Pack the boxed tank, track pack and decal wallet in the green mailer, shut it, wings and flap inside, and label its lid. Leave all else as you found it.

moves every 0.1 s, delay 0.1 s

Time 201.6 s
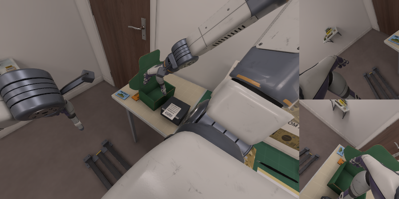C548 R507592353500600500424500565096t515488623i521606624m504606625r487607622l472604602e573483308 L433584305500600500576500435096t515512623i521394624m504394625r487393622l472396602e389536234 E450548

hold
R500498500 L500498500
R500494500e500494500 L500494500e500494500
R500488500e502488502 L500487500e500487500
R500481500e503482502 L500481500e500481500
R500477500e497476498 L501477500e500478500
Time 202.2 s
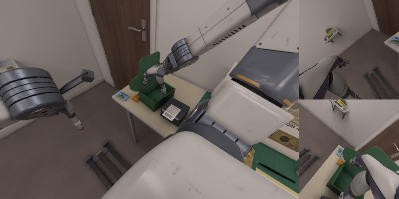C548 R507592353500600500424500565096t515488623i521606624m504606625r487607622l472604602e572484308 L433584305500600500576500435096t515512623i521394624m504394625r487393622l472396602e389537234 E450548

R500472500e501477494 L500473500e500475500
R500474499e503479496 L499475500e500476500
R500477500e502479499 L500478500e500478500
R500480500e500479501 L501480500e500480500
R500479501e500479501 L500479500e500479500
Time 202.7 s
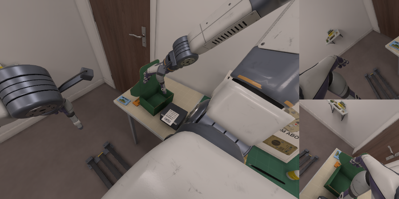C548 R507590353500600500424500565096t515488623i521606624m504606625r487607622l472604602e573484306 L433582305500600500576500435096t515512623i521394624m504394625r487393622l472396602e389536234 E450548

R500479500e501478500 L500478500e500478500
R500478500e501479500 L500478500e500478500
R500479499e501479500 L500479500e500479500
R500478500e501479500 L500479500e500479500
R500478500e501479500 L500479500e500479500
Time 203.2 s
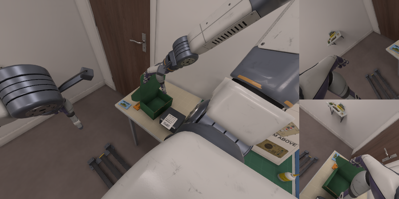C548 R507590353500600500424500565096t515488623i521606624m504606625r487607622l472604602e573484306 L433582305500600500576500435096t515512623i521394624m504394625r487393622l472396602e389536234 E450548

R500479500e500479501 L500479500e500479500
R500479500e500479501 L500478500e500478500
R500479500e500478501 L500479500e500478500
R500482500e497478503 L500483500e500480500
R500488500e501485507 L500488500e499485500
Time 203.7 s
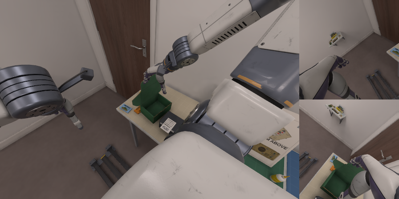C548 R507590353500600500424500565096t515488623i521606624m504606625r487607622l472604602e573483306 L433582305500600500576500435096t515512623i521394624m504394625r487393622l472396602e389535234 E450548

Re503494505
L500498500
hold
hold
hold
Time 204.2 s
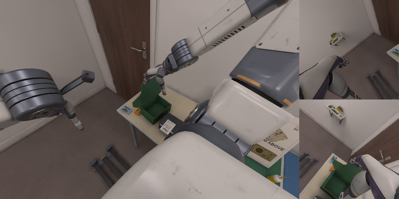C548 R507592353500600500424500565096t515488623i521606624m504606625r487607622l472604602e573484308 L433584305500600500576500435096t515512623i521394624m504394625r487393622l472396602e389536234 E450548

R500499500
R501499501
R501499504501501501500
R502498507e512507501
R503497510502502502500e516510501
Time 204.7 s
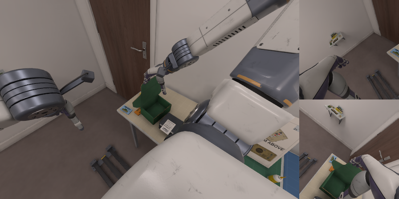C548 R507592353500600500424499565096t515488623i521606624m504606625r487607622l472604602e574484308 L433584305500600500576500435096t515512623i521394624m504394625r487393622l472396602e389536234 E450548

R504496513503503503500e520513501
R505496516503503504500e525519502
R506497518503503504500e528524503
R506499519502503504500e530530505
R505501519502502504500e531535507
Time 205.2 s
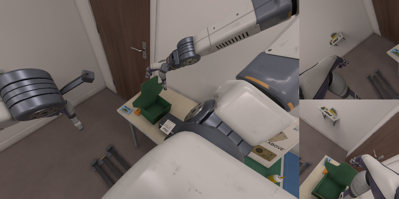C548 R509590361494600505427492568096t515488623i521606624m504606625r487607622l472604602e585492309 L433584305500600500576500435096t515512623i521394624m504394625r487393622l472396602e389536234 E450548

R502503517501501504500e530540509
R499505515500499504500e526545512
R494507512498497503500e523548515
R489509509497494503500e518550518
R483510505497491503500e511550521
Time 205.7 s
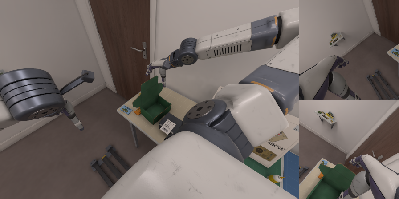C548 R508593369486599504427487567096t515488623i521606624m504606625r487607622l472604602e599514315 L433584305500600500576500435096t515512623i521394624m504394625r487393622l472396602e388536234 E450548

R477509502497489503500e503548524
R471506498497486502500e497547527
R466503494497482502500e490543529
R463499491499480502500e483538530
R461495488500478502500e480533530
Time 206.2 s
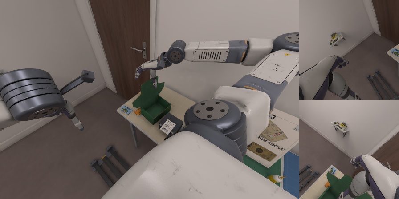C548 R494596368482598494413487547096t515488623i521606624m504606625r487607622l472604602e600539327 L433584305500600500576500435096t515512623i521394624m504394625r487393622l472396602e388536234 E450548

R462491486501477501500e475524530
R463488484502476501500e472516528
R466486484503476502500e472511525
R469484484504477502500e472508523
R473483484504479502500e473504520 L500500500
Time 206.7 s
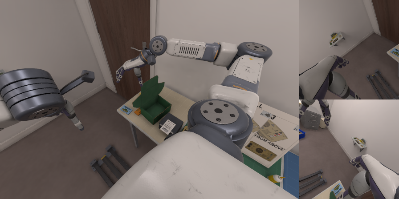C548 R476591361483598490402484510096t515488623i521606624m504606625r487607622l472604602e587551343 L433584305500600500576500435096t515512623i521394624m504394625r487393622l472396602e389536234 E450548

R477483484505480501500e475499517 Le500499499
R481484486505483501500e478497513
R484484488504485501500e480496510
R488488490503488501500e484495507
R492492493502492501500e490495505
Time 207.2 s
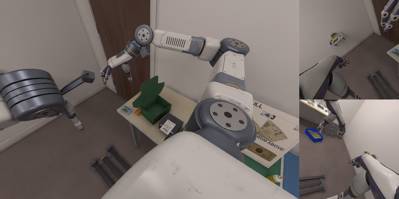C548 R465583354484598493405483475096t515488623i521606624m504606625r487607622l472604602e574551351 L433584305500600500576500435096t515512623i521394624m504394625r487393622l472396602e389536234 E450548

R495495496502495500500
R498498498501498500500
hold
hold
hold
B501500498
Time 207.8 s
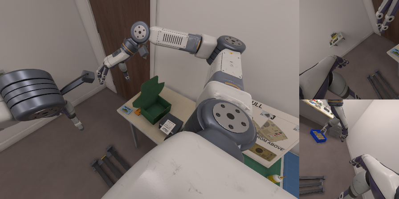C548 R462580352484598494407483467096t515488623i521606624m504606625r487607622l472604602e571550353 L433584305500600500576500435096t515512623i521394624m504394625r487393622l472396602e389536234 E450548

B503500493
B506500487
B508500481
B511500475
B514501468
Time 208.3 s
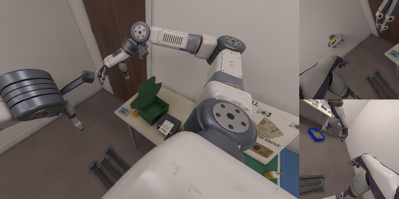C548 R462580352484598494407483467096t515488623i521606624m504606625r487607622l472604602e570550353 L433584305500600500576500435096t515512623i521394624m504394625r487393622l472396602e389536232 E450548

R500500501 B518501463
B521501457
B524503452
B527505446
B530506442
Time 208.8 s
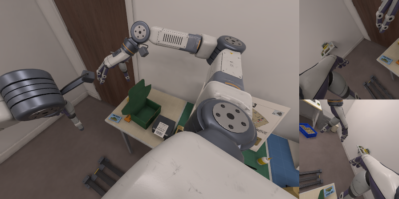C548 R462580352484598494407483467096t515488623i521606624m504606625r487607622l472604602e570550353 L433584305500600500576500435096t515512623i521394624m504394625r487393622l472396602e390536231 E450548

B534507437
B537510433
B538513431
B540516427
B542520425
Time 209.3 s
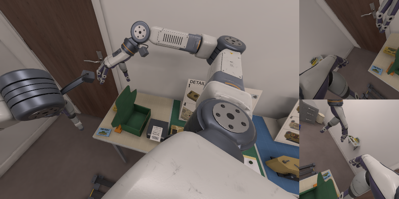C548 R462580352484598494407483467096t515488623i521606624m504606625r487607622l472604602e570550354 L433584305500600500576500435096t515512623i521394624m504394625r487393622l472396602e391536230 E450548

B544523422
B545527418
B543531418
B543534417
B542537416
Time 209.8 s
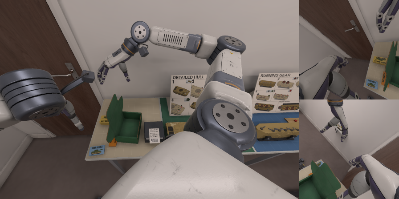C548 R462580352484598494407483467096t515488623i521606624m504606625r487607622l472604602e570550355 L433584305500600500576500435096t515512623i521394624m504394625r487393622l472396602e392536230 E450548

B538540416
B536542415
B533544416
B529546417
B525544421
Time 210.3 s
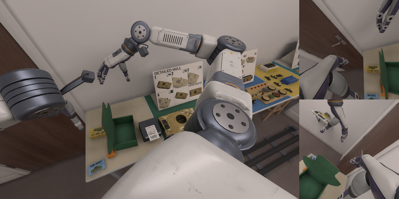C548 R462580352484598494407483467096t515488623i521606624m504606625r487607622l472604602e570550356 L433584305500600500576500435096t515512623i521394624m504394625r487393622l472396602e391536231 E450548

B522544421
B517543425
B514542426
B511539431
B508536435
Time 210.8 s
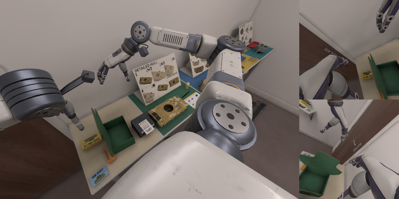C548 R462580352484598494407483467096t515488623i521606624m504606625r487607622l472604602e571550353 L433584305500600500576500435096t515512623i521394624m504394625r487393622l472396602e389536234 E450548

B506533440
B503530444
B501527448
B501523453
B500520458
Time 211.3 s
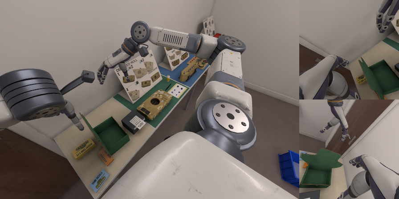C548 R462580352484598494407483467096t515488623i521606624m504606625r487607622l472604602e570550355 L433584305500600500576500435096t515512623i521394624m504394625r487393622l472396602e389536233 E450548

B499517463
B499514470
B499511476
B499508482
B499505488
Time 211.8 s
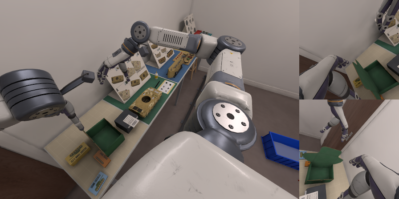C548 R462580352484598494407483467096t515488623i521606624m504606625r487607622l472604602e570550354 L433584305500600500576500435096t515512623i521394624m504394625r487393622l472396602e389536234 E450548

B500503494
hold
hold
hold
hold
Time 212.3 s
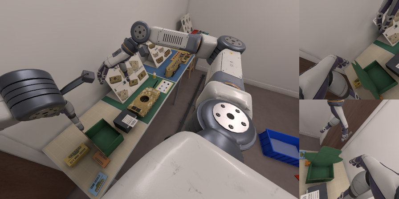C548 R462580352484598494407483467096t515488623i521606624m504606625r487607622l472604602e571550353 L433584305500600500576500435096t515512623i521394624m504394625r487393622l472396602e389536234 E450548

E504500
E523502
E554505
E587508
E611510
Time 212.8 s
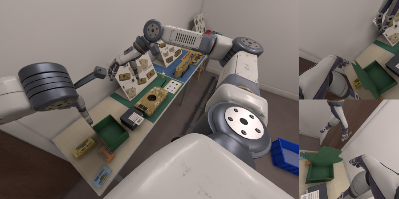C549 R478580356483598496404483479096t515488623i521606624m504606625r487607622l472604602e586549343 L443584313500600500567500426096t515512623i521394624m504394625r487393622l472396602e390536249 E458549

E620511
E611510
E585507
hold
hold
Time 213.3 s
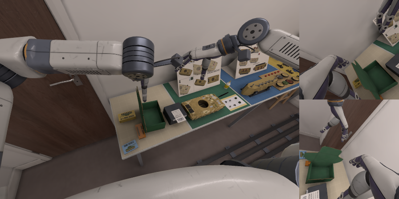C552 R549579349484598506408483534096t515488623i521606624m504606625r487607622l472604602e633548280 L496583332500600500517500401096t515512623i521394624m504394625r487393622l472396602e417535306 E490552

hold
hold
hold
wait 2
R498508499500498499500t500508501i500493501m500492500r500492500l500494503
R494518498500495499500t500512501i500488501m500488500r500488500l500491505
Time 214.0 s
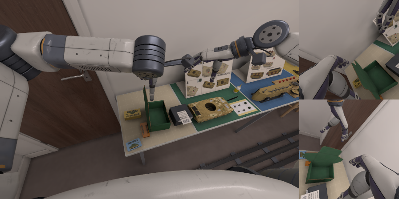C552 R554579347484598507409483538096t515488623i521606624m504606625r487607622l472604602e635548274 L501583332500600500512500401096t515512623i521394624m504394625r487393622l472396602e420535310 E493552

R490531496500492498500t500512501i500486501m500488500r500488500
R486541495500489497500t500512500i500488500m500488500r500488500l501494503
R483551493500486496500t500512500i500489500m500488500r500488500l501492503
R481558492500484496500t500513500i500489500m500488500r500488500l501490502
R481560492500484496500t500513500i500489500m500488500r500488500l500489501e487513524
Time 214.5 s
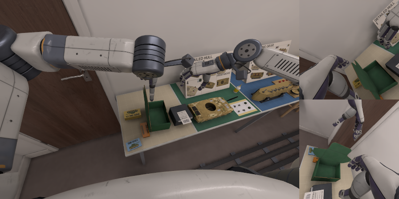C552 R549597344488599504403487523068t515505624i521587626m504589625r488589622l472593608e633552279 L501583332500600500512500401096t515512623i521394624m504394625r487393622l472396602e420535310 E493552

R481562491500484496500t500511500i500488500m500488500r500488500l500488500e484515526
R481561491500484496500t500510500i500488500m500488500r500488500l499488500e482516527
R481561491499484496500t500509500i500489500m500488500r500488500l500487500
R481558492500484496500t500509500i500494500m500495500r500495500l500495500
R482553493500485496500t500503500i500496500m500495500r500496500l500495500
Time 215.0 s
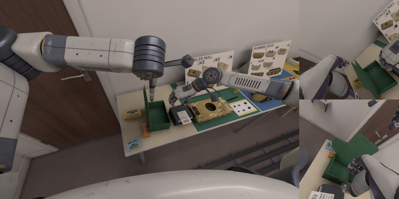C552 R539629340495600500400495493033t515522624i521569626m504570625r488570622l472574609e624560293 L501583332500600500512500401096t515512623i521394624m504394625r487393622l472396602e420535310 E493552

R486542494500488497500t500503500l500497500
R490530495500492498500t500503499i500496499m500497499
R495518497501495499500t500501500i500499500m500499500
R497510498501497499500t500501500e494503505
R498505499e496500504
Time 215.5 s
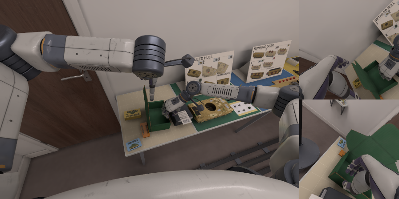C552 R532649337499600499403499475022t515528624i521564625m504565625r488566622l472568609e615570301 L501583332500600500512500401096t515512623i521394624m504394625r487393622l472396602e420535310 E493552

R499501500500500500500i500501500e499498502
hold
hold
R500507500
R500514500
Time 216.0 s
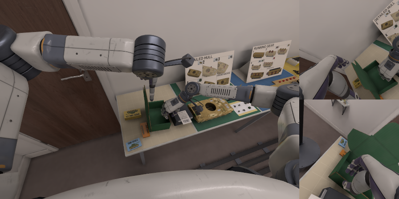C552 R532650337500600500404500473022t515528624i521565626m504565625r488566622l472568609e614570302 L501583332500600500512500401096t515512623i521394624m504394625r487393622l472396602e420535310 E493552

R500518500
R500518501
R500517500
R499514500
R500508500
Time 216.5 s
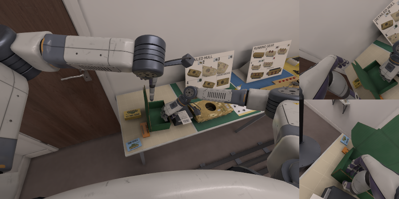C552 R532659337500600500404500473022t515528624i521565626m504565625r488566622l472568609e612574303 L501583332500600500512500401096t515512623i521394624m504394625r487393622l472396602e420535310 E493552

R500502500
hold
hold
Rt500505500i500494500m500495500r500495500l500495500
hold
Rt500505500i500494500m500494500r500495500l500495500
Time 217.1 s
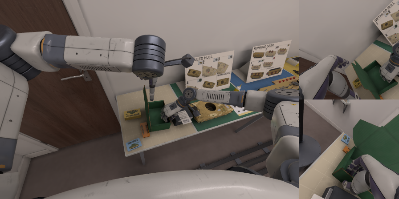C552 R532661337500600500404500473018t515530624i521563626m504563626r488564622l472566609e612575303 L501583332500600500512500401096t515512623i521394624m504394625r487393622l472396602e420535310 E493552

Rt500505500i500494500m500494500r500494500l500495500
Rt500504500i500494500m500494500r500495500l500495500
Rt500504500i500494500m500494500r500494500l500495500
Rt500505500i500494500m500494500r500494500l500495500
Rt500505500r500494500l500495500
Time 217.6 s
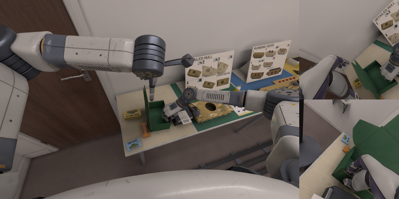C552 R532661337500600500404500473003t515537624i521554626m504554626r488556622l472558609e612575303 L501583332500600500512500401096t515512623i521394624m504394625r487393622l472396602e420535310 E493552

Rt500502500i500497499m500499499r500495500l500494500
Rt501509496i499493497m500497498r500494500l500493500
Rt502519492i499489495m500495497
Rt503527488i499487494m500494497
Rt503527488i499489495r501496498
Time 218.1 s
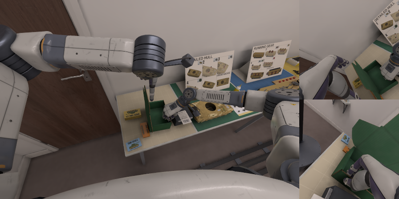C552 R532661337500600500404500473000t515537625i521550625m504550625r487548623l472549609e612575303 L501583332500600500512500401096t515512623i521394624m504394625r487393622l472396602e420535310 E493552

R501500503t503528488i499488495m501495498
R503500507
R504500512i498485494r501496498
R502500515
R499500516500501500500
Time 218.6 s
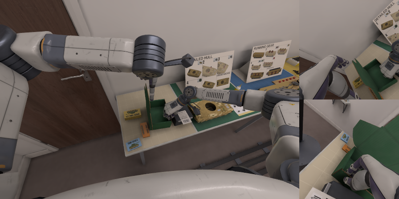C552 R533661340500600500404500473000t516539624i520552626m504550625r488548622l472549609e611576303 L501583332500600500512500401096t515512623i521394624m504394625r487393622l472396602e420535310 E493552

R497500516500502500500
R496500516500503500500e491499508
R494500517500504500500
R494500515500507500500
R494500512500510500500
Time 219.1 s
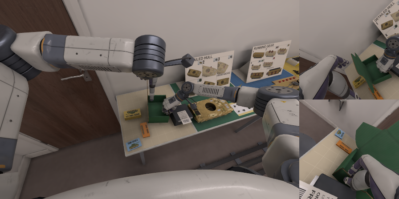C552 R531661349500600500402499478000t515539624i517552626m504550625r488547622l472549609e606576307 L501583332500600500512500401096t515512623i521394624m504394625r487393622l472396602e420535310 E493552

R494500509501512500500
R493500509501513500500
R492500509500513500500t502526489i502484493m500494497r500499499
R491500511500514500500
R490500511500514500500
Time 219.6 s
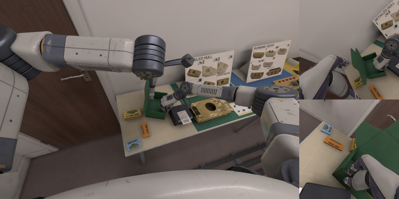C552 R528661353500600500400500498000t516539624i519552626m504550625r488547622l472549609e605576308 L501583332500600500512500401096t515512623i521394624m504394625r487393622l472396602e420535310 E493552

R489500511500514500500t499526488i496488494
R489500512500514500500i494490495e492492508
R489500513500515500500
R489500511500516499500i497486495
R487501506500517499500t499524489i499483493
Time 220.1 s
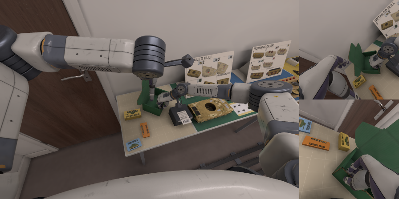C552 R522661360500600500403500524000t517540624i521553626m504550625r487548622l472549609e602574311 L501583332500600500512500401096t515512623i521394624m504394625r487393622l472396602e420535310 E493552

R487500501500518500500e492487509
R486500497500519500500e495498504
R485500497500519500500i493489495e498511498
R485501498500520500500e498520495
R485500500500521500500
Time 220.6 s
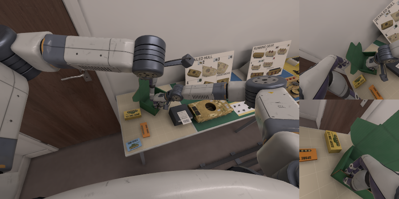C552 R514661360500600500418500557000t516538624i523551626m504550625r487549622l472549609e598572314 L501583332500600500512500401096t515512623i521394624m504394625r487393622l472396602e420535310 E493552

R485500500500522500500t500526489i498486494
R485500502501522500500
R485500503501521500500i500484493m501493496r501497499
R485500504500520500500
R486500505500520500500
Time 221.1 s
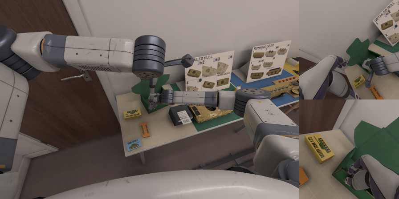C552 R506661361500600500445500584000t515539624i520552626m504550625r487548622l472549609e594584312 L501583332500600500512500401096t515512623i521394624m504394625r487393622l472396602e420535310 E493552

R486500506500520500500e479512504
R487500506500520500500e478510504
R487500506500519500500e476510504
R488500506500518500500
R490500508500518499500
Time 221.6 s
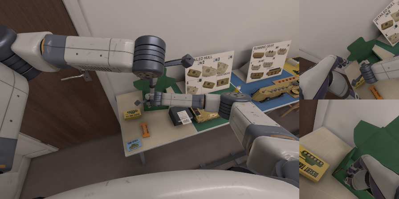C552 R500661364499600500475500597000t515539624i521552626m504550625r488548622l472549609e583591314 L501583332500600500512500401096t515512623i521394624m504394625r487393622l472396602e420535310 E493552

R490500509500518499500
R491501508500517500500
R492501507500516500500
R493500506501515499500
R494500505501514499500i499486494
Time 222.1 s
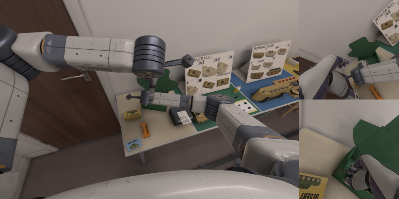C552 R495661369500600500509500600000t515539624i521552626m504550625r488548622l472549609e571595315 L501583332500600500512500401096t515512623i521394624m504394625r487393622l472396602e420535310 E493552

R495500504500513500500e483501502
R496500503500513500500
R496500502500512500500
R497500502500511500500
R498500502500509500500
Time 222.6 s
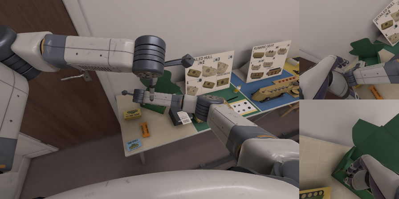C552 R492661370500600500530500595000t516539624i523551626m504550625r488549622l472549609e561596315 L501583332500600500512500401096t515512623i521394624m504394625r487393622l472396602e420535310 E493552

hold
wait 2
Rt500516494i498492497m500496498r500497499
Rt500503499i500499499m500499499r500499500
Rt500498500i500502500m500502500r500502500l500502500
Rt500496500i500504500m500504500r500504500l500504500
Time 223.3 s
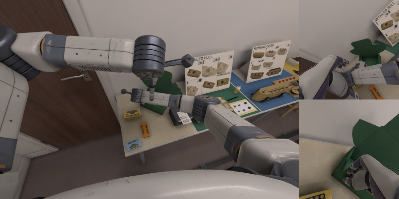C552 R492661371500600500537500593000t516538625i523552626m504551625r487549623l472549609e558597315 L501583332500600500512500401096t515512623i521394624m504394625r487393622l472396602e420535310 E493552

Rt499493500i501511501m500508500r500510499l499508500
Rt499489499i499513499m500512500r501512500l499514500
Rt499494499i499509499r501508499l500511500
Rt500498500i498503499r500508500l500508500
Rl501505500
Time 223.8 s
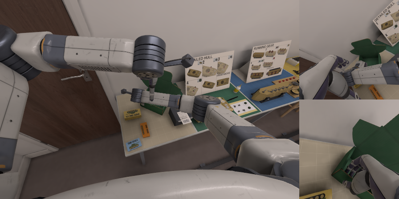C552 R492661371500600500537500593018t515529624i523563626m504561625r488559622l471560609e558597315 L501583332500600500512500401096t515512623i521394624m504394625r487393622l472396602e420535310 E493552

hold
Rr500501500
hold
hold
R500488500t499491500i500509500m500510500r500509500l500510500
R500476498t499479500i499521500m500522500r500518500l500521500
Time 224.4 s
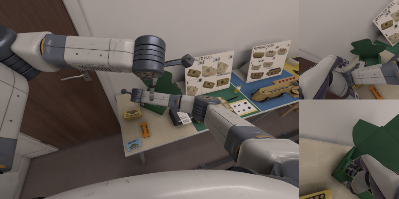C552 R492661371500600500537500593020t516529625i522564625m504564625r488565622l472566609e558597315 L501583332500600500512500401096t515512623i521394624m504394625r487393622l472396602e420535310 E493552

R501473485500496500500t500472500i499529500m500528500r500526500l498525499e514491505
R502478468500493500500r500520500l501517498e522495501
R503489452500489500500m500511500r500513499e526502496
R503498442499487500500l501504498e525507492
R497506441499483500500e519509491
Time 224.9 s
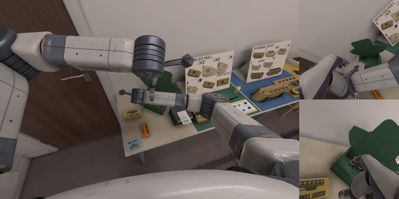C552 R492650359500600501528499596078t515501625i521594625m504593625r488592622l472593608e567595316 L501583332500600500512500401096t515512623i521394624m504394625r487393622l472396602e420535310 E493552

R487510450499480500500r500501500e508507493
R471516478499478500500e491503499
R458518511500479500500e475499505
R456518528500482500500e469496507
R462515531500486500500
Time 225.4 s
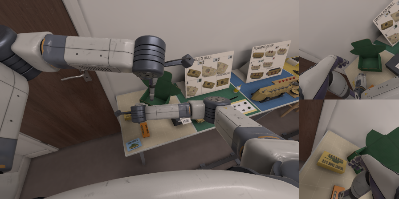C552 R482656342500600500494500600080t515500625i521595625m504594625r488595621l473592608e567597314 L501583332500600500512500401096t515512623i521394624m504394625r487393622l472396602e420535310 E493552

R473510524500490500500
R482505516500494501500
R492502508500497501500
hold
hold
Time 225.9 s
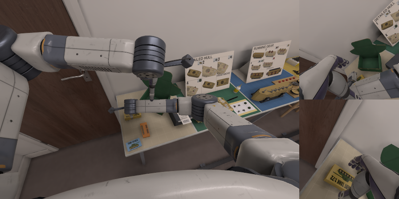C552 R469661353500600499477501597080t515500625i521595625m504594625r488595621l473592608e556596316 L501583332500600500512500401096t515512623i521394624m504394625r487393622l472396602e420535310 E493552

R500500501
R500502500
R500512500
R500522500
R500524500
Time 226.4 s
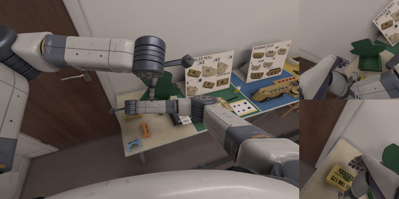C552 R469665353500600499477501597080t515500625i521595625m504594625r488595621l473592608e556597315 L501583332500600500512500401096t515512623i521394624m504394625r487393622l472396602e420535310 E493552

R499519499e496505497
R500512499
hold
hold
hold
Rt500504500i500495500m500495500r500495500l500494501
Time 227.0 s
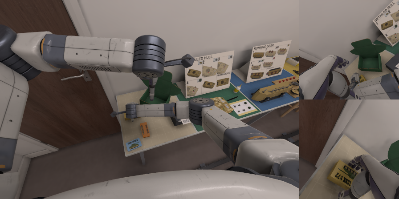C552 R469671353500600500477500597080t515500625i521595625m504594625r488595621l473592608e554599313 L501583332500600500512500401096t515512623i521394624m504394625r487393622l472396602e420535310 E493552

Rl500494501
Rt500504500i500495500m500495500r500495500
Rt500504500i501495500m500495500r500495500
Rt500504500i501495500m500495500r500495500
Rt500504500i500495500m500495500r500495500l499506498
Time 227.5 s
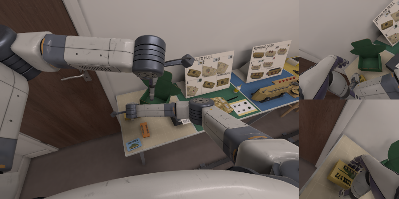C552 R469671353500600500477500597068t515505625i521588625m504588625r488588621l474583611e554599313 L501583332500600500512500401096t515512623i521394624m504394625r487393622l472396602e420535310 E493552

Rt500504500i500495500m500495500r500495500l499508498
Rt500504500i500495500m500495500r500495500
Rt500504500i500495500m500495500r500495500
Rt500504500i500495500m500495500r500495500
Rt500504500i500495500m500495500r500495500
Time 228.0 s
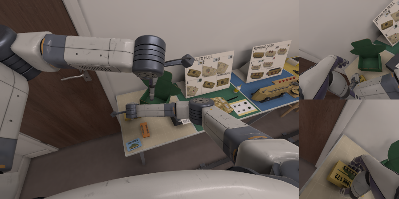C552 R469671353500600500477500597056t515510625i521581625m504581626r488581621l473590609e554599313 L501583332500600500512500401096t515512623i521394624m504394625r487393622l472396602e420535310 E493552

Rt499500500i500495500m500499500r500495500
Rt500505500i500499500r500499500
Rt500512499i500497500m500499499
Rt501518498i500495499m500497499r500499500l500499500
Rt500516498m500496499
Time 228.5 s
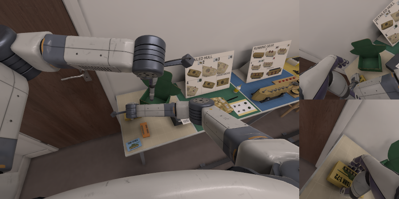C552 R469671353500600500477500597052t516511625i521578626m504579625r488579622l473591609e554599313 L501583332500600500512500401096t515512623i521394624m504394625r487393622l472396602e420535310 E493552

Rt500515498i500491499m500494499
Rl500498501
hold
hold
R500488497l500501500
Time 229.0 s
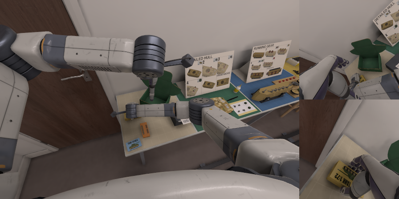C552 R469671353500600500477500597051t516512624i521578625m504578625r488578622l473588610e554599313 L501583332500600500512500401096t515512623i521394624m504394625r487393622l472396602e420535310 E493552

R501478490500501500500
R503480472501504500500
R505491452500507500500e506510493
R507497442500509500500e503515489
R508498441500510499500e500517487
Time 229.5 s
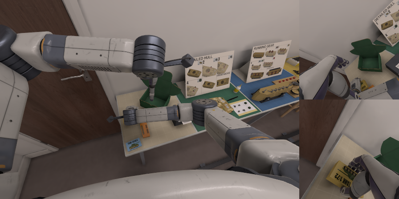C552 R471664338500600500484500599051t516512624i521578625m504578625r488578622l473588609e557600313 L501583332500600500512500401096t515512623i521394624m504394625r487393622l472396602e420535310 E493552

R511497441500511499500e498519485
R516494444500512499500e500519484
R530487460500516499500e511514486
R543480480500520500500e522508491
R549478504500520500500e531499497
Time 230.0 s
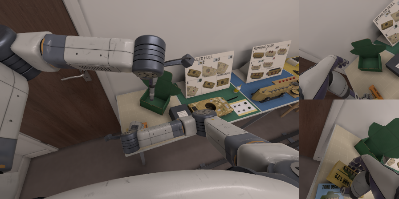C552 R482660312500600501508499600051t516512624i521578625m504578625r488578622l473588609e560609305 L501583332500600500512500401096t515512623i521394624m504394625r487393622l472396602e421535310 E493552

R549478521500518499500e535492502
R545479536500516499500e534486505
R538482544500514499500e530484506
R529485551499511500500e523482507
R521489555499508500500e515482509
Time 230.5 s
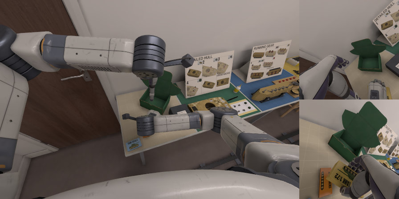C552 R504649327500600501537499593051t516512624i521578625m504578625r488578622l473588609e576605306 L501583332500600500512500401096t515512623i521394624m504394625r487393622l472396602e420535310 E493552

R513494559500506500500e505484511
R506498560500504500500t499515498i499492499e497486512
R503499560500502500500e492487512
R501499559500502500500e488487512
R500499555501502500500e485488512
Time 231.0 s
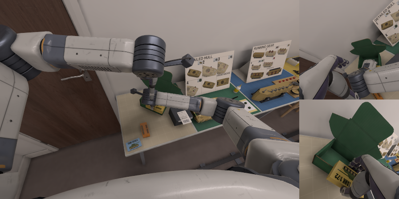C552 R510647359500600499545500589051t515512624i521578625m504578625r487578622l473588609e579597311 L501583332500600500512500401096t515512623i521394624m504394625r487393622l472396602e420535310 E493552

R501499549501502500500
R500499535
R500499520
R499500509
R500500503
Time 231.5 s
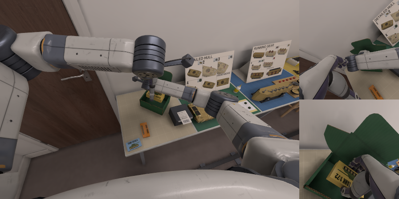C552 R510647377500600499547501588051t515512624i521578625m504578625r487578622l473588609e572592316 L501583332500600500512500401096t515512623i521394624m504394625r487393622l472396602e420535310 E493552

hold
hold
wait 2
R500511499
R500523499
R499531499
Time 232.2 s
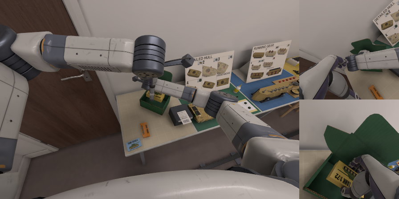C552 R510648378500600500547500588051t515512624i521578625m504578625r487578622l473588609e571593316 L501583332500600500512500401096t515512623i521394624m504394625r487393622l472396602e420535310 E493552

R499534500e493510495
R500535500
R501533500
R500525500
R500517499
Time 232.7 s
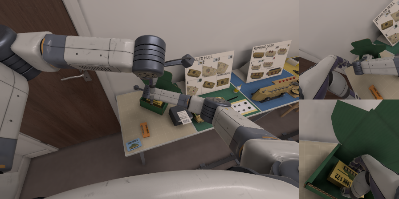C552 R510666378500600500547500588051t515512624i521578625m504578625r487578622l473588609e567599313 L501583332500600500512500401096t515512623i521394624m504394625r487393622l472396602e420535310 E493552

R500508500
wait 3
Rt499508500i500496500m500498500r500499500
Rt500501500i500499500m500499500r500499500l500501500
Rt500498500i500502500m500502500r500502500l500502499
Rt500496500i500504500m500504500r500505500l500504499
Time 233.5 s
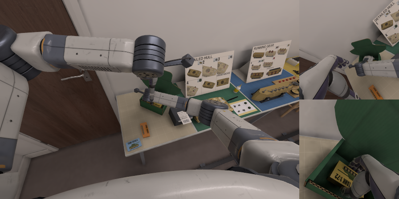C552 R510670378500600500547500588052t515511624i521578626m504579626r487578622l473589609e566601312 L501583332500600500512500401096t515512623i521394624m504394625r487393622l472396602e420535310 E493552

Rt500493500i500510500m500509500r500509500l500506498
Ri500508500r500508500l500503499
Rt500498500l500499500
Rt500501500i500501500l500496502
hold
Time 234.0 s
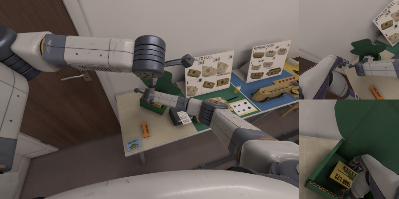C552 R510670378500600500547500588068t515504624i521588626m504587626r487588622l473592608e566601312 L501583332500600500512500401096t515512623i521394624m504394625r487393622l472396602e420535310 E493552

hold
R499489499t500499500i500502500m500502500r500502500l500501500
R499476499
R499463498500499500500e512486508
R498458495500497500500e515484508
R494465483500488500500e521487503
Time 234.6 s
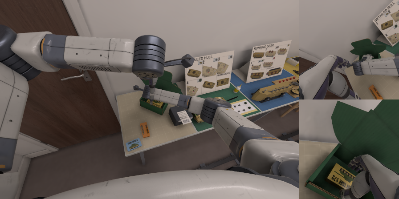C552 R509661377500600500547500589070t515505624i521589626m504589626r487590622l472591609e569598313 L501583332500600500512500401096t515512623i521394624m504394625r487393622l472396602e420535310 E493552

R491476470499479500500
R489488461499473500500
R488496459499470500500
R488500459500469500500e526496493
R488501459500469500500e524494494
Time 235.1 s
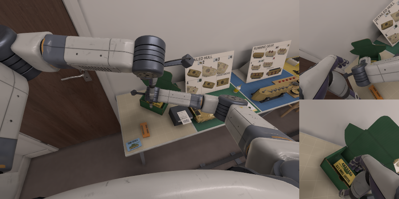C552 R505650362500600500510500599070t515505624i521590626m504589626r487590622l472591609e582594312 L501583332500600500512500401096t515512623i521394624m504394625r487393622l472396602e420535310 E493552

R488501461499469500500e521494494
R489502463499469501500e519493495
R490504467499469501500
R491506470499469500500
R492507474499469500500
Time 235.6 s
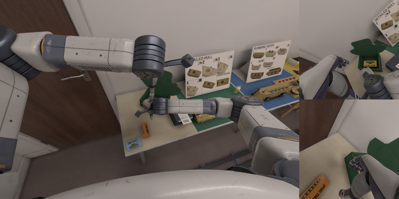C552 R499651342500600500455500589070t515505624i521590626m504589626r487590622l472591609e592590310 L501583332500600500512500401096t515512623i521394624m504394625r487393622l472396602e420535310 E493552

R493508477500469501500
R494510481500469501500e505485505
R496512485500469500500e501481509
R497514488499469500500e495478513
R496516490499469500500
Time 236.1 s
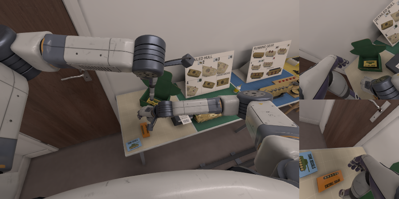C552 R495655330500600501414500550070t515505624i521590626m504589626r487590622l472591609e596584311 L501583332500600500512500401096t515512623i521394624m504394625r487393622l472396602e420535310 E493552

R497516492499469500500
R498516493499470500500
R498514496500473500500
R498512498501476500500
R498510497500480501500e493513499
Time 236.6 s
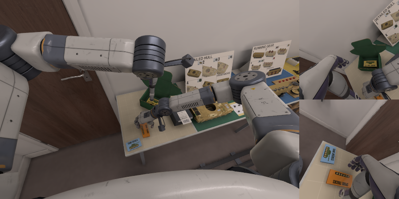C552 R494664325501600500400501498070t515505624i521590626m504589626r487590622l472591609e586571321 L501583332500600500512500401096t515512623i521394624m504394625r487393622l472396602e420535310 E493552

R499508496499484501500e502522493
R500505497500490500500
R500502499500496500500
hold
R500500500
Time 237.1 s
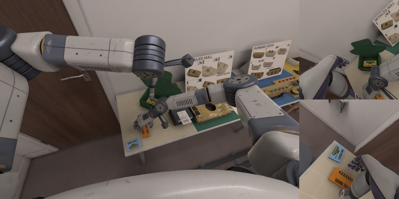C552 R493667324500600500403500474070t515505624i521590626m504589626r487590622l472591609e584576320 L501583332500600500512500401096t515512623i521394624m504394625r487393622l472396602e420535310 E493552

hold
R500506500
R500516500
R500520500
R500518500
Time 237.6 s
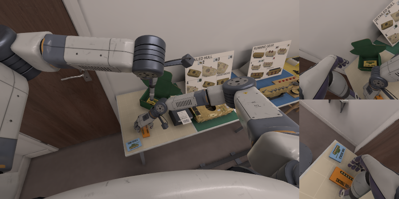C552 R493670324500600499403500474070t515505624i521590626m504589626r487590622l472591609e583579319 L501583332500600500512500401096t515512623i521394624m504394625r487393622l472396602e420535310 E493552

R500512500
hold
hold
hold
Rt500501500m500499501r500499500l500499500
R502502500t500505500i500496500m500495500r500495500l500495501
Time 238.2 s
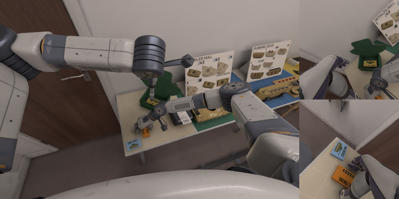C552 R493675324499600500403499474070t515504624i521590626m504588625r487590622l472591609e582582318 L501583332500600500512500401096t515512623i521394624m504394625r487393622l472396602e420535310 E493552

R502501501l500494501
R501501501t500505500r500495500l500494500
Rt500505500i500496500m500495500r500495500l500496500
Rt500505500m500495500r500495500l500496500
Rt500505500i500496500m500495500r500495500l500495500
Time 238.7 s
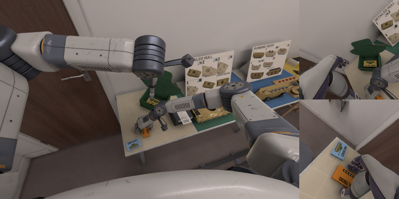C552 R493674324500600499403500474061t515508624i521585626m504583625r487583622l473583609e582582318 L501583332500600500512500401096t515512623i521394624m504394625r487393622l472396602e420535310 E493552

Rt500505500i500496500m500495500r500495500
Rt500505500i500496500m500495500r500495500l500496500
Rt500505500i500495500m500495500r500495500l500496500
Rt500505500m500495500r500494500l500496500
Rt500505500i500495500m500496500r500494500l500496500
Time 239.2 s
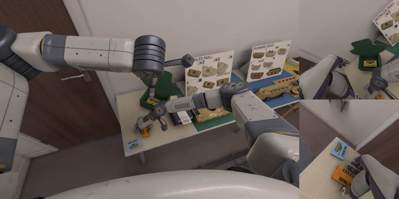C552 R493674324500600499403500474050t515513624i521581626m504575625r487575622l473576609e582582318 L501583332500600500512500401096t515512623i521394624m504394625r487393622l472396602e420535310 E493552

Rt500505500i500495500m500495500r500494500l500495500
Rt500501500i500495500m500495500r500499500
Ri500494500m500501500l500495500
Ri500494500l500495500
Rt500501500i500494500l500495500
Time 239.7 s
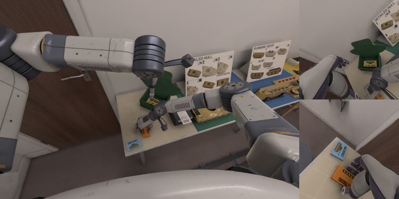C552 R493674324500600499403499474046t515513625i521576626m504572625r487571622l472570609e582582318 L501583332500600500512500401096t515512623i521394624m504394625r487393622l472396602e420535310 E493552

R502500500i500493500l500495500
R502490501501501499500i500493500l500495500
R502479503501504500500t500505500i500498499m500499500r500499499l500503500e505479506
R503475507500514500500t500511499i500498499m500498500r500498499e508472507
R505478510499523500500t501515498i500496498m500497499e515482500
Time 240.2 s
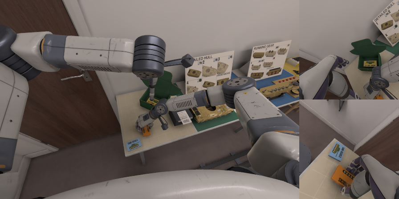C552 R494669325500600500402500479044t515513625i521572626m504573625r487571621l472565609e583578319 L501583332500600500512500401096t515512623i521394624m504394625r487393622l472396602e420535310 E493552

R507480512499528500500t501514498i500493498e525502489
R508482514500530500500t501513498i500490498m500495499l500499500e528515482
R508483516500531500500e524519481
R507482517500531500500
R507484517500531500500
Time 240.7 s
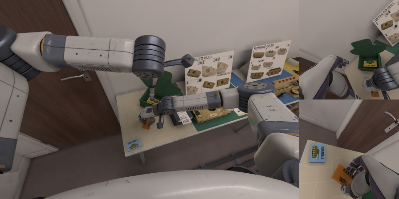C552 R497660331500600499403500525041t515516624i521573625m504573625r487570621l472568609e595578314 L501583332500600500512500401096t515512623i521394624m504394625r487393622l472396602e420535310 E493552

R507485519501531500500
R508487521501531499500
R508489522500530499500
R507491523500531500500e493509500
R506493525500530500500
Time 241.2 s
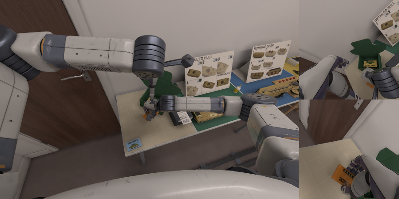C552 R501652342500600500432500573041t515516624i521572625m504573625r487570621l472567609e598587308 L501583332500600500512500401096t515512623i521394624m504394625r487393622l472396602e420535310 E493552

R506495528500531500500
R507497529500530500500
R507499530500530499500
R507500532500530499500e476506508
R506501533500531499500e473505509
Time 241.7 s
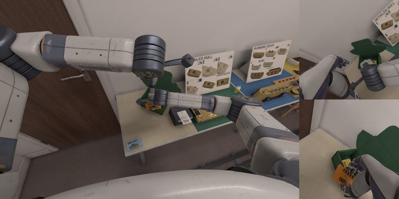C552 R505649358500600499487500599041t515516624i521572625m504573625r487570621l472567609e590591310 L501583332500600500512500401096t515512623i521394624m504394625r487393622l472396602e420535310 E493552

R506501534501530500500e472504509
R506502532500529500500
R507501530500527499500
R505501523500521499500
R503500516500514499500
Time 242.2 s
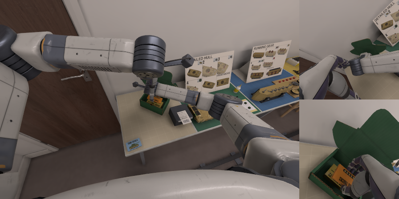C552 R509650375500600499539501592041t515516624i521572625m504573625r487570621l472567609e576594314 L501583332500600500512500401096t515512623i521394624m504394625r487393622l472396602e420535310 E493552

R501500508
R500500502501502500500
R500500500
hold
R500501500
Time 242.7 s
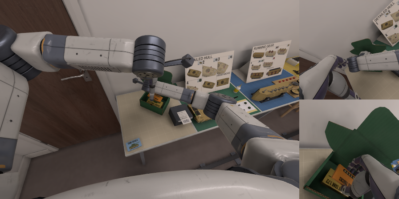C552 R510650378500600500547500588041t515516624i521572625m504573625r487570621l472567609e571594315 L501583332500600500512500401096t515512623i521394624m504394625r487393622l472396602e420535310 E493552

R500509500
R500520500
R500528499
R500530499e495508496
R500524500
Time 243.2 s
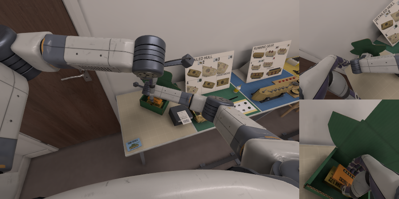C552 R510659378500600500547500588041t515516624i521572625m504573625r487570621l472567609e569597314 L501583332500600500512500401096t515512623i521394624m504394625r487393622l472396602e420535310 E493552

R500517500
R500509500
hold
hold
hold
Rt501508499i500495499m500498499
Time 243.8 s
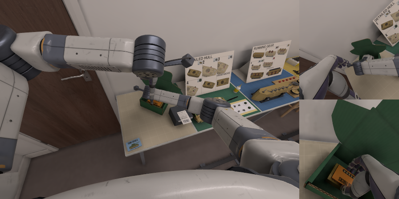C552 R510665378500600500547500588041t515516624i521572625m504572625r487570621l472567609e568599313 L501583332500600500512500401096t515512623i521394624m504394625r487393622l472396602e420535310 E493552

Rt500501500i500499500m500499500
Rt500498500i500502500m500502500r500502500l500502500
Rt500496500i500504500m500504500r500504500l500505500
Rt500493500i500510500m500511500r500511500l500513500
Rr500513501l500516500
Rt500499500m500510501r500509501
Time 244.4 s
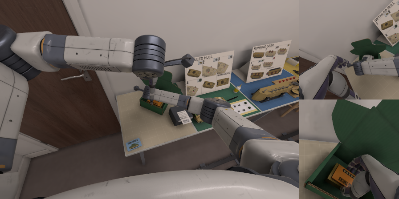C552 R510665378500600500547500588050t515511624i521577626m504575625r487574621l472573610e568599313 L501583332500600500512500401096t515512623i521394624m504394625r487393622l472396602e420535310 E493552

Rt500502500m500502500
Rm500499500
hold
hold
R499487499t499491500i500510500m500510500r500510500l501507499
R498474497500499500500m500510500
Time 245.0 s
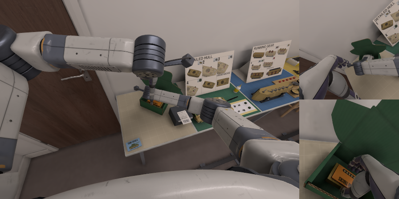C552 R510665378500600500547500588057t516511624i521583626m504583625r487583622l472585609e568599313 L501583332500600500512500401096t515512623i521394624m504394625r487393622l472396602e420535310 E493552

R495464489500498500500t500492500r500508500
R490463477500496500500l500503499
R483474461500492500500e509496500
R476490447499490500500e505503496
R473499440499488499500e500509494
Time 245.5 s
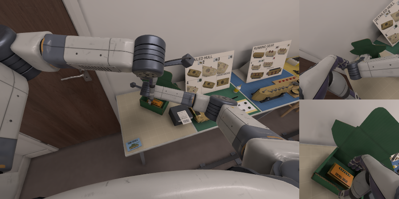C552 R505650369499600501541500591076t515501625i521592626m504592625r487593622l473593608e573596314 L501583332500600500512500401096t515512623i521394624m504394625r487393622l472396602e420535310 E493552

R473501440500488499500e495512493
R473501440499488500500e491513493
R473501440499488500500e488513494
R474501440499488500500e483513494
R474502440500488500500e481513493
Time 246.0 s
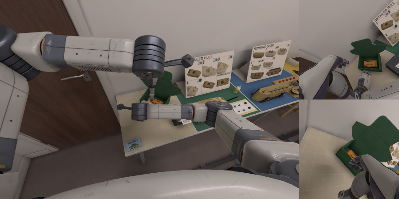C552 R491649337500600500521500598076t515501625i521592626m504592625r487593622l473594607e570602310 L501583332500600500512500401096t515512623i521394624m504394625r487393622l472396602e420535310 E493552

R474510443500483500500e483512492
R476520447499478500500e487511492
R480531456499473500500e496508494
R486536468499472500500e503504496
R491531478499477500500e505501498
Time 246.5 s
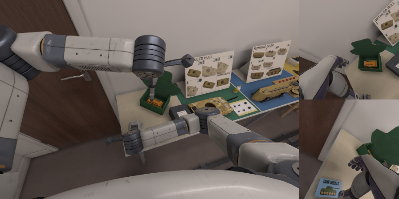C552 R479655310500600500491500600076t515501625i521592626m504592625r487593622l473594607e562607307 L501583332500600500512500401096t515512623i521394624m504394625r487393622l472396602e421535310 E493552

R495522486500484501500
R497511494500492501500
R499504498
hold
hold
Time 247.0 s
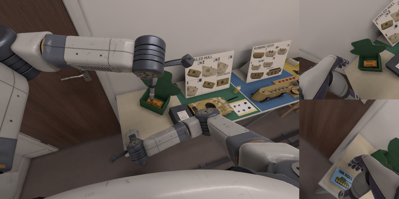C552 R475667301500600500461500592076t515501625i521592626m504592625r487593622l473594607e564608306 L501583332500600500512500401096t515512623i521394624m504394625r487393622l472396602e420535310 E493552

R501509501
R501518500
R500519500
R500514500
R500507500
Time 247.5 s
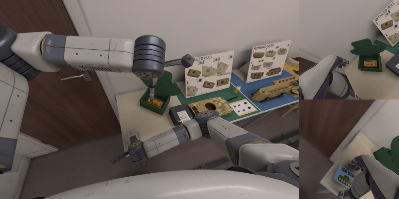C552 R475673301500600500462500592076t515501625i521592626m504592625r487593622l473594607e564610304 L501583332500600500512500401096t515512623i521394624m504394625r487393622l472396602e420535310 E493552

hold
R500501500
hold
Rt500505500i500496500m500495500r500496500l500496502
hold
Ri500496500r500495500
Rt500504500i500496500m500495500r500495500l500494501
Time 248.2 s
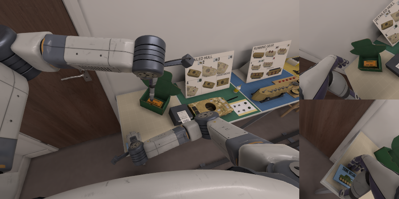C552 R475675301500600500462500592070t515505625i521590626m504590625r487590622l473591609e564611303 L501583332500600500512500401096t515512623i521394624m504394625r487393622l472396602e420535310 E493552

Rt500504500i500496500m500495500r500495500
Rt500504500i500496500m500495500r500495500l500495500
Rt500504500i500496500m500495500r500495500l500497500
Rt500504500i500496500m500495500r500495500l500497500
Rt500504500i500496500m500495500r500495500l500496500
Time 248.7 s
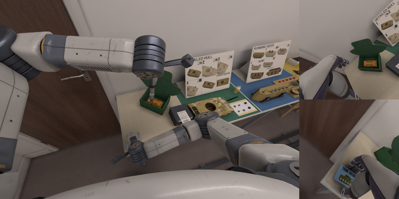C552 R475675301500600500462500592059t515510625i521583626m504584625r487582622l473583609e564611303 L501583332500600500512500401096t515512623i521394624m504394625r487393622l472396602e420535310 E493552

Rt500504500i500495500m500495500r500495500
Rt500504500i500495500m500495500r500495500l500497500
Rt500504500i500495500m500495500r500495500l500496500
Rt500504500i500495500m500495500r500495500
Rt499500500i500495500m500501500r500499500l500496500
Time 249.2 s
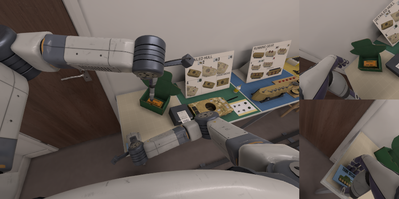C552 R475674301500600500462500592050t515513625i521579626m504577625r487575622l473577610e564611303 L501583332500600500512500401096t515512623i521394624m504394625r487393622l472396602e420535310 E493552

Ri500494500r500501500l500496500
Rt500502500i500499500m500499500r500499500l500497500
Rt500508499i500497499m500497500
Rt501513499i500495499m500496500r500498499
Rt501513498i500494499m500497499r500498499
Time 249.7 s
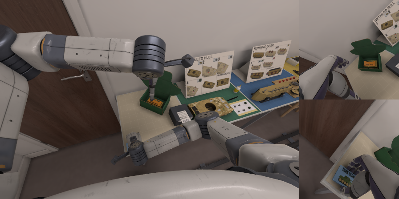C552 R475674301499600500462500592049t515513624i521577626m504577625r487575622l473573609e564611303 L501583332500600500512500401096t515512623i521394624m504394625r487393622l472396602e420535310 E493552

Rt501513498i499493499m500495499l500499500
hold
Rt500512499
hold
R501499501
R501489502e500493507
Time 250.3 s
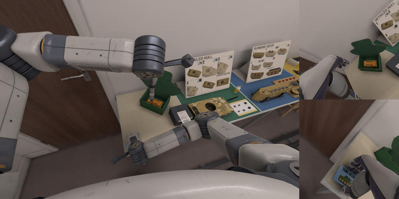C552 R475674301500600500462500592047t516514624i521577625m504576625r487574621l473572609e564611303 L501583332500600500512500401096t515512623i521394624m504394625r487393622l472396602e420535310 E493552

R503478508500501499500
R510477524500504498500
R518481541501508497500
R523484550501509496500e517480513
R524485552501509496500e516478514
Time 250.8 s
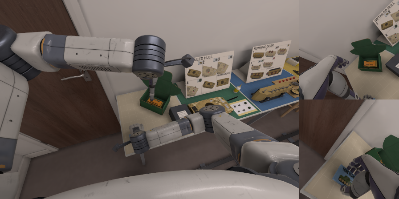C552 R481665314503600501469500595047t516514624i521577625m504576625r487573621l473572609e568605308 L501583332500600500512500401096t515512623i521394624m504394625r487393622l472396602e420535310 E493552

R524485553501510496500e514480512
R521484553501511496500e510483510
R511480553501516498500e497486510
R502477553502521500500e484489510
R500479552502525502500e479492509
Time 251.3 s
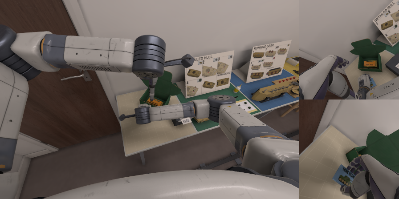C552 R491656342508600500492500600047t516514624i521577625m504576625r487573621l473572609e573595314 L501583332500600500512500401096t515512623i521394624m504394625r487393622l472396602e420535310 E493552

R505482552502528503500e482494507
R520490550502525504500e495495504
R533496546501520503500
R538501541501516503500
R533501535501513503500
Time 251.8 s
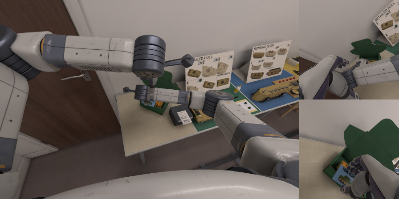C552 R500650368503600500535499594047t516514624i521577625m504576625r487573621l473572609e568592317 L501583332500600500512500401096t515512623i521394624m504394625r487393622l472396602e421535310 E493552

R525501527500510502500
R516501518500507501500
R507501508
R502500502501501500500
Rt499512498i501493499
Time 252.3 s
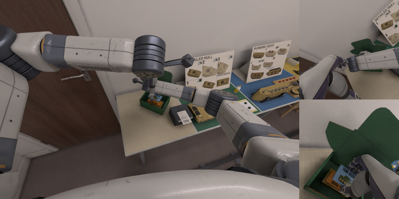C552 R510650378500600500547500588047t516514624i521577625m504576625r487573621l473572609e571591317 L501583332500600500512500401096t515512623i521394624m504394625r487393622l472396602e420535310 E493552

hold
R500502500
R500509500
R500518499e498504498
R500523499
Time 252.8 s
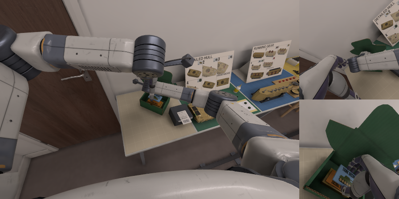C552 R510653378500600500547500588047t515514624i522576625m504576625r487573621l473572609e571592316 L501583332500600500512500401096t515512623i521394624m504394625r487393622l472396602e420535310 E493552

R500524501
R499520500
R500514500
R500506500
hold
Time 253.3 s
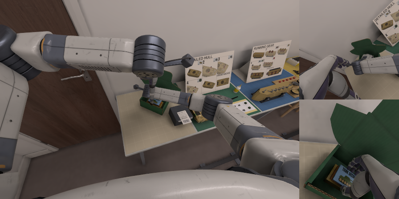C552 R510663378500600500547500588047t515514624i522576625m504576625r487573621l473572609e569595315 L501583332500600500512500401096t515512623i521394624m504394625r487393622l472396602e420535310 E493552

Rt501513499m500495499r500501501
R500501500
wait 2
Rt501506500i500497500m500497500r500499500
Rt500500499i500499500m500499500
Rt500498500i500502500m500502500r500502500l500502500
Rt500496500i500504500m500504500r500505500l500505500
Rt500493500i500509500m500509500r500508500l500514500
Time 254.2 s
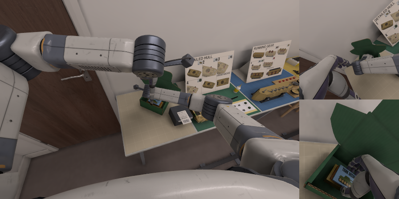C552 R510663378500600500547500588050t515512624i522577625m504577626r487574622l473573610e568596315 L501583332500600500512500401096t515512623i521394624m504394625r487393622l472396602e420535310 E493552

Rt500495500i500507500r500512500l500511500
Rt500498500r500508500
Ri499501500l500504499
hold
Rt500501500
Rl500501500
hold
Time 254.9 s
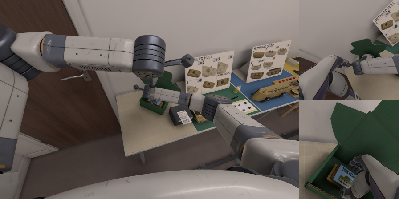C552 R510663378500600500547500588063t515508624i521585625m504586625r487586622l472588609e569596315 L501583332500600500512500401096t515512623i521394624m504394625r487393622l472396602e420535310 E493552

hold
R500488499
R501476497
R509469490498501500500e519487503
R520470481497502500500e529487500
R533480471495503500500e539492493
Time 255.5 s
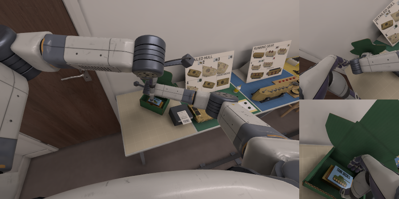C552 R512653375500600499548501588063t515508624i521585625m504586625r487586622l472588609e573593316 L501583332500600500512500401096t515512623i521394624m504394625r487393622l472396602e421535310 E493552

R543491464494505500500e545497485
R548495461493505500500e548497481
R546490462494503500500e548492479
R540477466495499501500e546485480
R532463471496496501500e542479482
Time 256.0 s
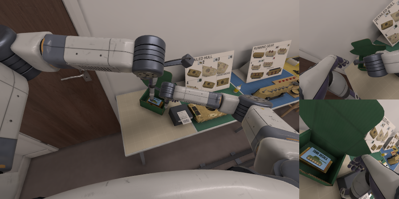C552 R534646356499600490553509584062t515508624i521585625m504586625r487586622l472588609e595590308 L501583332500600500512500401096t515512623i521394624m504394625r487393622l472396602e420535310 E493552

R521451480498492501500e533475488
R509443490500488502500e525472494
R502439497502486502500e518472498
R497439501503486502500e511474501
R491439505503488502500e503476507
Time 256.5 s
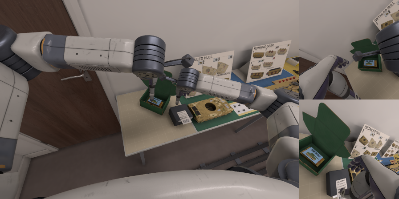C552 R541618349498600491536510593062t515508624i521585625m504586625r487586622l472588609e611576303 L501583332500600500512500401096t515512623i521394624m504394625r487393622l472396602e420535310 E493552

R485444511503491502500e493479514
R474455522503496501500
R463469531503502500500
R457484537502508498500
R455495540502511498500
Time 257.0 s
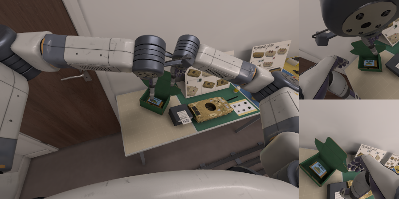C552 R528594360497600496529505596062t515508624i521585625m504586625r487586622l472588609e603567313 L501583332500600500512500401096t515512623i521394624m504394625r487393622l472396602e420535310 E493552

R458501537503512498500
R465503531503511498500
R475502523502508499500e464494512
R484502515502505499500
R493501507
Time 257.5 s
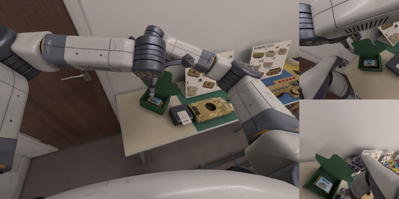C552 R511594376500600499545501589062t515508624i521585625m504586625r487586622l472588609e576565325 L501583332500600500512500401096t515512623i521394624m504394625r487393622l472396602e421535310 E493552

R498501502
hold
hold
hold
B500499501
B501493505
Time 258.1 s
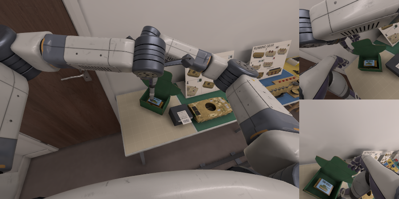C552 R509595377500600500546500589062t515508624i521585625m504586625r487586622l472588609e574565326 L501583332500600500512500401096t515512623i521394624m504394625r487393622l472396602e420535310 E493552

B503481512
R502500501 B505467520
B507456527
B507447532
B506442535
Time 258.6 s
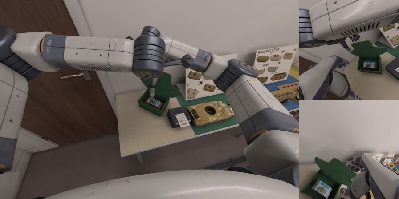C552 R510594377501600500546499589062t515508624i521585625m504586625r487586622l472588609e576565328 L501583332501600500512500401096t515512623i521394624m504394625r487393622l472396602e423535310 E493552

B505439537
B503441537
B502446534
B500453529
B499465522
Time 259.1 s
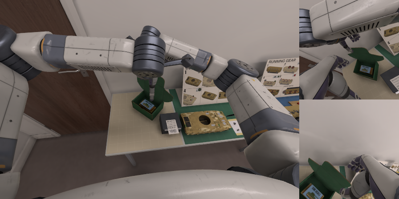C552 R509595377500600500546500589062t515508624i521585625m504586625r487586622l472588609e575564327 L501583332500600500512500401096t515512623i521394624m504394625r487393622l472396602e422535309 E493552

B499477514
B499490507
hold
hold
hold
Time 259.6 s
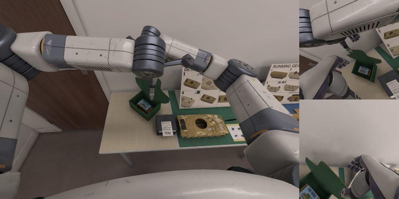C552 R509595377500600500546500589062t515508624i521585625m504586625r487586622l472588609e573565326 L501583332500600500512500401096t515512623i521394624m504394625r487393622l472396602e419535310 E493552

hold
hold
R503501498501495500500t500511500i500490500m500489500r500489500l500489500 L498501505500501500500t500490501i500510501m500511500r500511500l500508504 B500500500
R503502496501489500500t500504500i500498500m500499500r500494500l500494500 L494503510500503500500t500489501i500512501m500512500r500512500l500509505
R505503493502481499500t501508500i500496500m500498500r500494500l500495500 L491505516501504499500t500487501i500514501m500512500r500512500
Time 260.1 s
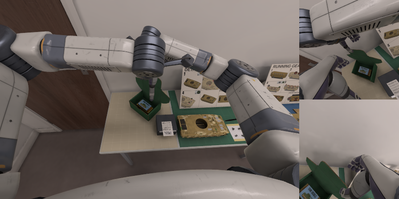C552 R509595377500600500546500589062t515508624i521585625m504586625r487586622l472588609e574565325 L501583332500600500512500401096t515512623i521395624m504394625r487393622l472396602e419535310 E493552

R509503491503474499500t500503500i500495500m500495500r500496500l500497500 L490506521501505499500t500488500i500511500m500512500r500512500l501507503
R513504490503470499500i500495500m500495500 L489507526501506499500t500488500i500512500m500512500r500512500l501509503
R513505489503468499500t500503500i500495500m500494500 L487508529501507499500t500488500i500510500m500512500r500512500l501510502
R512505489504467499500t500503500m500499500e542501479 L484508532501508499500t500488500i500511500m500512500r500512500l500513501
R511505489504467499500t501508499i500496499m500498499e539499478 L483509534501508499500t500498500i500501500m500501500r500506500l500508500
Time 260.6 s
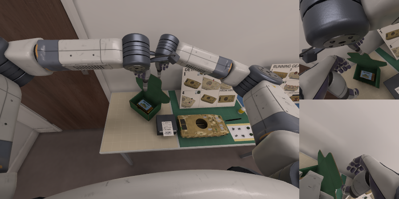C552 R514597373501600506499494600044t515517624i521576626m504577626r487576622l472578609e592567319 L495586344501600501502501400059t515490624i521417626m504416625r488416622l473412609e411539308 E493552

R511504489503468499500t500501500i500498500e537498477 L484510534502508499500t501487498i500507499m500503499r500505500l500507500
R512504489503468499500i501500500m500499500e533498477 L486511533502509499500t500498500i500504500m500504500r500503500
R513504489503468500500i500501500e529498477 L487513533502509499500t500497500m500505500
R513505489503467500500i500501500e527498477 L488514535502508499500t499501500i500501500m500500501
R513505490503468499500e521496481 L489515534501508499500t500486498i500507499m500502500
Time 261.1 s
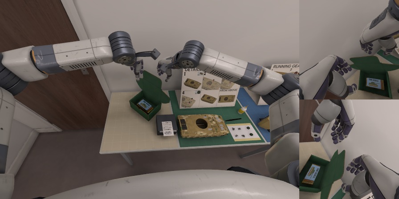C552 R520599367498599512443489581039t515520624i521574625m504575625r487576622l472577609e610566307 L487592362503600503486503401041t516481624i521426626m504424625r488425622l473423609e405545305 E493552

R513505490503468499500 L490515534501508499500t500499500i500500499m500501500
R512505490503468499500 L492516534502508498500t500502501i500499500
R512505490503468499500 L493517533502508498500e506510504
R513505490503467499500 L494519533501508499500
R513505490503467499500 L495518534502508499500
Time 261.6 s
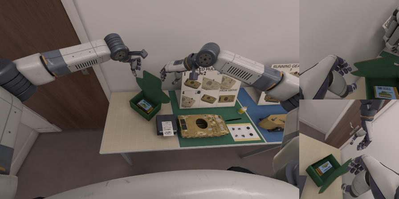C552 R526601362493599516409487540040t515520624i521574625m504575625r487576622l472577609e619565299 L483599379506600504473505404038t515479624i521427625m504425625r488425622l473423609e406551306 E493552

R512506492503467499500 L495518533502508499500
R511509492503467499500e494504505 L495519532502507499500
R509514495504467499500 L496520529501506499500
R507520497504468498500 L497522523501505499500
R505528500503471498500 L499523514
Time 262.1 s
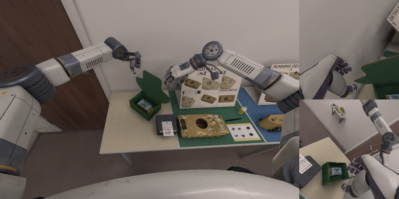C552 R532606357484598515404488476040t515520624i521574625m504575625r487576622l472577609e617568300 L480610398508600505458508409040t515480625i521426625m504425625r488425622l473423609e414559309 E493552

R502532503502476499500 L500520507501501500500
R498531503501486499500 L501516502
R496525503 L501512500
R498514501 L501506499
R500504500500500500500
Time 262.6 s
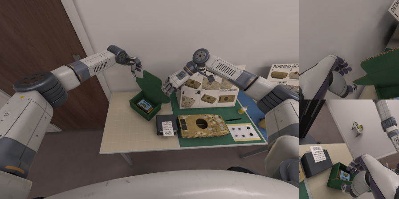C552 R533621357481597512418491444040t515520624i521574625m504575625r487576622l472577609e610575305 L480620401508600505456508411040t515480625i521426625m504425625r488425622l473423609e419565310 E493552

hold
hold
R498510501t500505500i500495500m500495500r500494500l500496500 L500510501t500494500i500504500m500505500r500505500l500504500
R496520503 L501520501
R495524503t500505500i500495500m500495500r500494500l500496500e494507502 L503525501t500494500i500504500m500505500r500505500
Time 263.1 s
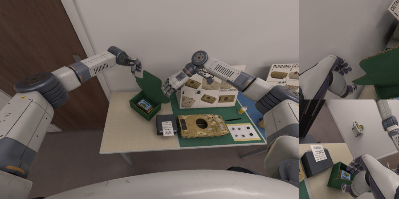C552 R532623358481597512418491444039t515520624i521574625m504574625r487574622l472577609e609576305 L480621402508600506456509411038t515480625i521427625m504426625r488426622l473424609e420566310 E493552

R496522503t500504500i500495500m500495500r500494500l500495500 L503522502t500495500i500504500m500505500r500505500l500504500
R496519502t500504500i500495500m500495500r500494500l500495500 L502520501t500495500i500504500m500505500r500505500l500504500e508507501
R497517502t500504500i500495500m500495500r500494500l500495500 L501517500t500495500i500504500m500505500r500505500l500504500
R498510501t500505500i500495500m500494500r500494500l500495500 L501510500t500495500i500504500m500505500r500505500l500505500
Rt500505500i500495500m500494500r500494500l500494500 Lt500495500i500504500m500505500r500505500l500505500
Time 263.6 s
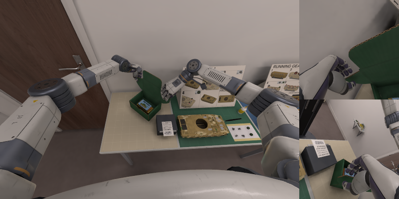C552 R530633359481597512418491444024t515527625i521566625m504566626r487565622l472570609e605580306 L481632402508600505456508411023t515471625i521433625m504434625r488434622l473430609e423571310 E493552

Rt500504500i500495500m500494500r500494500l500494500 Lt500495500i500504500m500505500r500505500l500505500
Rt500505500i500495500m500494500r500499500l500494500 L500500500t500495500i500505500m500505500r500505500l500506500
Rt500505500i500494500m500494500l500494500 Lt500495500i500505500m500505500r500506500l500506500
Rt500505500i500494500m500494500l500494500 Lt500495500i500505500m500505500r500506500l500506500
Rt499500500i500494500m500494500l501500500 Lt500494500i500505500m500506500r500501499l500506500
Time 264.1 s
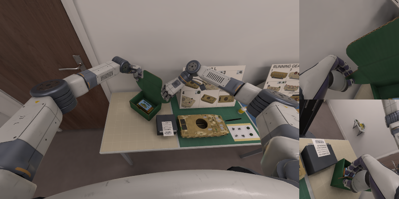C552 R530635359481597512418491444008t515534625i521558626m504556626r487559622l472561610e605581306 L482634402508600506456509411008t515464625i521440625m504442626r487442622l472439610e424572310 E493552

Rt500503499i500497499m500499499r501498499l501498499 Lt500499499i500505500m500506500l500506500
Rt500510497i500497498m500499498l501497499 Li500505500m500501499r500499499l500505500
Rt502517494i500495497m500498497r501497499l500498499 Li500505500
Rt502518493i499494497m501495497 Lt501489497i500502499m500503498l500504500
Rt501515494l501499500 Lt501483495i500504497m500506498r500501500
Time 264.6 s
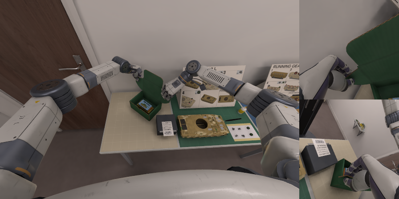C552 R530635359481597512418491444000t515538624i521552624m504554625r488558621l472558609e605580306 L482634402508600505456509411002t515463625i521447626m504445626r487442621l472447610e424572310 E493552

Ri499493497m501494497 Lt502478493i499506496m500507498r500502499
Rt501513495 Lt502481494i499507497m501508497
R499499499500503500500 L499500499500498500500i499508497r501503499
R496500496500508500500m500494498l500498499 L497500497500493500500m501509496
R493500494500512500500 L495500494500488500500
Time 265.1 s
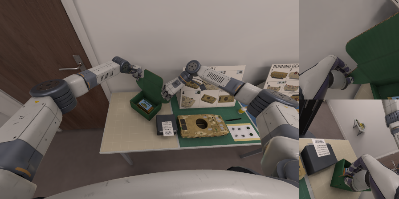C552 R530635359481597513417491445000t515539623i520552624m504554625r488557621l473558609e606580306 L481634402508600506457509410000t515459625i521447625m504445626r487442621l472450610e424572309 E493552

R492500492500515500500 L495500492500485500500
R490500493500517500500 L495500491500483500500
R489500494500518500500 L497500490500481500500
R487499494500519501500 L498500489500480500500
R486499495500521501500 L499500488500479499500e499499500
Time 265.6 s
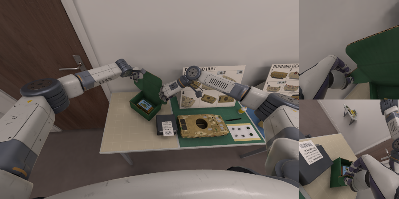C552 R526635356486598517406492466000t515538624i520551624m504553625r488557621l472558609e611581301 L479634398506600507479509403000t515459625i521447625m504445626r488442622l472450610e419570309 E493552

R485500497500522500500 L501500487500479499500
R484500500501523500500e501495501 L503500486500478500500
R483500501501523500500 L505500486499477500500
R483500503500523501500 L507500486499476500500
R483500505500523501500m500497498l500501501 L509501487499477500500
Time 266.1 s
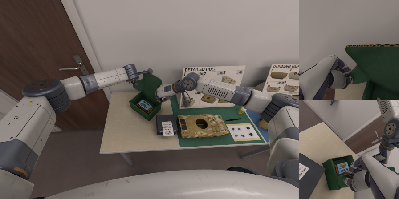C552 R518635355494597522401492508000t516538624i520552624m504552625r488557621l473556608e612579300 L479634392503599510522509403000t516458625i521446625m504446626r488444621l472450610e420571309 E493552

R484500507500523500500 L511501487500477500500
R485501506501521499500 L510501488501479498500t500485494i500511496m500507497e520503504
R486503504504518497500i500492497m500499500l500499500 L507503487503482496500
R487505501508514495500 L503505487505487494500
R488508497511510492500 L499507487507491491500i499513495
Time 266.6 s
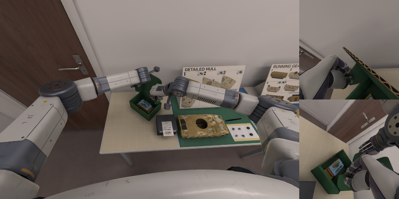C552 R511635357502597523410492542000t517539623i520553624m504551624r488557621l473557609e605586303 L481634386501599513555510417000t517458625i521444626m504447626r488445621l472450610e429573310 E493552

R488510493513506489500 L495510487510494489500
R489513491514503488500t499512496i499491496m500498499l500499500 L492512486513498487500
R490515489514500487500 L491514487514501487500
R492517489514499486500 L491516488514501487500
R493517491513499487500 L493516489513501488500e475516482
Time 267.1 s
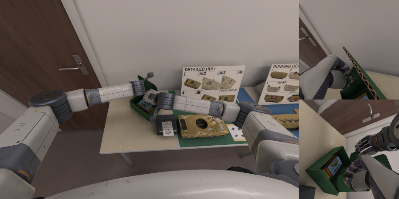C552 R505640355523586544415496552000t517538624i521553625m504550624r488557621l473556609e595596304 L479638380518592534567514427000t517458625i522444626m504448626r488445621l472450610e416581304 E493552

R495516493512499488500e482512501 L494516491512502489500t498485494m501504498
R496515493511499488500e484510501 L495515493512503490500
R497514494510498489500 L495514494511503491500
R498512495508498491500 L496513495509502493500
R498511496507498492500t498513495i499490496l500499500 L497512496508502494500
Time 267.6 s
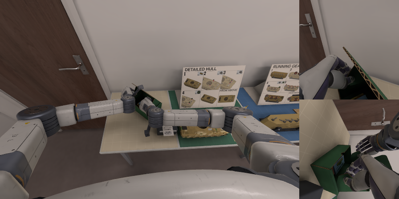C552 R503646351538570561414503551000t517538624i521553625m504550624r488557621l473555609e587602304 L476644377535578552568517429000t517458625i522444626m504447626r488445621l472450610e406589295 E493552

R499508498505499494500 L498509497506502496500
hold
Lt497486494i498513494
hold
hold
Rt497512496l500499500
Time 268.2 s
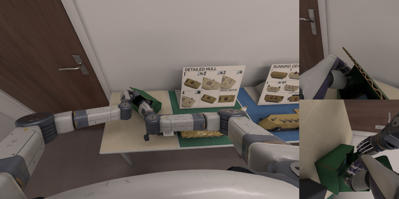C552 R502650350543560567413507549000t517539624i520553625m504550624r488557621l473555609e584604303 L475647376542569559568519429000t517458624i521444625m505447626r488445621l472450610e404593291 E493552

R500500500t499506498i500495498
R501500500t501500500i500499500m500499500l500501500
Rt500498500i500502500m500502500r500502500l500503500
R501500499t500496500i500505500m500505500r500505500l500505500
R499497495t499490500i500513501m500514501r500509500l499512500
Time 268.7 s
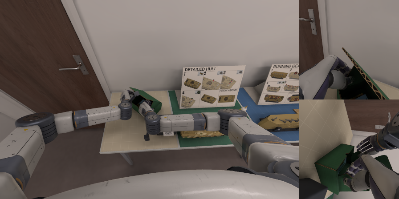C552 R502650350543560567413507549001t517536624i520554625m504551624r488558621l473556609e584604303 L475647376542570559568519429000t516458624i520444625m505447626r488445621l472450610e404593292 E493552

R494490488t498475499i500519500m500526501r500522501l499522500
R490483479500501500500t498464498i500532500m500529501r500528501l499529500
R492480472498503501500t499474500i500525500m500522501r500520501l500523500 L500501500
R506484468495507504500t499488500m500516500r500513499l501515498e501504495 Lt497485494
R529491467491513507500t500500501e519504487
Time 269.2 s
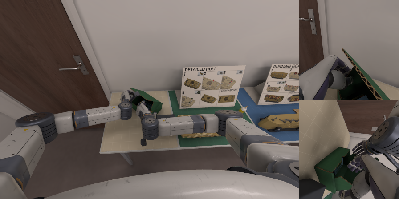C552 R500643340544562565415506552069t515501624i521587626m504584626r488587622l472589609e582606303 L475648375542570558568519429000t516459624i520445625m505447626r488445621l472450610e404593291 E493552

R545497468488518510500e532503480
R549499471486521512500
R544499481485522513500
R535500493484523514500
R526500505484524514500
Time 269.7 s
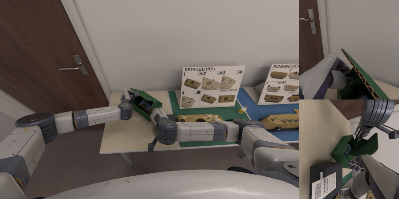C552 R519642326546581537432505573072t515503625i521589626m504590625r488591621l473590609e596607293 L475648376542570558568519429000t516458624i520445625m505447626r488445621l472450610e404593292 E493552

R518500515484524514500
R513501523483524514500
R509502527483524514500
R507501529484524514500e498498505
R507501529485523514500
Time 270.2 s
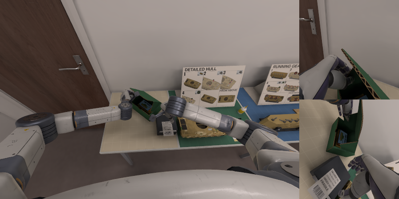C552 R528643333526596488471520594072t515503625i521589626m504590625r488591621l473590609e601606290 L475648375542570558568519429000t516459624i520445625m505447626r488445621l472450610e404593291 E493552

R508501529485523514500 Lt496486494
R508503528484524514500
R506503529484524514500
R503503530485523514500
R497503534485523514500
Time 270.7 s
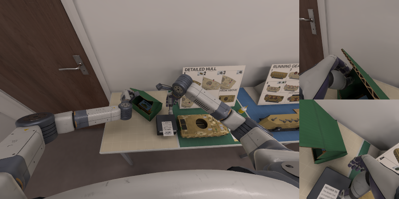C552 R530644346492591459501542591072t515503625i521589626m504590625r488591621l473590609e598606292 L475648376542570558568519429000t515459624i520445625m505447626r488445621l472450610e404593292 E493552

R489503538485523514500
R478503541485522513500
R469503544486521512500
R463503545488520511500
R461503544489518510500
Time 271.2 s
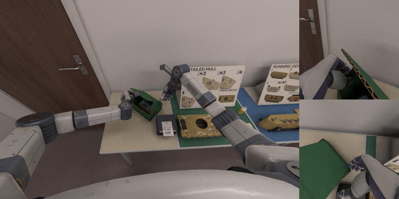C552 R521644366452570447520568570072t515503625i521589626m504590625r488591621l473590609e581607303 L475648376542570558568519429000t515459624i520445625m505447626r488445621l472450610e404593292 E493552

R466506534492514508500
R475510521496510504500
R484513508499506501500
R490512499501503499500
R495509495502501499500
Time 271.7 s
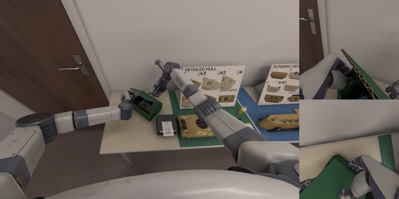C552 R505648380432555452525579555072t515503625i521589626m504590625r488591621l473590609e562601312 L475648375542570558568519429000t515459624i520445625m505447626r488445621l472450610e404593291 E493552

hold
R500501499
R500500500
hold
Lt498493498i500506498m500502499
L499501501t499500500i500501500m500501500
Lt500502500i500498500m500498500r500498500l500498500
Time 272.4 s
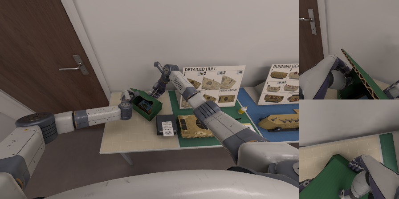C552 R503650379432557453526578557072t515503625i521589626m504590625r488591621l473590609e562603311 L475648376542570558568519429000t515459624i520445625m505447626r488445621l472450610e404593291 E493552

L499501502t500504500i500496500m500495500r500495500l500495500
L496496498t499511499i500488500m500489500r500491500l500485500
L492487491t499518499i500485500m500485500r500486501l500483500
L487479482501501500500t499515499i500489500m500487499e478488492
L484476476503504502500t500508500m500492500l501492500e471484488
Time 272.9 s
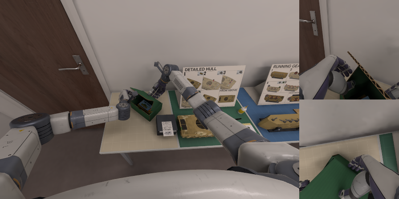C552 R503650379432557453526578556072t515503625i521589626m504590625r488591621l473590609e562603310 L473646374541570558568519429019t515470624i520435625m504437626r488436621l472437610e401592290 E493552

L484478473506510507500t500501500l500494500
L488483473510517513500r499499500
L496484475513522516500
Rt499501499 L505480478514523517500e479482488
L512476480515524517500e483480492
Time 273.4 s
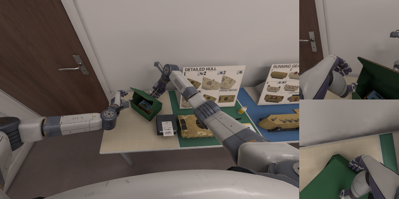C552 R503650379432557453526578556072t515503625i521589626m504590625r488591621l473590609e562603311 L467634359543569558541542419033t515477624i520429625m504429626r487429622l472427610e386584282 E493552

L515474482515524517500e486480494
L515474482515524517500e487480494
L515474483514523517500e487478495
L516476488514523517500e491479498
Rt500500501 L518481498514523517500e497481504
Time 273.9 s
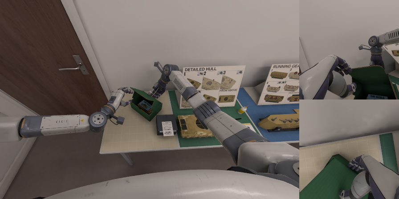C552 R503650379432557453526578556072t515503624i521589626m504590625r488591621l473590609e562603311 L475620350546567557489569428033t515477624i520429625m504429626r487429622l472427610e379574279 E493552

L517487506513521515500e502485508
L514493510510517512500
L509497508506510507500
L504498503502504503500
hold
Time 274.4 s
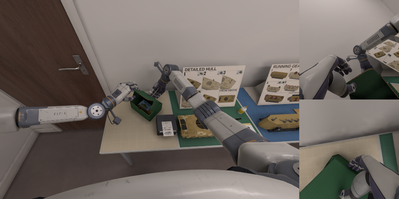C552 R503650379432557453526578556072t515503625i521589626m504590625r488591621l473590609e562603311 L482615352548567556456574449033t515477624i520429625m504429626r487429622l472427610e379567282 E493552

L499500500
hold
hold
L504505504t500496500i501504500m500506499r500505500l500504500
L507511507
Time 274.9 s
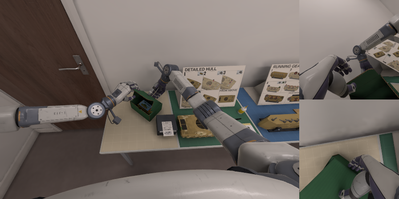C552 R503650379432557453526578556072t515503625i521589626m504590625r488591621l473590609e562603311 L482615352548568556455574449033t515477624i520429625m504429626r487429622l472427610e379567282 E493552

L509514508m500505500r500505500l500505500
L508513508t500497500i500504500m500504500r500505500l501506500
L507512508t500497500i500504500m500504500r500505500l501506500
Rt500501499 L505510507i500504500m500505500r500505500l500506500
L503506504t500497500i500504500m500504500r500505500l500506500e506501506
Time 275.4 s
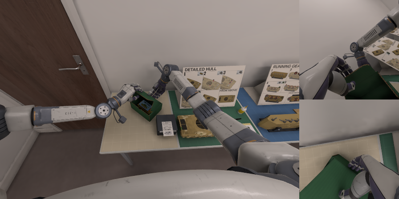C552 R503650379432557453526578556072t515503625i521589626m504590625r488591621l473590609e562603311 L486622357548568555455574449020t515472624i521436625m504438625r487437622l473436610e384572286 E493552

Lt500497500i500504500m499504500r500505500l500506500e502498503
L500500500t500497500i500504500m499505500r500505500l500506499
Lt500496500i500504500m500505500r500505500l500506499
Lt500496500i500504500m500505500r500505500l500505500
Rt500501501 Lt500496500i500505500m500505500r500505500
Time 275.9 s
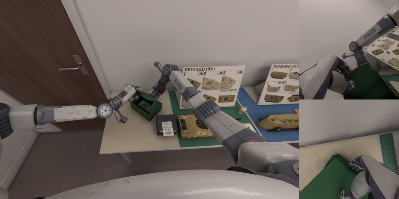C552 R503650379432557453526578556071t515504624i521589626m504590625r488591621l473590609e562603311 L487623357548568556455574449009t515467624i521442625m504445625r487445622l472444609e385572287 E493552

Rt500500501 Lt500496500i500505500m500504500l501499500
Lt500496500i500505500m500503500r501501500
Lt500496500i500504500m500500499
Lt500497499i499501499m500502499r501502499l499500500
L500501500t501490497i499504498m501504498
L500501500504500497500t501484493i499508496m501506497r500503498l500501500
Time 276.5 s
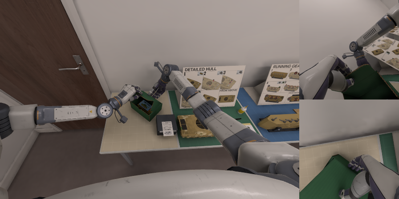C552 R503650379432557453526578556071t515504625i521589626m504590625r488591621l473590609e562603311 L487623357548568556455574449001t515463624i521448626m504447625r488447622l473444609e385572287 E493552

L500502501508499493500t502483493m501506497
L499504500511499490500i499509496m500507497l501501500
L498505499512500489500
L498508499513500488500t501484494i499508497
Rt500499500 L498510499514500487500l500502499
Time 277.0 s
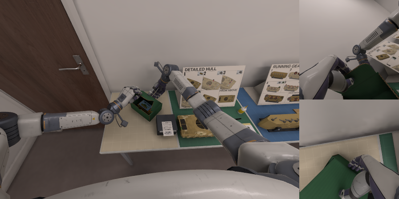C552 R503650379432557453526578557071t515504625i521589626m504590625r488591621l473590609e562603311 L486623357555553564465585461000t516461623i520448625m504448625r487447621l472445610e386581284 E493552

L498511498514500487500
Rt499499499 L498512498513500488500
Rt499499499 L498513498511500490500
Rt499499499 L498513499508500492500
L498514499506500494500
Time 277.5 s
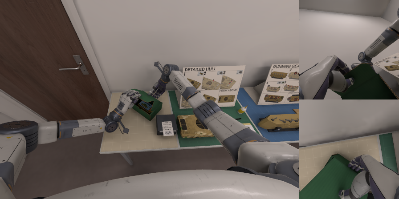C552 R503650380432557453527578557072t515503624i521589626m504591625r488591621l473591609e562603311 L485626356564523573484597483000t515461623i520448625m504448625r487447621l472444609e393593283 E493552

Rm500498500 L499514500505500495500
Rt500500501 L500514501503500496500
Ri501501500 L501514501502499497500
L501513502501500498500
Rm500497501 L502512502
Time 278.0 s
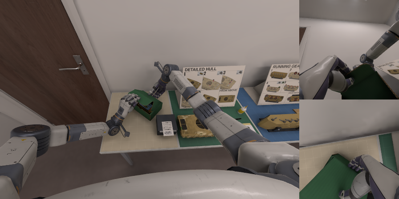C552 R504650380433557454527578557073t515503624i521590625m504592625r488591621l473591609e563603311 L484631355565512575492599492000t515461623i520448625m504448626r487447621l472446609e399599283 E493552

L502512503
Rm500496501 L503510503t502485495r500501500
hold
Rm500496500
hold
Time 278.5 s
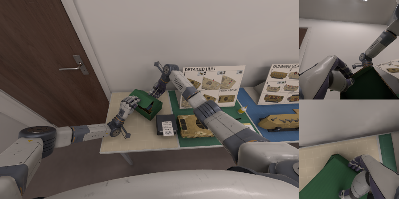C552 R504650380433558454527578557073t515503625i521591625m504591625r488591621l473591609e563603311 L484635355565510575493600493000t515462624i520448625m504448625r487448621l472446609e402602283 E493552

Rm500496500
L502503502t502487496i500506498m501505498
L499503499497500502500t500496498i500502499m500502499
L497503496494500504500t500501500i500499500m500499500r500499500l500499500
R498501499500500500500 L497501495493500506500t500503500i500497500m500497500r500497500l500496500
L498499497492500507500t500505500i500495500m500495500r500496500l500494500e483484499
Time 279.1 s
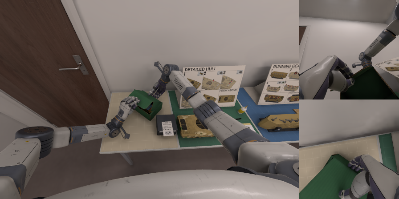C552 R504650380433557453527578557073t515503625i521591625m504591625r488591621l473591609e562603311 L483636354565513575491599491000t515463624i520448625m504448625r487448621l472446609e399601282 E493552

L498496498488500510500t500512500i500484501m500489500r500485500l499488500
Rm499497500 L497494498485500513500t500508500i500485499m500488499r500488500l500490501
R500500499500500500500 L497492498481500517500i500488499m501486499r500490500l500491501
L497491498478500519500i501498500m501491499r500497500
R500500500m500499500 L498489498478500519500i501502500l500498500e479466498
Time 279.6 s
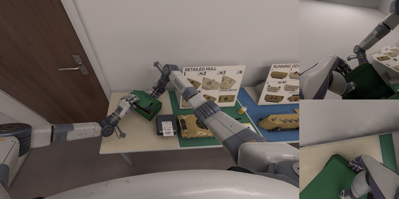C552 R503650379433558454527577557072t515503625i521591625m504589625r488591621l473591609e562603310 L482635352560539570474592470025t515473624i520432625m504434625r487435621l472434609e387589280 E493552

L500489498480500517500m500502500e488462508
Rm501501500 L502490499480501516500i500503500m500505501e498450522
L502492500480501516500e508439531
Rm500502500 L502492501480500517500m500503500
R500500500501500499500m500502500 L501493502481500517500
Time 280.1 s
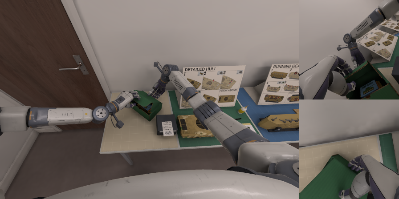C552 R503650379433558454527577557072t515503625i521591625m504588625r488591621l473591609e563603310 L481631350539581544447559439026t515473624i521433625m504432625r487433621l472431609e383566287 E493552

L500494502482500516500
L499495502488499511500
hold
hold
hold
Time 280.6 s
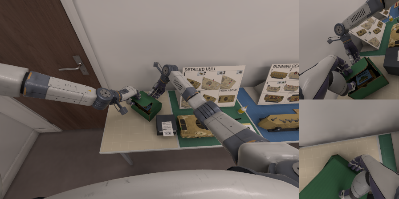C552 R503650379433559454528577558073t515503625i521591625m504590625r488591621l473591609e562603310 L480629350519596522437529428025t515473624i521434625m504433625r487433621l472431609e395538299 E493552

hold
Lm499501500
L501501500t500496500i500504500m500499500r500504500l500504500
L502503500499499500500t500498500i500502500r500505500l500505500e501505501
R499501499501500499500 L503505500500499499500t501494499i500503499m500501500r500505500e496514499
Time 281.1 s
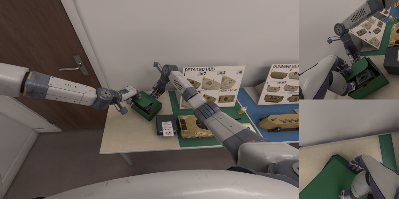C552 R503650379433559454528577558073t515503625i521591625m504590625r488591621l473591609e562603310 L480629350519596522437530428024t515473624i521434625m504433625r487434621l472432609e396538299 E493552

L502507500504499497500e485528493
R500500500501500499500 L500509500508500493500t500493498i500503499m500504499r501500500l500499500e478544487
R499500500501500499500e503499500 L499513498512500490500t500493498i500503499r500502500l500502500e474559478
R499500500501500499500 L498517498514500488500t500493498e475567471
R499500500501499499500t500499500r499499500l499501500 L498518498516500486500t501492498i500504499m500502500e480572464
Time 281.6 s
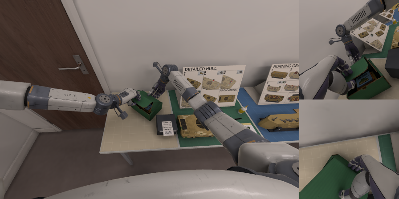C552 R503650379434561455529575559073t515503625i521591625m504590625r488591621l473591609e563603310 L482632350527591532441542431017t515468624i521437624m504435624r488438621l473436609e388555294 E493552

Rt500504500i499498500m500498500r499495500l500497501 L498519499517500486500t501491497i500505499e488571461
R499501499501500499500t501507500i499496500m500497500 L499521501516500487500t501489497m500502500e498565464
L500522502515500488500t501488497i499506499m500502500e506553472
R499501499501500500500t500498500i500501500m500499500r500503500l500503499 L502521504512500490500t501486496i499507499m500503500e511539484
Rt500495500i500501500m500498500r501504500l499504499 L504519505508500493500t501485495i499508498r500501500l500501500e513528493
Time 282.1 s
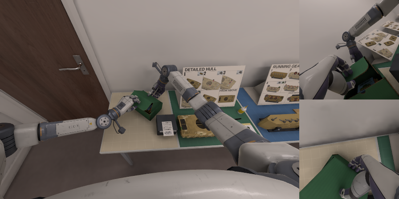C552 R503650379436563457531573561068t515508625i521590625m504592625r487588621l473588610e564604310 L481640351546569555455572447017t515469624i521437625m504436624r487440621l473438609e383588277 E493552

R499501499500500499500t499494500r501504500 L506515507t501484495i500510497m500504499l500502500e512517500
Rt499495499 L507510507t501489497i500506498r500502500
R498501498501500499500r500500501 L506507506
Rm500498500r500499500 L506506506499500500500t500499500i500498501m500500501l500501500
R499501498501500499500 L505506505t499512504i500492503m500497503r500495500l500495500
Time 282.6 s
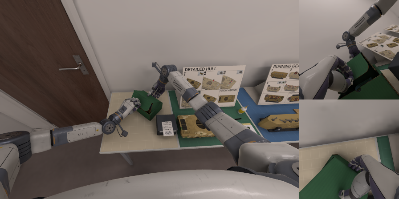C552 R503650379437565457531572562074t515502624i521591625m504591625r488592621l472591609e564604309 L484647353550562560460578453000t516457621i521445623m504441623r487442621l473440609e388596275 E493552

R499501499501500499500 L504504505499500501500m500496503
L503503503m500496502
Rm500498500 Li501495501m500496501
Rt500501501 Li501495501
L500499501
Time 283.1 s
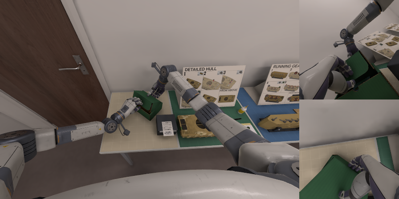C552 R503650379437566458532571563074t515501624i521591625m504590625r488590621l472591609e565604309 L485649355550564559459577451014t515468625i521440625m504438625r487437621l473435609e390597277 E493552

Li500496501
Rt500501500 Li500496501
R500500500t500501500 L500500500
hold
Rt500502500
Li500497501
Lm499500500
R499502499 L500500501m500501500
R497503499 L499500502
R497503498 L499500503
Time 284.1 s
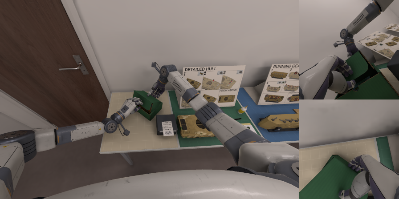C552 R503650379437566458532571563073t515502624i521591625m504590625r488590621l472591609e565604309 L485649354550564559459577452017t515469625i521437626m504436626r487437621l473435609e390597277 E493552

R497503498t501503500
Lm500501500
hold
Rt500504500
R498503498501500498500 L500501501
R497503497504500496500 L499504500
R496503496506500495500t500505501 L499506499
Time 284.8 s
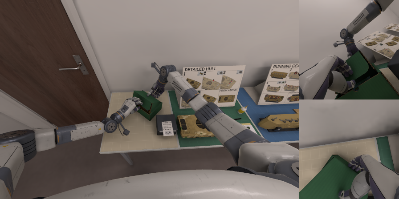C552 R502650379437566458532570563074t515502624i521591625m504590625r488590621l472591609e564604309 L485649355550564559459577452016t515469625i521438625m504438626r487437621l473435609e390597277 E493552

R496504496507500494500 L499508499
R496504496508500493500 L499509499
R495504496509500492500 L499510499499500500500
R495505496509500492500t500505501 L498509498
R496505496509500492500m500499500 L497506496m500499500
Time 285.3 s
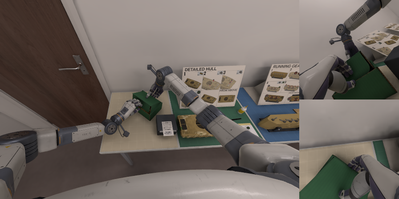C552 R501651378446578468540557572073t515503624i521591625m504590625r488590621l472591609e566607307 L484653354550564559459577451016t515469625i521438625m504438626r487437621l473435609e391598277 E493552

R496505496509500492500t501505500i500499500 L495502494
R496505496509500492500 L493499493
R496505497509500492500 L492497491i500499500
R497505497509500492500 L492495490i500502500
R497505497509500493500m499500500 L493493491i500503500
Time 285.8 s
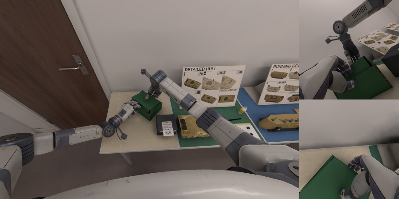C552 R500653377458589481546539580070t515505624i521591625m504590625r488591621l472591609e566609305 L481654351550564558459577451018t515469625i521435626m504437626r487437621l473435609e389598274 E493552

R498505497509500493500 L493492493i500502500
R498505497508501492500t500502500m500501500 L494492494i500501499
R498505498508501492500t500501500 L495492494
R497505498508500493500 L495492494
R498505498507500494500t500501500 L495493494
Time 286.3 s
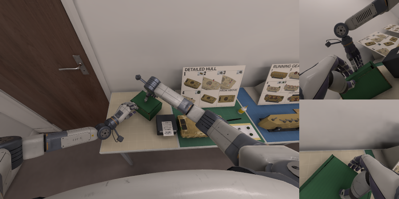C552 R500655376470595495551520584071t515505624i521591625m504590625r488591621l472591609e566610304 L478650347550564558459577451016t515469625i521438625m504437626r487437621l473435609e384595270 E493552

R498504498506500495500 L495494496
R498504499505500496500t500500501i501499500 L496494496
R499503499503500497500t500499500 L498496497
hold
R500500500i500498501
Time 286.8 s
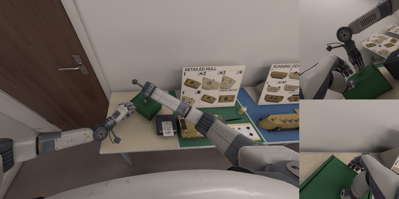C552 R499655376478597504552508585071t515505625i521591625m504590625r488591621l472591609e565611303 L476646344550564558459577451016t515469625i521437625m504437626r487437621l473435609e381593268 E493552

R500494500t500498500
R501487501e503494505
R501480502
R502482502i499501499
R501490501 L500500500
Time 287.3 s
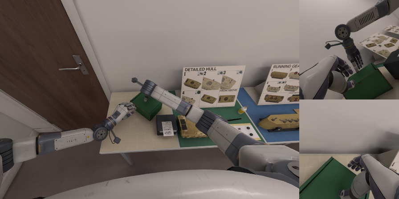C552 R500651376478597504552508585071t515503624i522589626m504590625r488591621l472591609e566610304 L476646344550564558459577451016t515469625i521437625m504437626r487437621l473435609e381593268 E493552

hold
Ri500501500
hold
R502500500 L504501495500498500500t500505500i500495500m500495500r500495500l500495500
R507500501 L511502486501495500500
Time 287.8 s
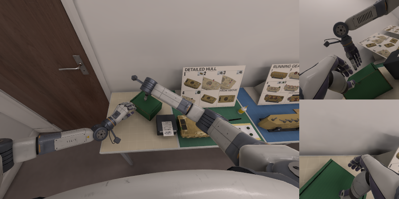C552 R500648376478597505552508585072t515503624i521590625m504590625r488591621l472591609e566609305 L476646344550564559459577451016t515469625i521437625m504437626r487437621l473435609e381593268 E493552

R513500502 L522504474502492500500e509521491
R518500502 L533506463503488499500e517531489
R522500502 L540507455504485499500e528541486
R527500504 L543508451504483499500e538547481
R530500504 L546508452504482499500e550550478
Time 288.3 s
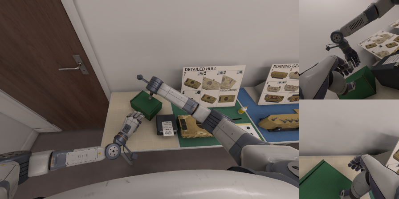C552 R509648377478598504552508585072t515503624i521590625m504590625r488591621l472591609e572609304 L490649327538560570470580447026t515474625i521433625m504432626r487432621l473430609e388606262 E493552

R533500504 L550509453504481499500e562552474
R532500504 L552509456505480499500e573548471
R528500504 L556510459505478499500e585542469
R523500503 L555510466505478499500
R518500502 L552511474504480499500
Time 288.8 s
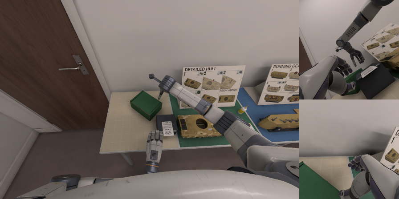C552 R523648379478597504552508585072t515503624i521590625m504590625r488591621l472591609e584607301 L513653306513554583490584447026t515474625i521432625m504432626r487432621l473430609e422631248 E493552

R513500502 L539510488503485499500
R508501501 L519508507501493499500
R504501501 L503506515500498500500e511499501
hold
L499501502
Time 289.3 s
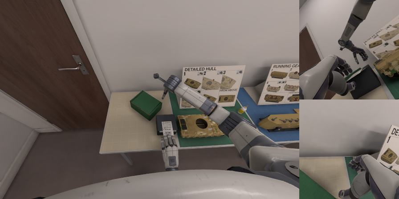C552 R529648380478597504552508585072t515503624i521590625m504590625r488591621l472591609e588607299 L528657302495550586503587450026t515474625i521432625m504432626r487432621l473430609e451635241 E493552

hold
R501500500
hold
hold
R500500501
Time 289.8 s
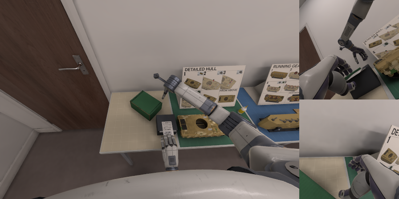C552 R530648380478597504552508585072t515503624i521590625m504590625r488591621l472591609e588607299 L529658303495550586502586450026t515474625i521432625m504432626r487432621l473430609e451635241 E493552

hold
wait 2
L500500509
L499500517
L499500520
L499500517
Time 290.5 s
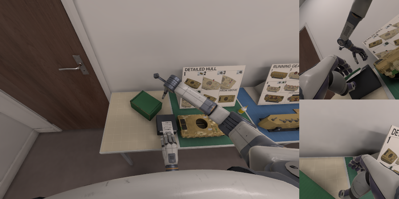C552 R530648380478598505552508585072t515503624i521590625m504590625r488591621l472591609e588607299 L529658305495550586502586450026t515474625i521432625m504432626r487432621l473430609e451635242 E493552

L499499509
hold
L500500500
hold
Lt500492500i500504500m500506500r500505500l500505500
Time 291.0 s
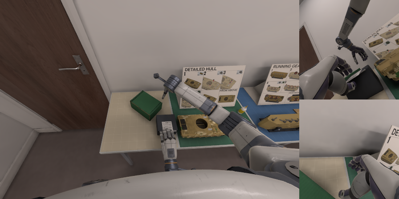C552 R530648380478597505552508585072t515503624i521590625m504590625r488591621l472591609e588607299 L528658311495550586502586450026t515474625i521432625m504432626r487432621l473430609e451634245 E493552

hold
Li500505500l500505500
Lt500494499i500505500m500506499r500505500l500505500
Lt500494499i500505500m500506499r500505500l500505500
Lt500495500i500505500m500505500r500505500l500505500
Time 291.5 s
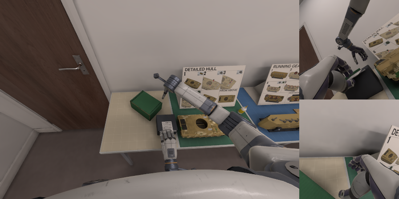C552 R530648380478597505552508585072t515503624i521590625m504590625r488591621l472591609e588607299 L528658311495550586502586450010t515464624i521439625m504440625r487438621l473437609e451634245 E493552

Li500505500m500504500r500505500l500506500
Lt500497500i500505500m500504500r500505500l500505500
Lt500496500i500505500m500505500r500505500l500506500
Li500505500m500505500r500505500
Lt500497499i500501499m500501499r500505500l500504500
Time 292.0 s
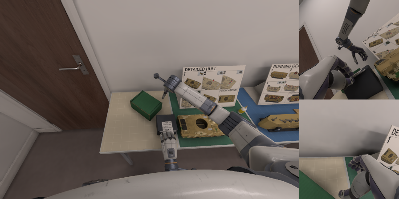C552 R530648380478597505552508585072t515503624i521590625m504590625r488591621l472591609e588607299 L528658311495550586502586450000t515460625i521445626m504446626r487446622l473445610e451634245 E493552

Lt501492497i500503498m500501498
Lt501488495i499504498m500502498r501502499
Lt501488495i499505498r501503499
Lm500504498l500501500
Lt501489496r500502499
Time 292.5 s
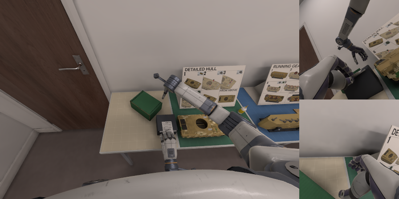C552 R530648380478597504552508585072t515503624i521590625m504590625r488591621l472591609e588607299 L528658311495550586502587450000t515459624i521446625m504446625r487448622l473448610e451634245 E493552

Lr500503499
Lm501503499
hold
L500499499
L500491496
L500482493
L501475490
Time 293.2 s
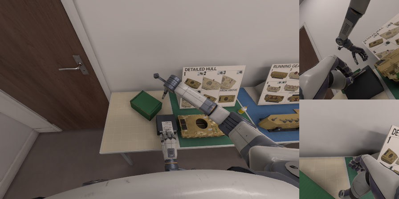C552 R530648380478597504552508585072t515503624i521590625m504590625r488591621l472591609e588607299 L528656310495550586502586450000t515458624i521446625m504446625r487449622l473449610e450634244 E493552

L500471493
L497468501500502500500t500492497m500504498
L491468511500504500500
L482478526501509500500e465495523
L473492538501514499500e450490531
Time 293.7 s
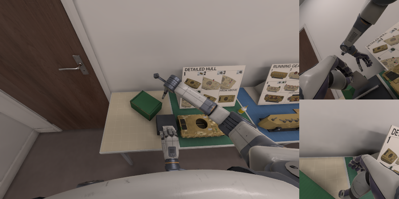C552 R530648380478597505552508585072t515503624i521590625m504590625r488591621l472591609e588607299 L527641310498551586501586449000t515457624i521446625m504446625r487451621l473449610e445635245 E493552

L468499545500516499500e444484533
L467499546500516500500e445478531
L468499546500516500500e449474530
L469499546500516500500e452470528
L469499546500516500500e457468526
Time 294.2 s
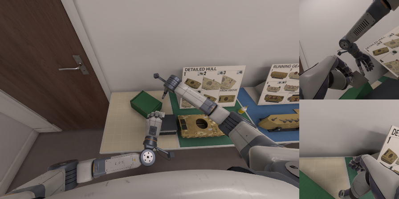C552 R530648380478598505552508585072t515503624i521590625m504590625r488591621l472591609e588607299 L512639332521550584487586451000t515457624i521446625m504446625r487451621l473449610e418625261 E493552

L468500546500516500500e462467524
L468500545500516500500e469467522
L469499544500516500500e476468522
L474499537500513500500e484472520
L480500529499510500500
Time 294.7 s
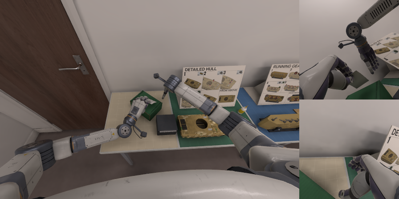C552 R530648380478598505552508585072t515503624i521590625m504590625r488591621l472591609e588607299 L497638356545550574474587457000t515457624i521446625m504446625r487451621l473449610e400608274 E493552

L488500519499507499500
L493500511
L497500504500501500500
hold
hold
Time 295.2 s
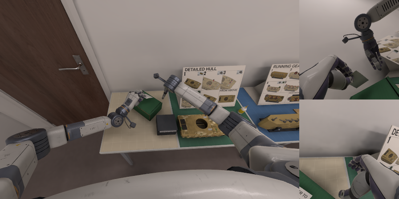C552 R530648380478598504552508585072t515503624i521590625m504590625r488591621l472591609e588607299 L491638365553550568469586460000t515457624i521446625m504446625r487451621l473449610e397601280 E493552

hold
L499509499
L498518498
L498522497
L498520496
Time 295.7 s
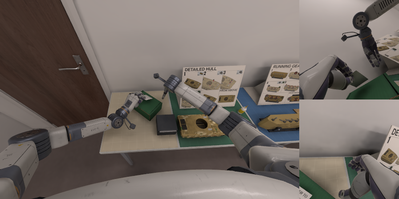C552 R530648380478598505552508585072t515503624i521590625m504590625r488591621l472591609e588607299 L490643365553550568469586460000t515457624i521446625m504446625r487451621l473449610e398602280 E493552

L498518496
L498515497
L498510498
hold
hold
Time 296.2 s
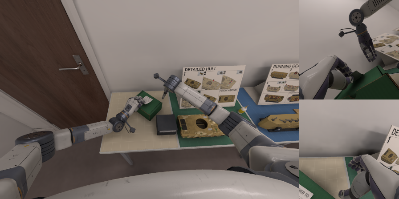C552 R530648380478598504552508585072t515503624i521590625m504590625r488591621l472591609e588607299 L489651363553550568469586460000t515457624i521446625m504446625r487451621l473449610e401605279 E493552

hold
L501498502494500504500t500496499i500503499m500502499
L502497504489500509500t501500500i500501500m500501500
L502497504487500510500t500502500i500498500m500498500r500498500l500498500
L503498504487500510500t500504500i500496500m500495500r500495500l500495500
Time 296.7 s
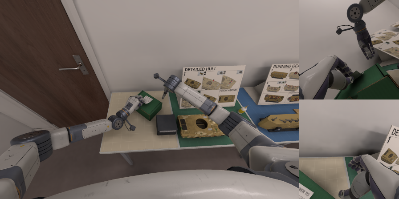C552 R530648380478597504552508585072t515503624i521590625m504590625r488591621l472591609e588607299 L489650364548561563463579451000t515458624i521446625m504446625r487451621l473449610e399603279 E493552

L504497504487500510500t500510500i500489500m500490500r500488500l500486500e497495503
L505497504488501509500t500512500i500492500m500492500r500490500l500489500
L505498503487501509500t500512500i500495500r500491500l501493500
L504500504487500511500t500509500r500495501l500496500
L504501505484500512500
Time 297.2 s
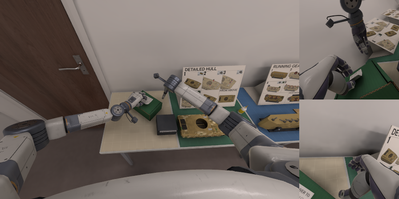C552 R530648380478598505552508585072t515503624i521590625m504590625r488591621l472591609e588607299 L491650365536581546450559436020t515471624i521437625m504437625r487439621l473436610e397595285 E493552

L504502505481500514500
L504502506478500517500t500500501
L504504505477500518500t500499500
L502502506480499517500t500498500
L501500505486499512500t500497500
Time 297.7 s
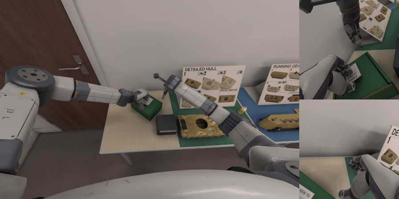C552 R530648380478598504552508585072t515503624i521590625m504590625r488591621l472591609e588607299 L493652366514598517440522423023t515474624i521437625m504437625r487437622l473434610e414559309 E493552

L500498504492499507500t500497500
L499500501494499504500t500497500e524485503
L500501501495500504500e517493502
L501501501495500504500t500498500e513495501
L502501501495500504500e512497501
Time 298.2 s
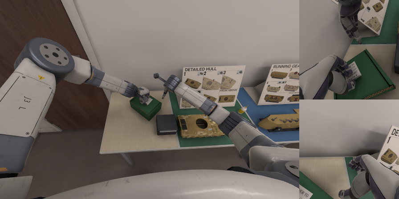C552 R530648380478598505552508585072t515503624i521590625m504590625r488591621l472591609e588607299 L492653367500600500439500421019t515470624i521437625m504437625r487437622l473434610e434543314 E493552

L502502501494499505500e512500501
L502502501493500505500t499499500
L503504501493500505500
L503505501493500504500
L501506499t500501500
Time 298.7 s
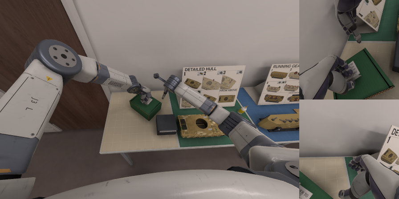C552 R530648380478597505552508585072t515503624i521590625m504590625r488591621l472591609e588607299 L493653368491599489440485421017t514469624i521437625m504437625r487437622l473434610e439544314 E493552

L500505499t501501500e496511501
L500505499500501501500
hold
Li501498501
hold
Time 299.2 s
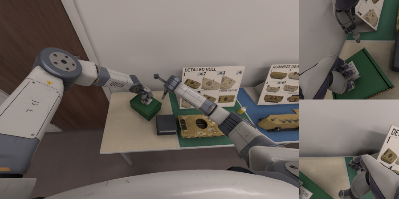C552 R530649380478598505552508585072t515503624i521590625m504590625r488591621l472591609e588607299 L494654368490599487440483422017t515470624i521438624m504437625r487437622l473434610e437550315 E493552

L499505498t500508500i501488501m500491500r500492500l500492500
L498505496t500514500i501479501m500488500r500487500l500488500
L497504496i501476501m500485500r500487500l500489500e496503500
L498504496i500476501m500483501l500493499e493504499
L498505497i500479501m500485501e493505499
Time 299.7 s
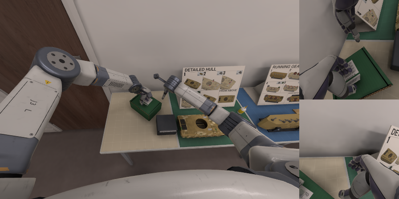C552 R530649380478597505552507585072t515503624i521590625m504590625r488591621l472591609e588607300 L493654368490599487439483422040t515482624i521429624m504426624r487424622l473423610e436549315 E493552

L499505498i500480501e496505500
L499506498e496506500
L498506497e494505499
L497507496m500500501e494506500
L497507496i500493500m500503501e495506500
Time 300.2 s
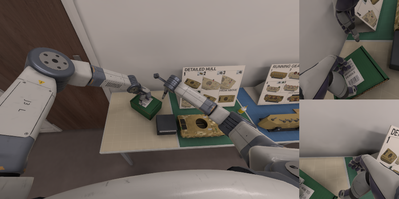C552 R530648380478597505552507585072t515503624i521590625m504590625r488591621l472591609e588607300 L492653367490599488439484422055t515484624i521416625m504413625r487422622l473421609e432549314 E493552

R500501501 L497507496i500496500m500505501e495506500
Li500498500m500506500e498506499
Li500501500m500505500
Li500503501m500504500
Li500505501m500503500
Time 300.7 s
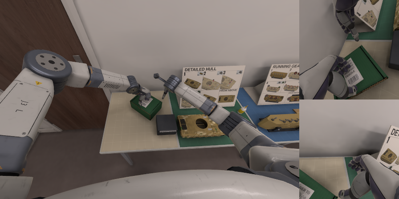C552 R530648380478597505552508585072t515503624i521590625m504590625r488591621l472591609e588607299 L492653366491599488439484422052t515484624i521413625m504420626r487422622l473421609e430551314 E493552

Li500507501
Li500508500
L498506497i500509500
L498499497499499501500i500510500e494501499
L499493499502499499500i500509500e487502498
Re500500500 L502493504507499495500i500503500e483507496
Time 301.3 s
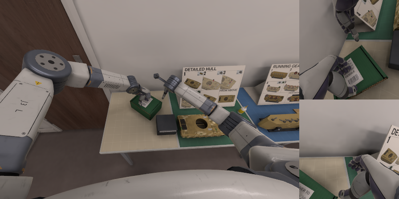C552 R530648380478597505552508585072t515503624i521590625m504590625r488591621l472591609e588607299 L491653365490599487440484422047t515484624i521422626m504422626r487422622l473421609e429551313 E493552

L504499506511499492500i500499500e480518495
L505506505511499491500i500497500e479529493
L504509504510499492500e478535490
L501511503e487528492
L500512501e495517495
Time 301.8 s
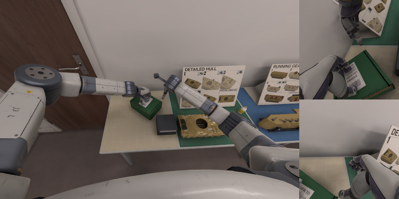C552 R530648380478597505552508585072t515503624i521590625m504590625r488591621l472591609e588607299 L494653368503600503441504420046t515484624i521423626m504422626r487422622l473421609e418561310 E493552

Le501507499
L500505500
L500498502
L502493504
L506494509
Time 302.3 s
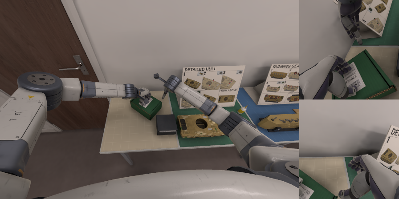C552 R530649380478597505552508585072t515503624i521590625m504590625r488591621l472591609e588607299 L494654369503600505441506420047t515484624i521423626m504422626r487422622l473421609e418564310 E493552

L508500510
L506507506e505512499
L502511502e500516497
Le499510498
hold
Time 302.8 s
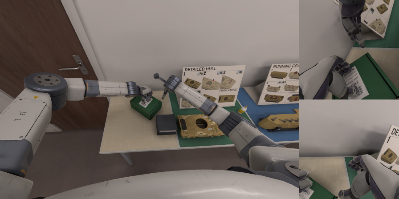C552 R530648380478597505552508585072t515503624i521590625m504590625r488591621l472591609e588607299 L496654372504600505441506420047t515484624i521423626m504422626r487422622l473421609e420566310 E493552

hold
R500501501l500501499 L499505500t499502501i500499500m500499500r500499500l500498500
R501499497 L499495500t499511501i500491500m500491500r500490500l500490500
R501495492 L498482500t499513501
R502492487 L495464501t500510500e488475500
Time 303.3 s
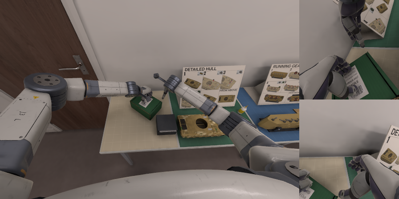C552 R530648379478597505552508585072t515503624i521590625m504590625r488591621l473590609e588607299 L496653372503600504441505420050t515486625i521421626m504421626r487420622l473417609e420566310 E493552

R502489482 L491453499t500502500l500499500e483465498
R503486478 L485446498i500499500e479459496
R503485476e514496494 L482446497500500500500t500498500e477459492
R502486477 L479444498e476459488
R502487479 L480446497e479463487
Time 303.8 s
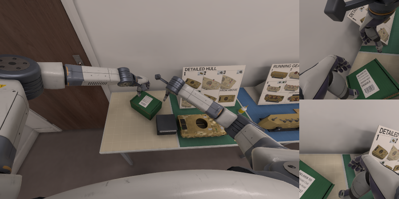C552 R531642371478597505552507585072t515503624i521590625m504590625r488591621l473589609e594606296 L491632372504600506441507420065t515494625i521414626m504414626r487412622l473411609e411548308 E493552

R502489482 L482453497e482470487
R502491486 L486463498e487477489
R502494490 L491474499
R501497494 L495485500
R500499497 L498494500
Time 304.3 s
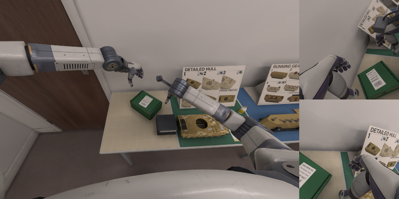C552 R532636361478597505552507585072t515503624i521590625m504590625r488591621l473589609e599605293 L482607370504600506441507420065t515493625i521414626m504414626r487412622l473411609e402534302 E493552

hold
hold
hold
hold
hold
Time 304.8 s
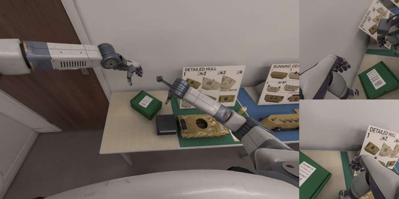C552 R532636360478598505552508585072t515503624i521590625m504590625r488591621l473589609e599605293 L482606370504600505441507420065t515493625i521414626m504414626r487412622l473411609e402533301 E493552

hold
hold
hold
hold
hold
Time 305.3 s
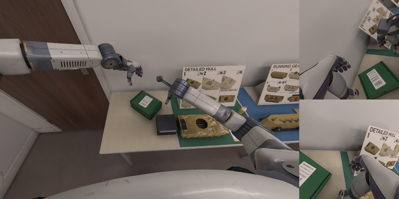C552 R532636360478598504552508585072t515503624i521590625m504590625r488591621l473589609e599605293 L482606370504600505441506420065t515493625i521414626m504414626r487412622l473411609e402533301 E493552

done
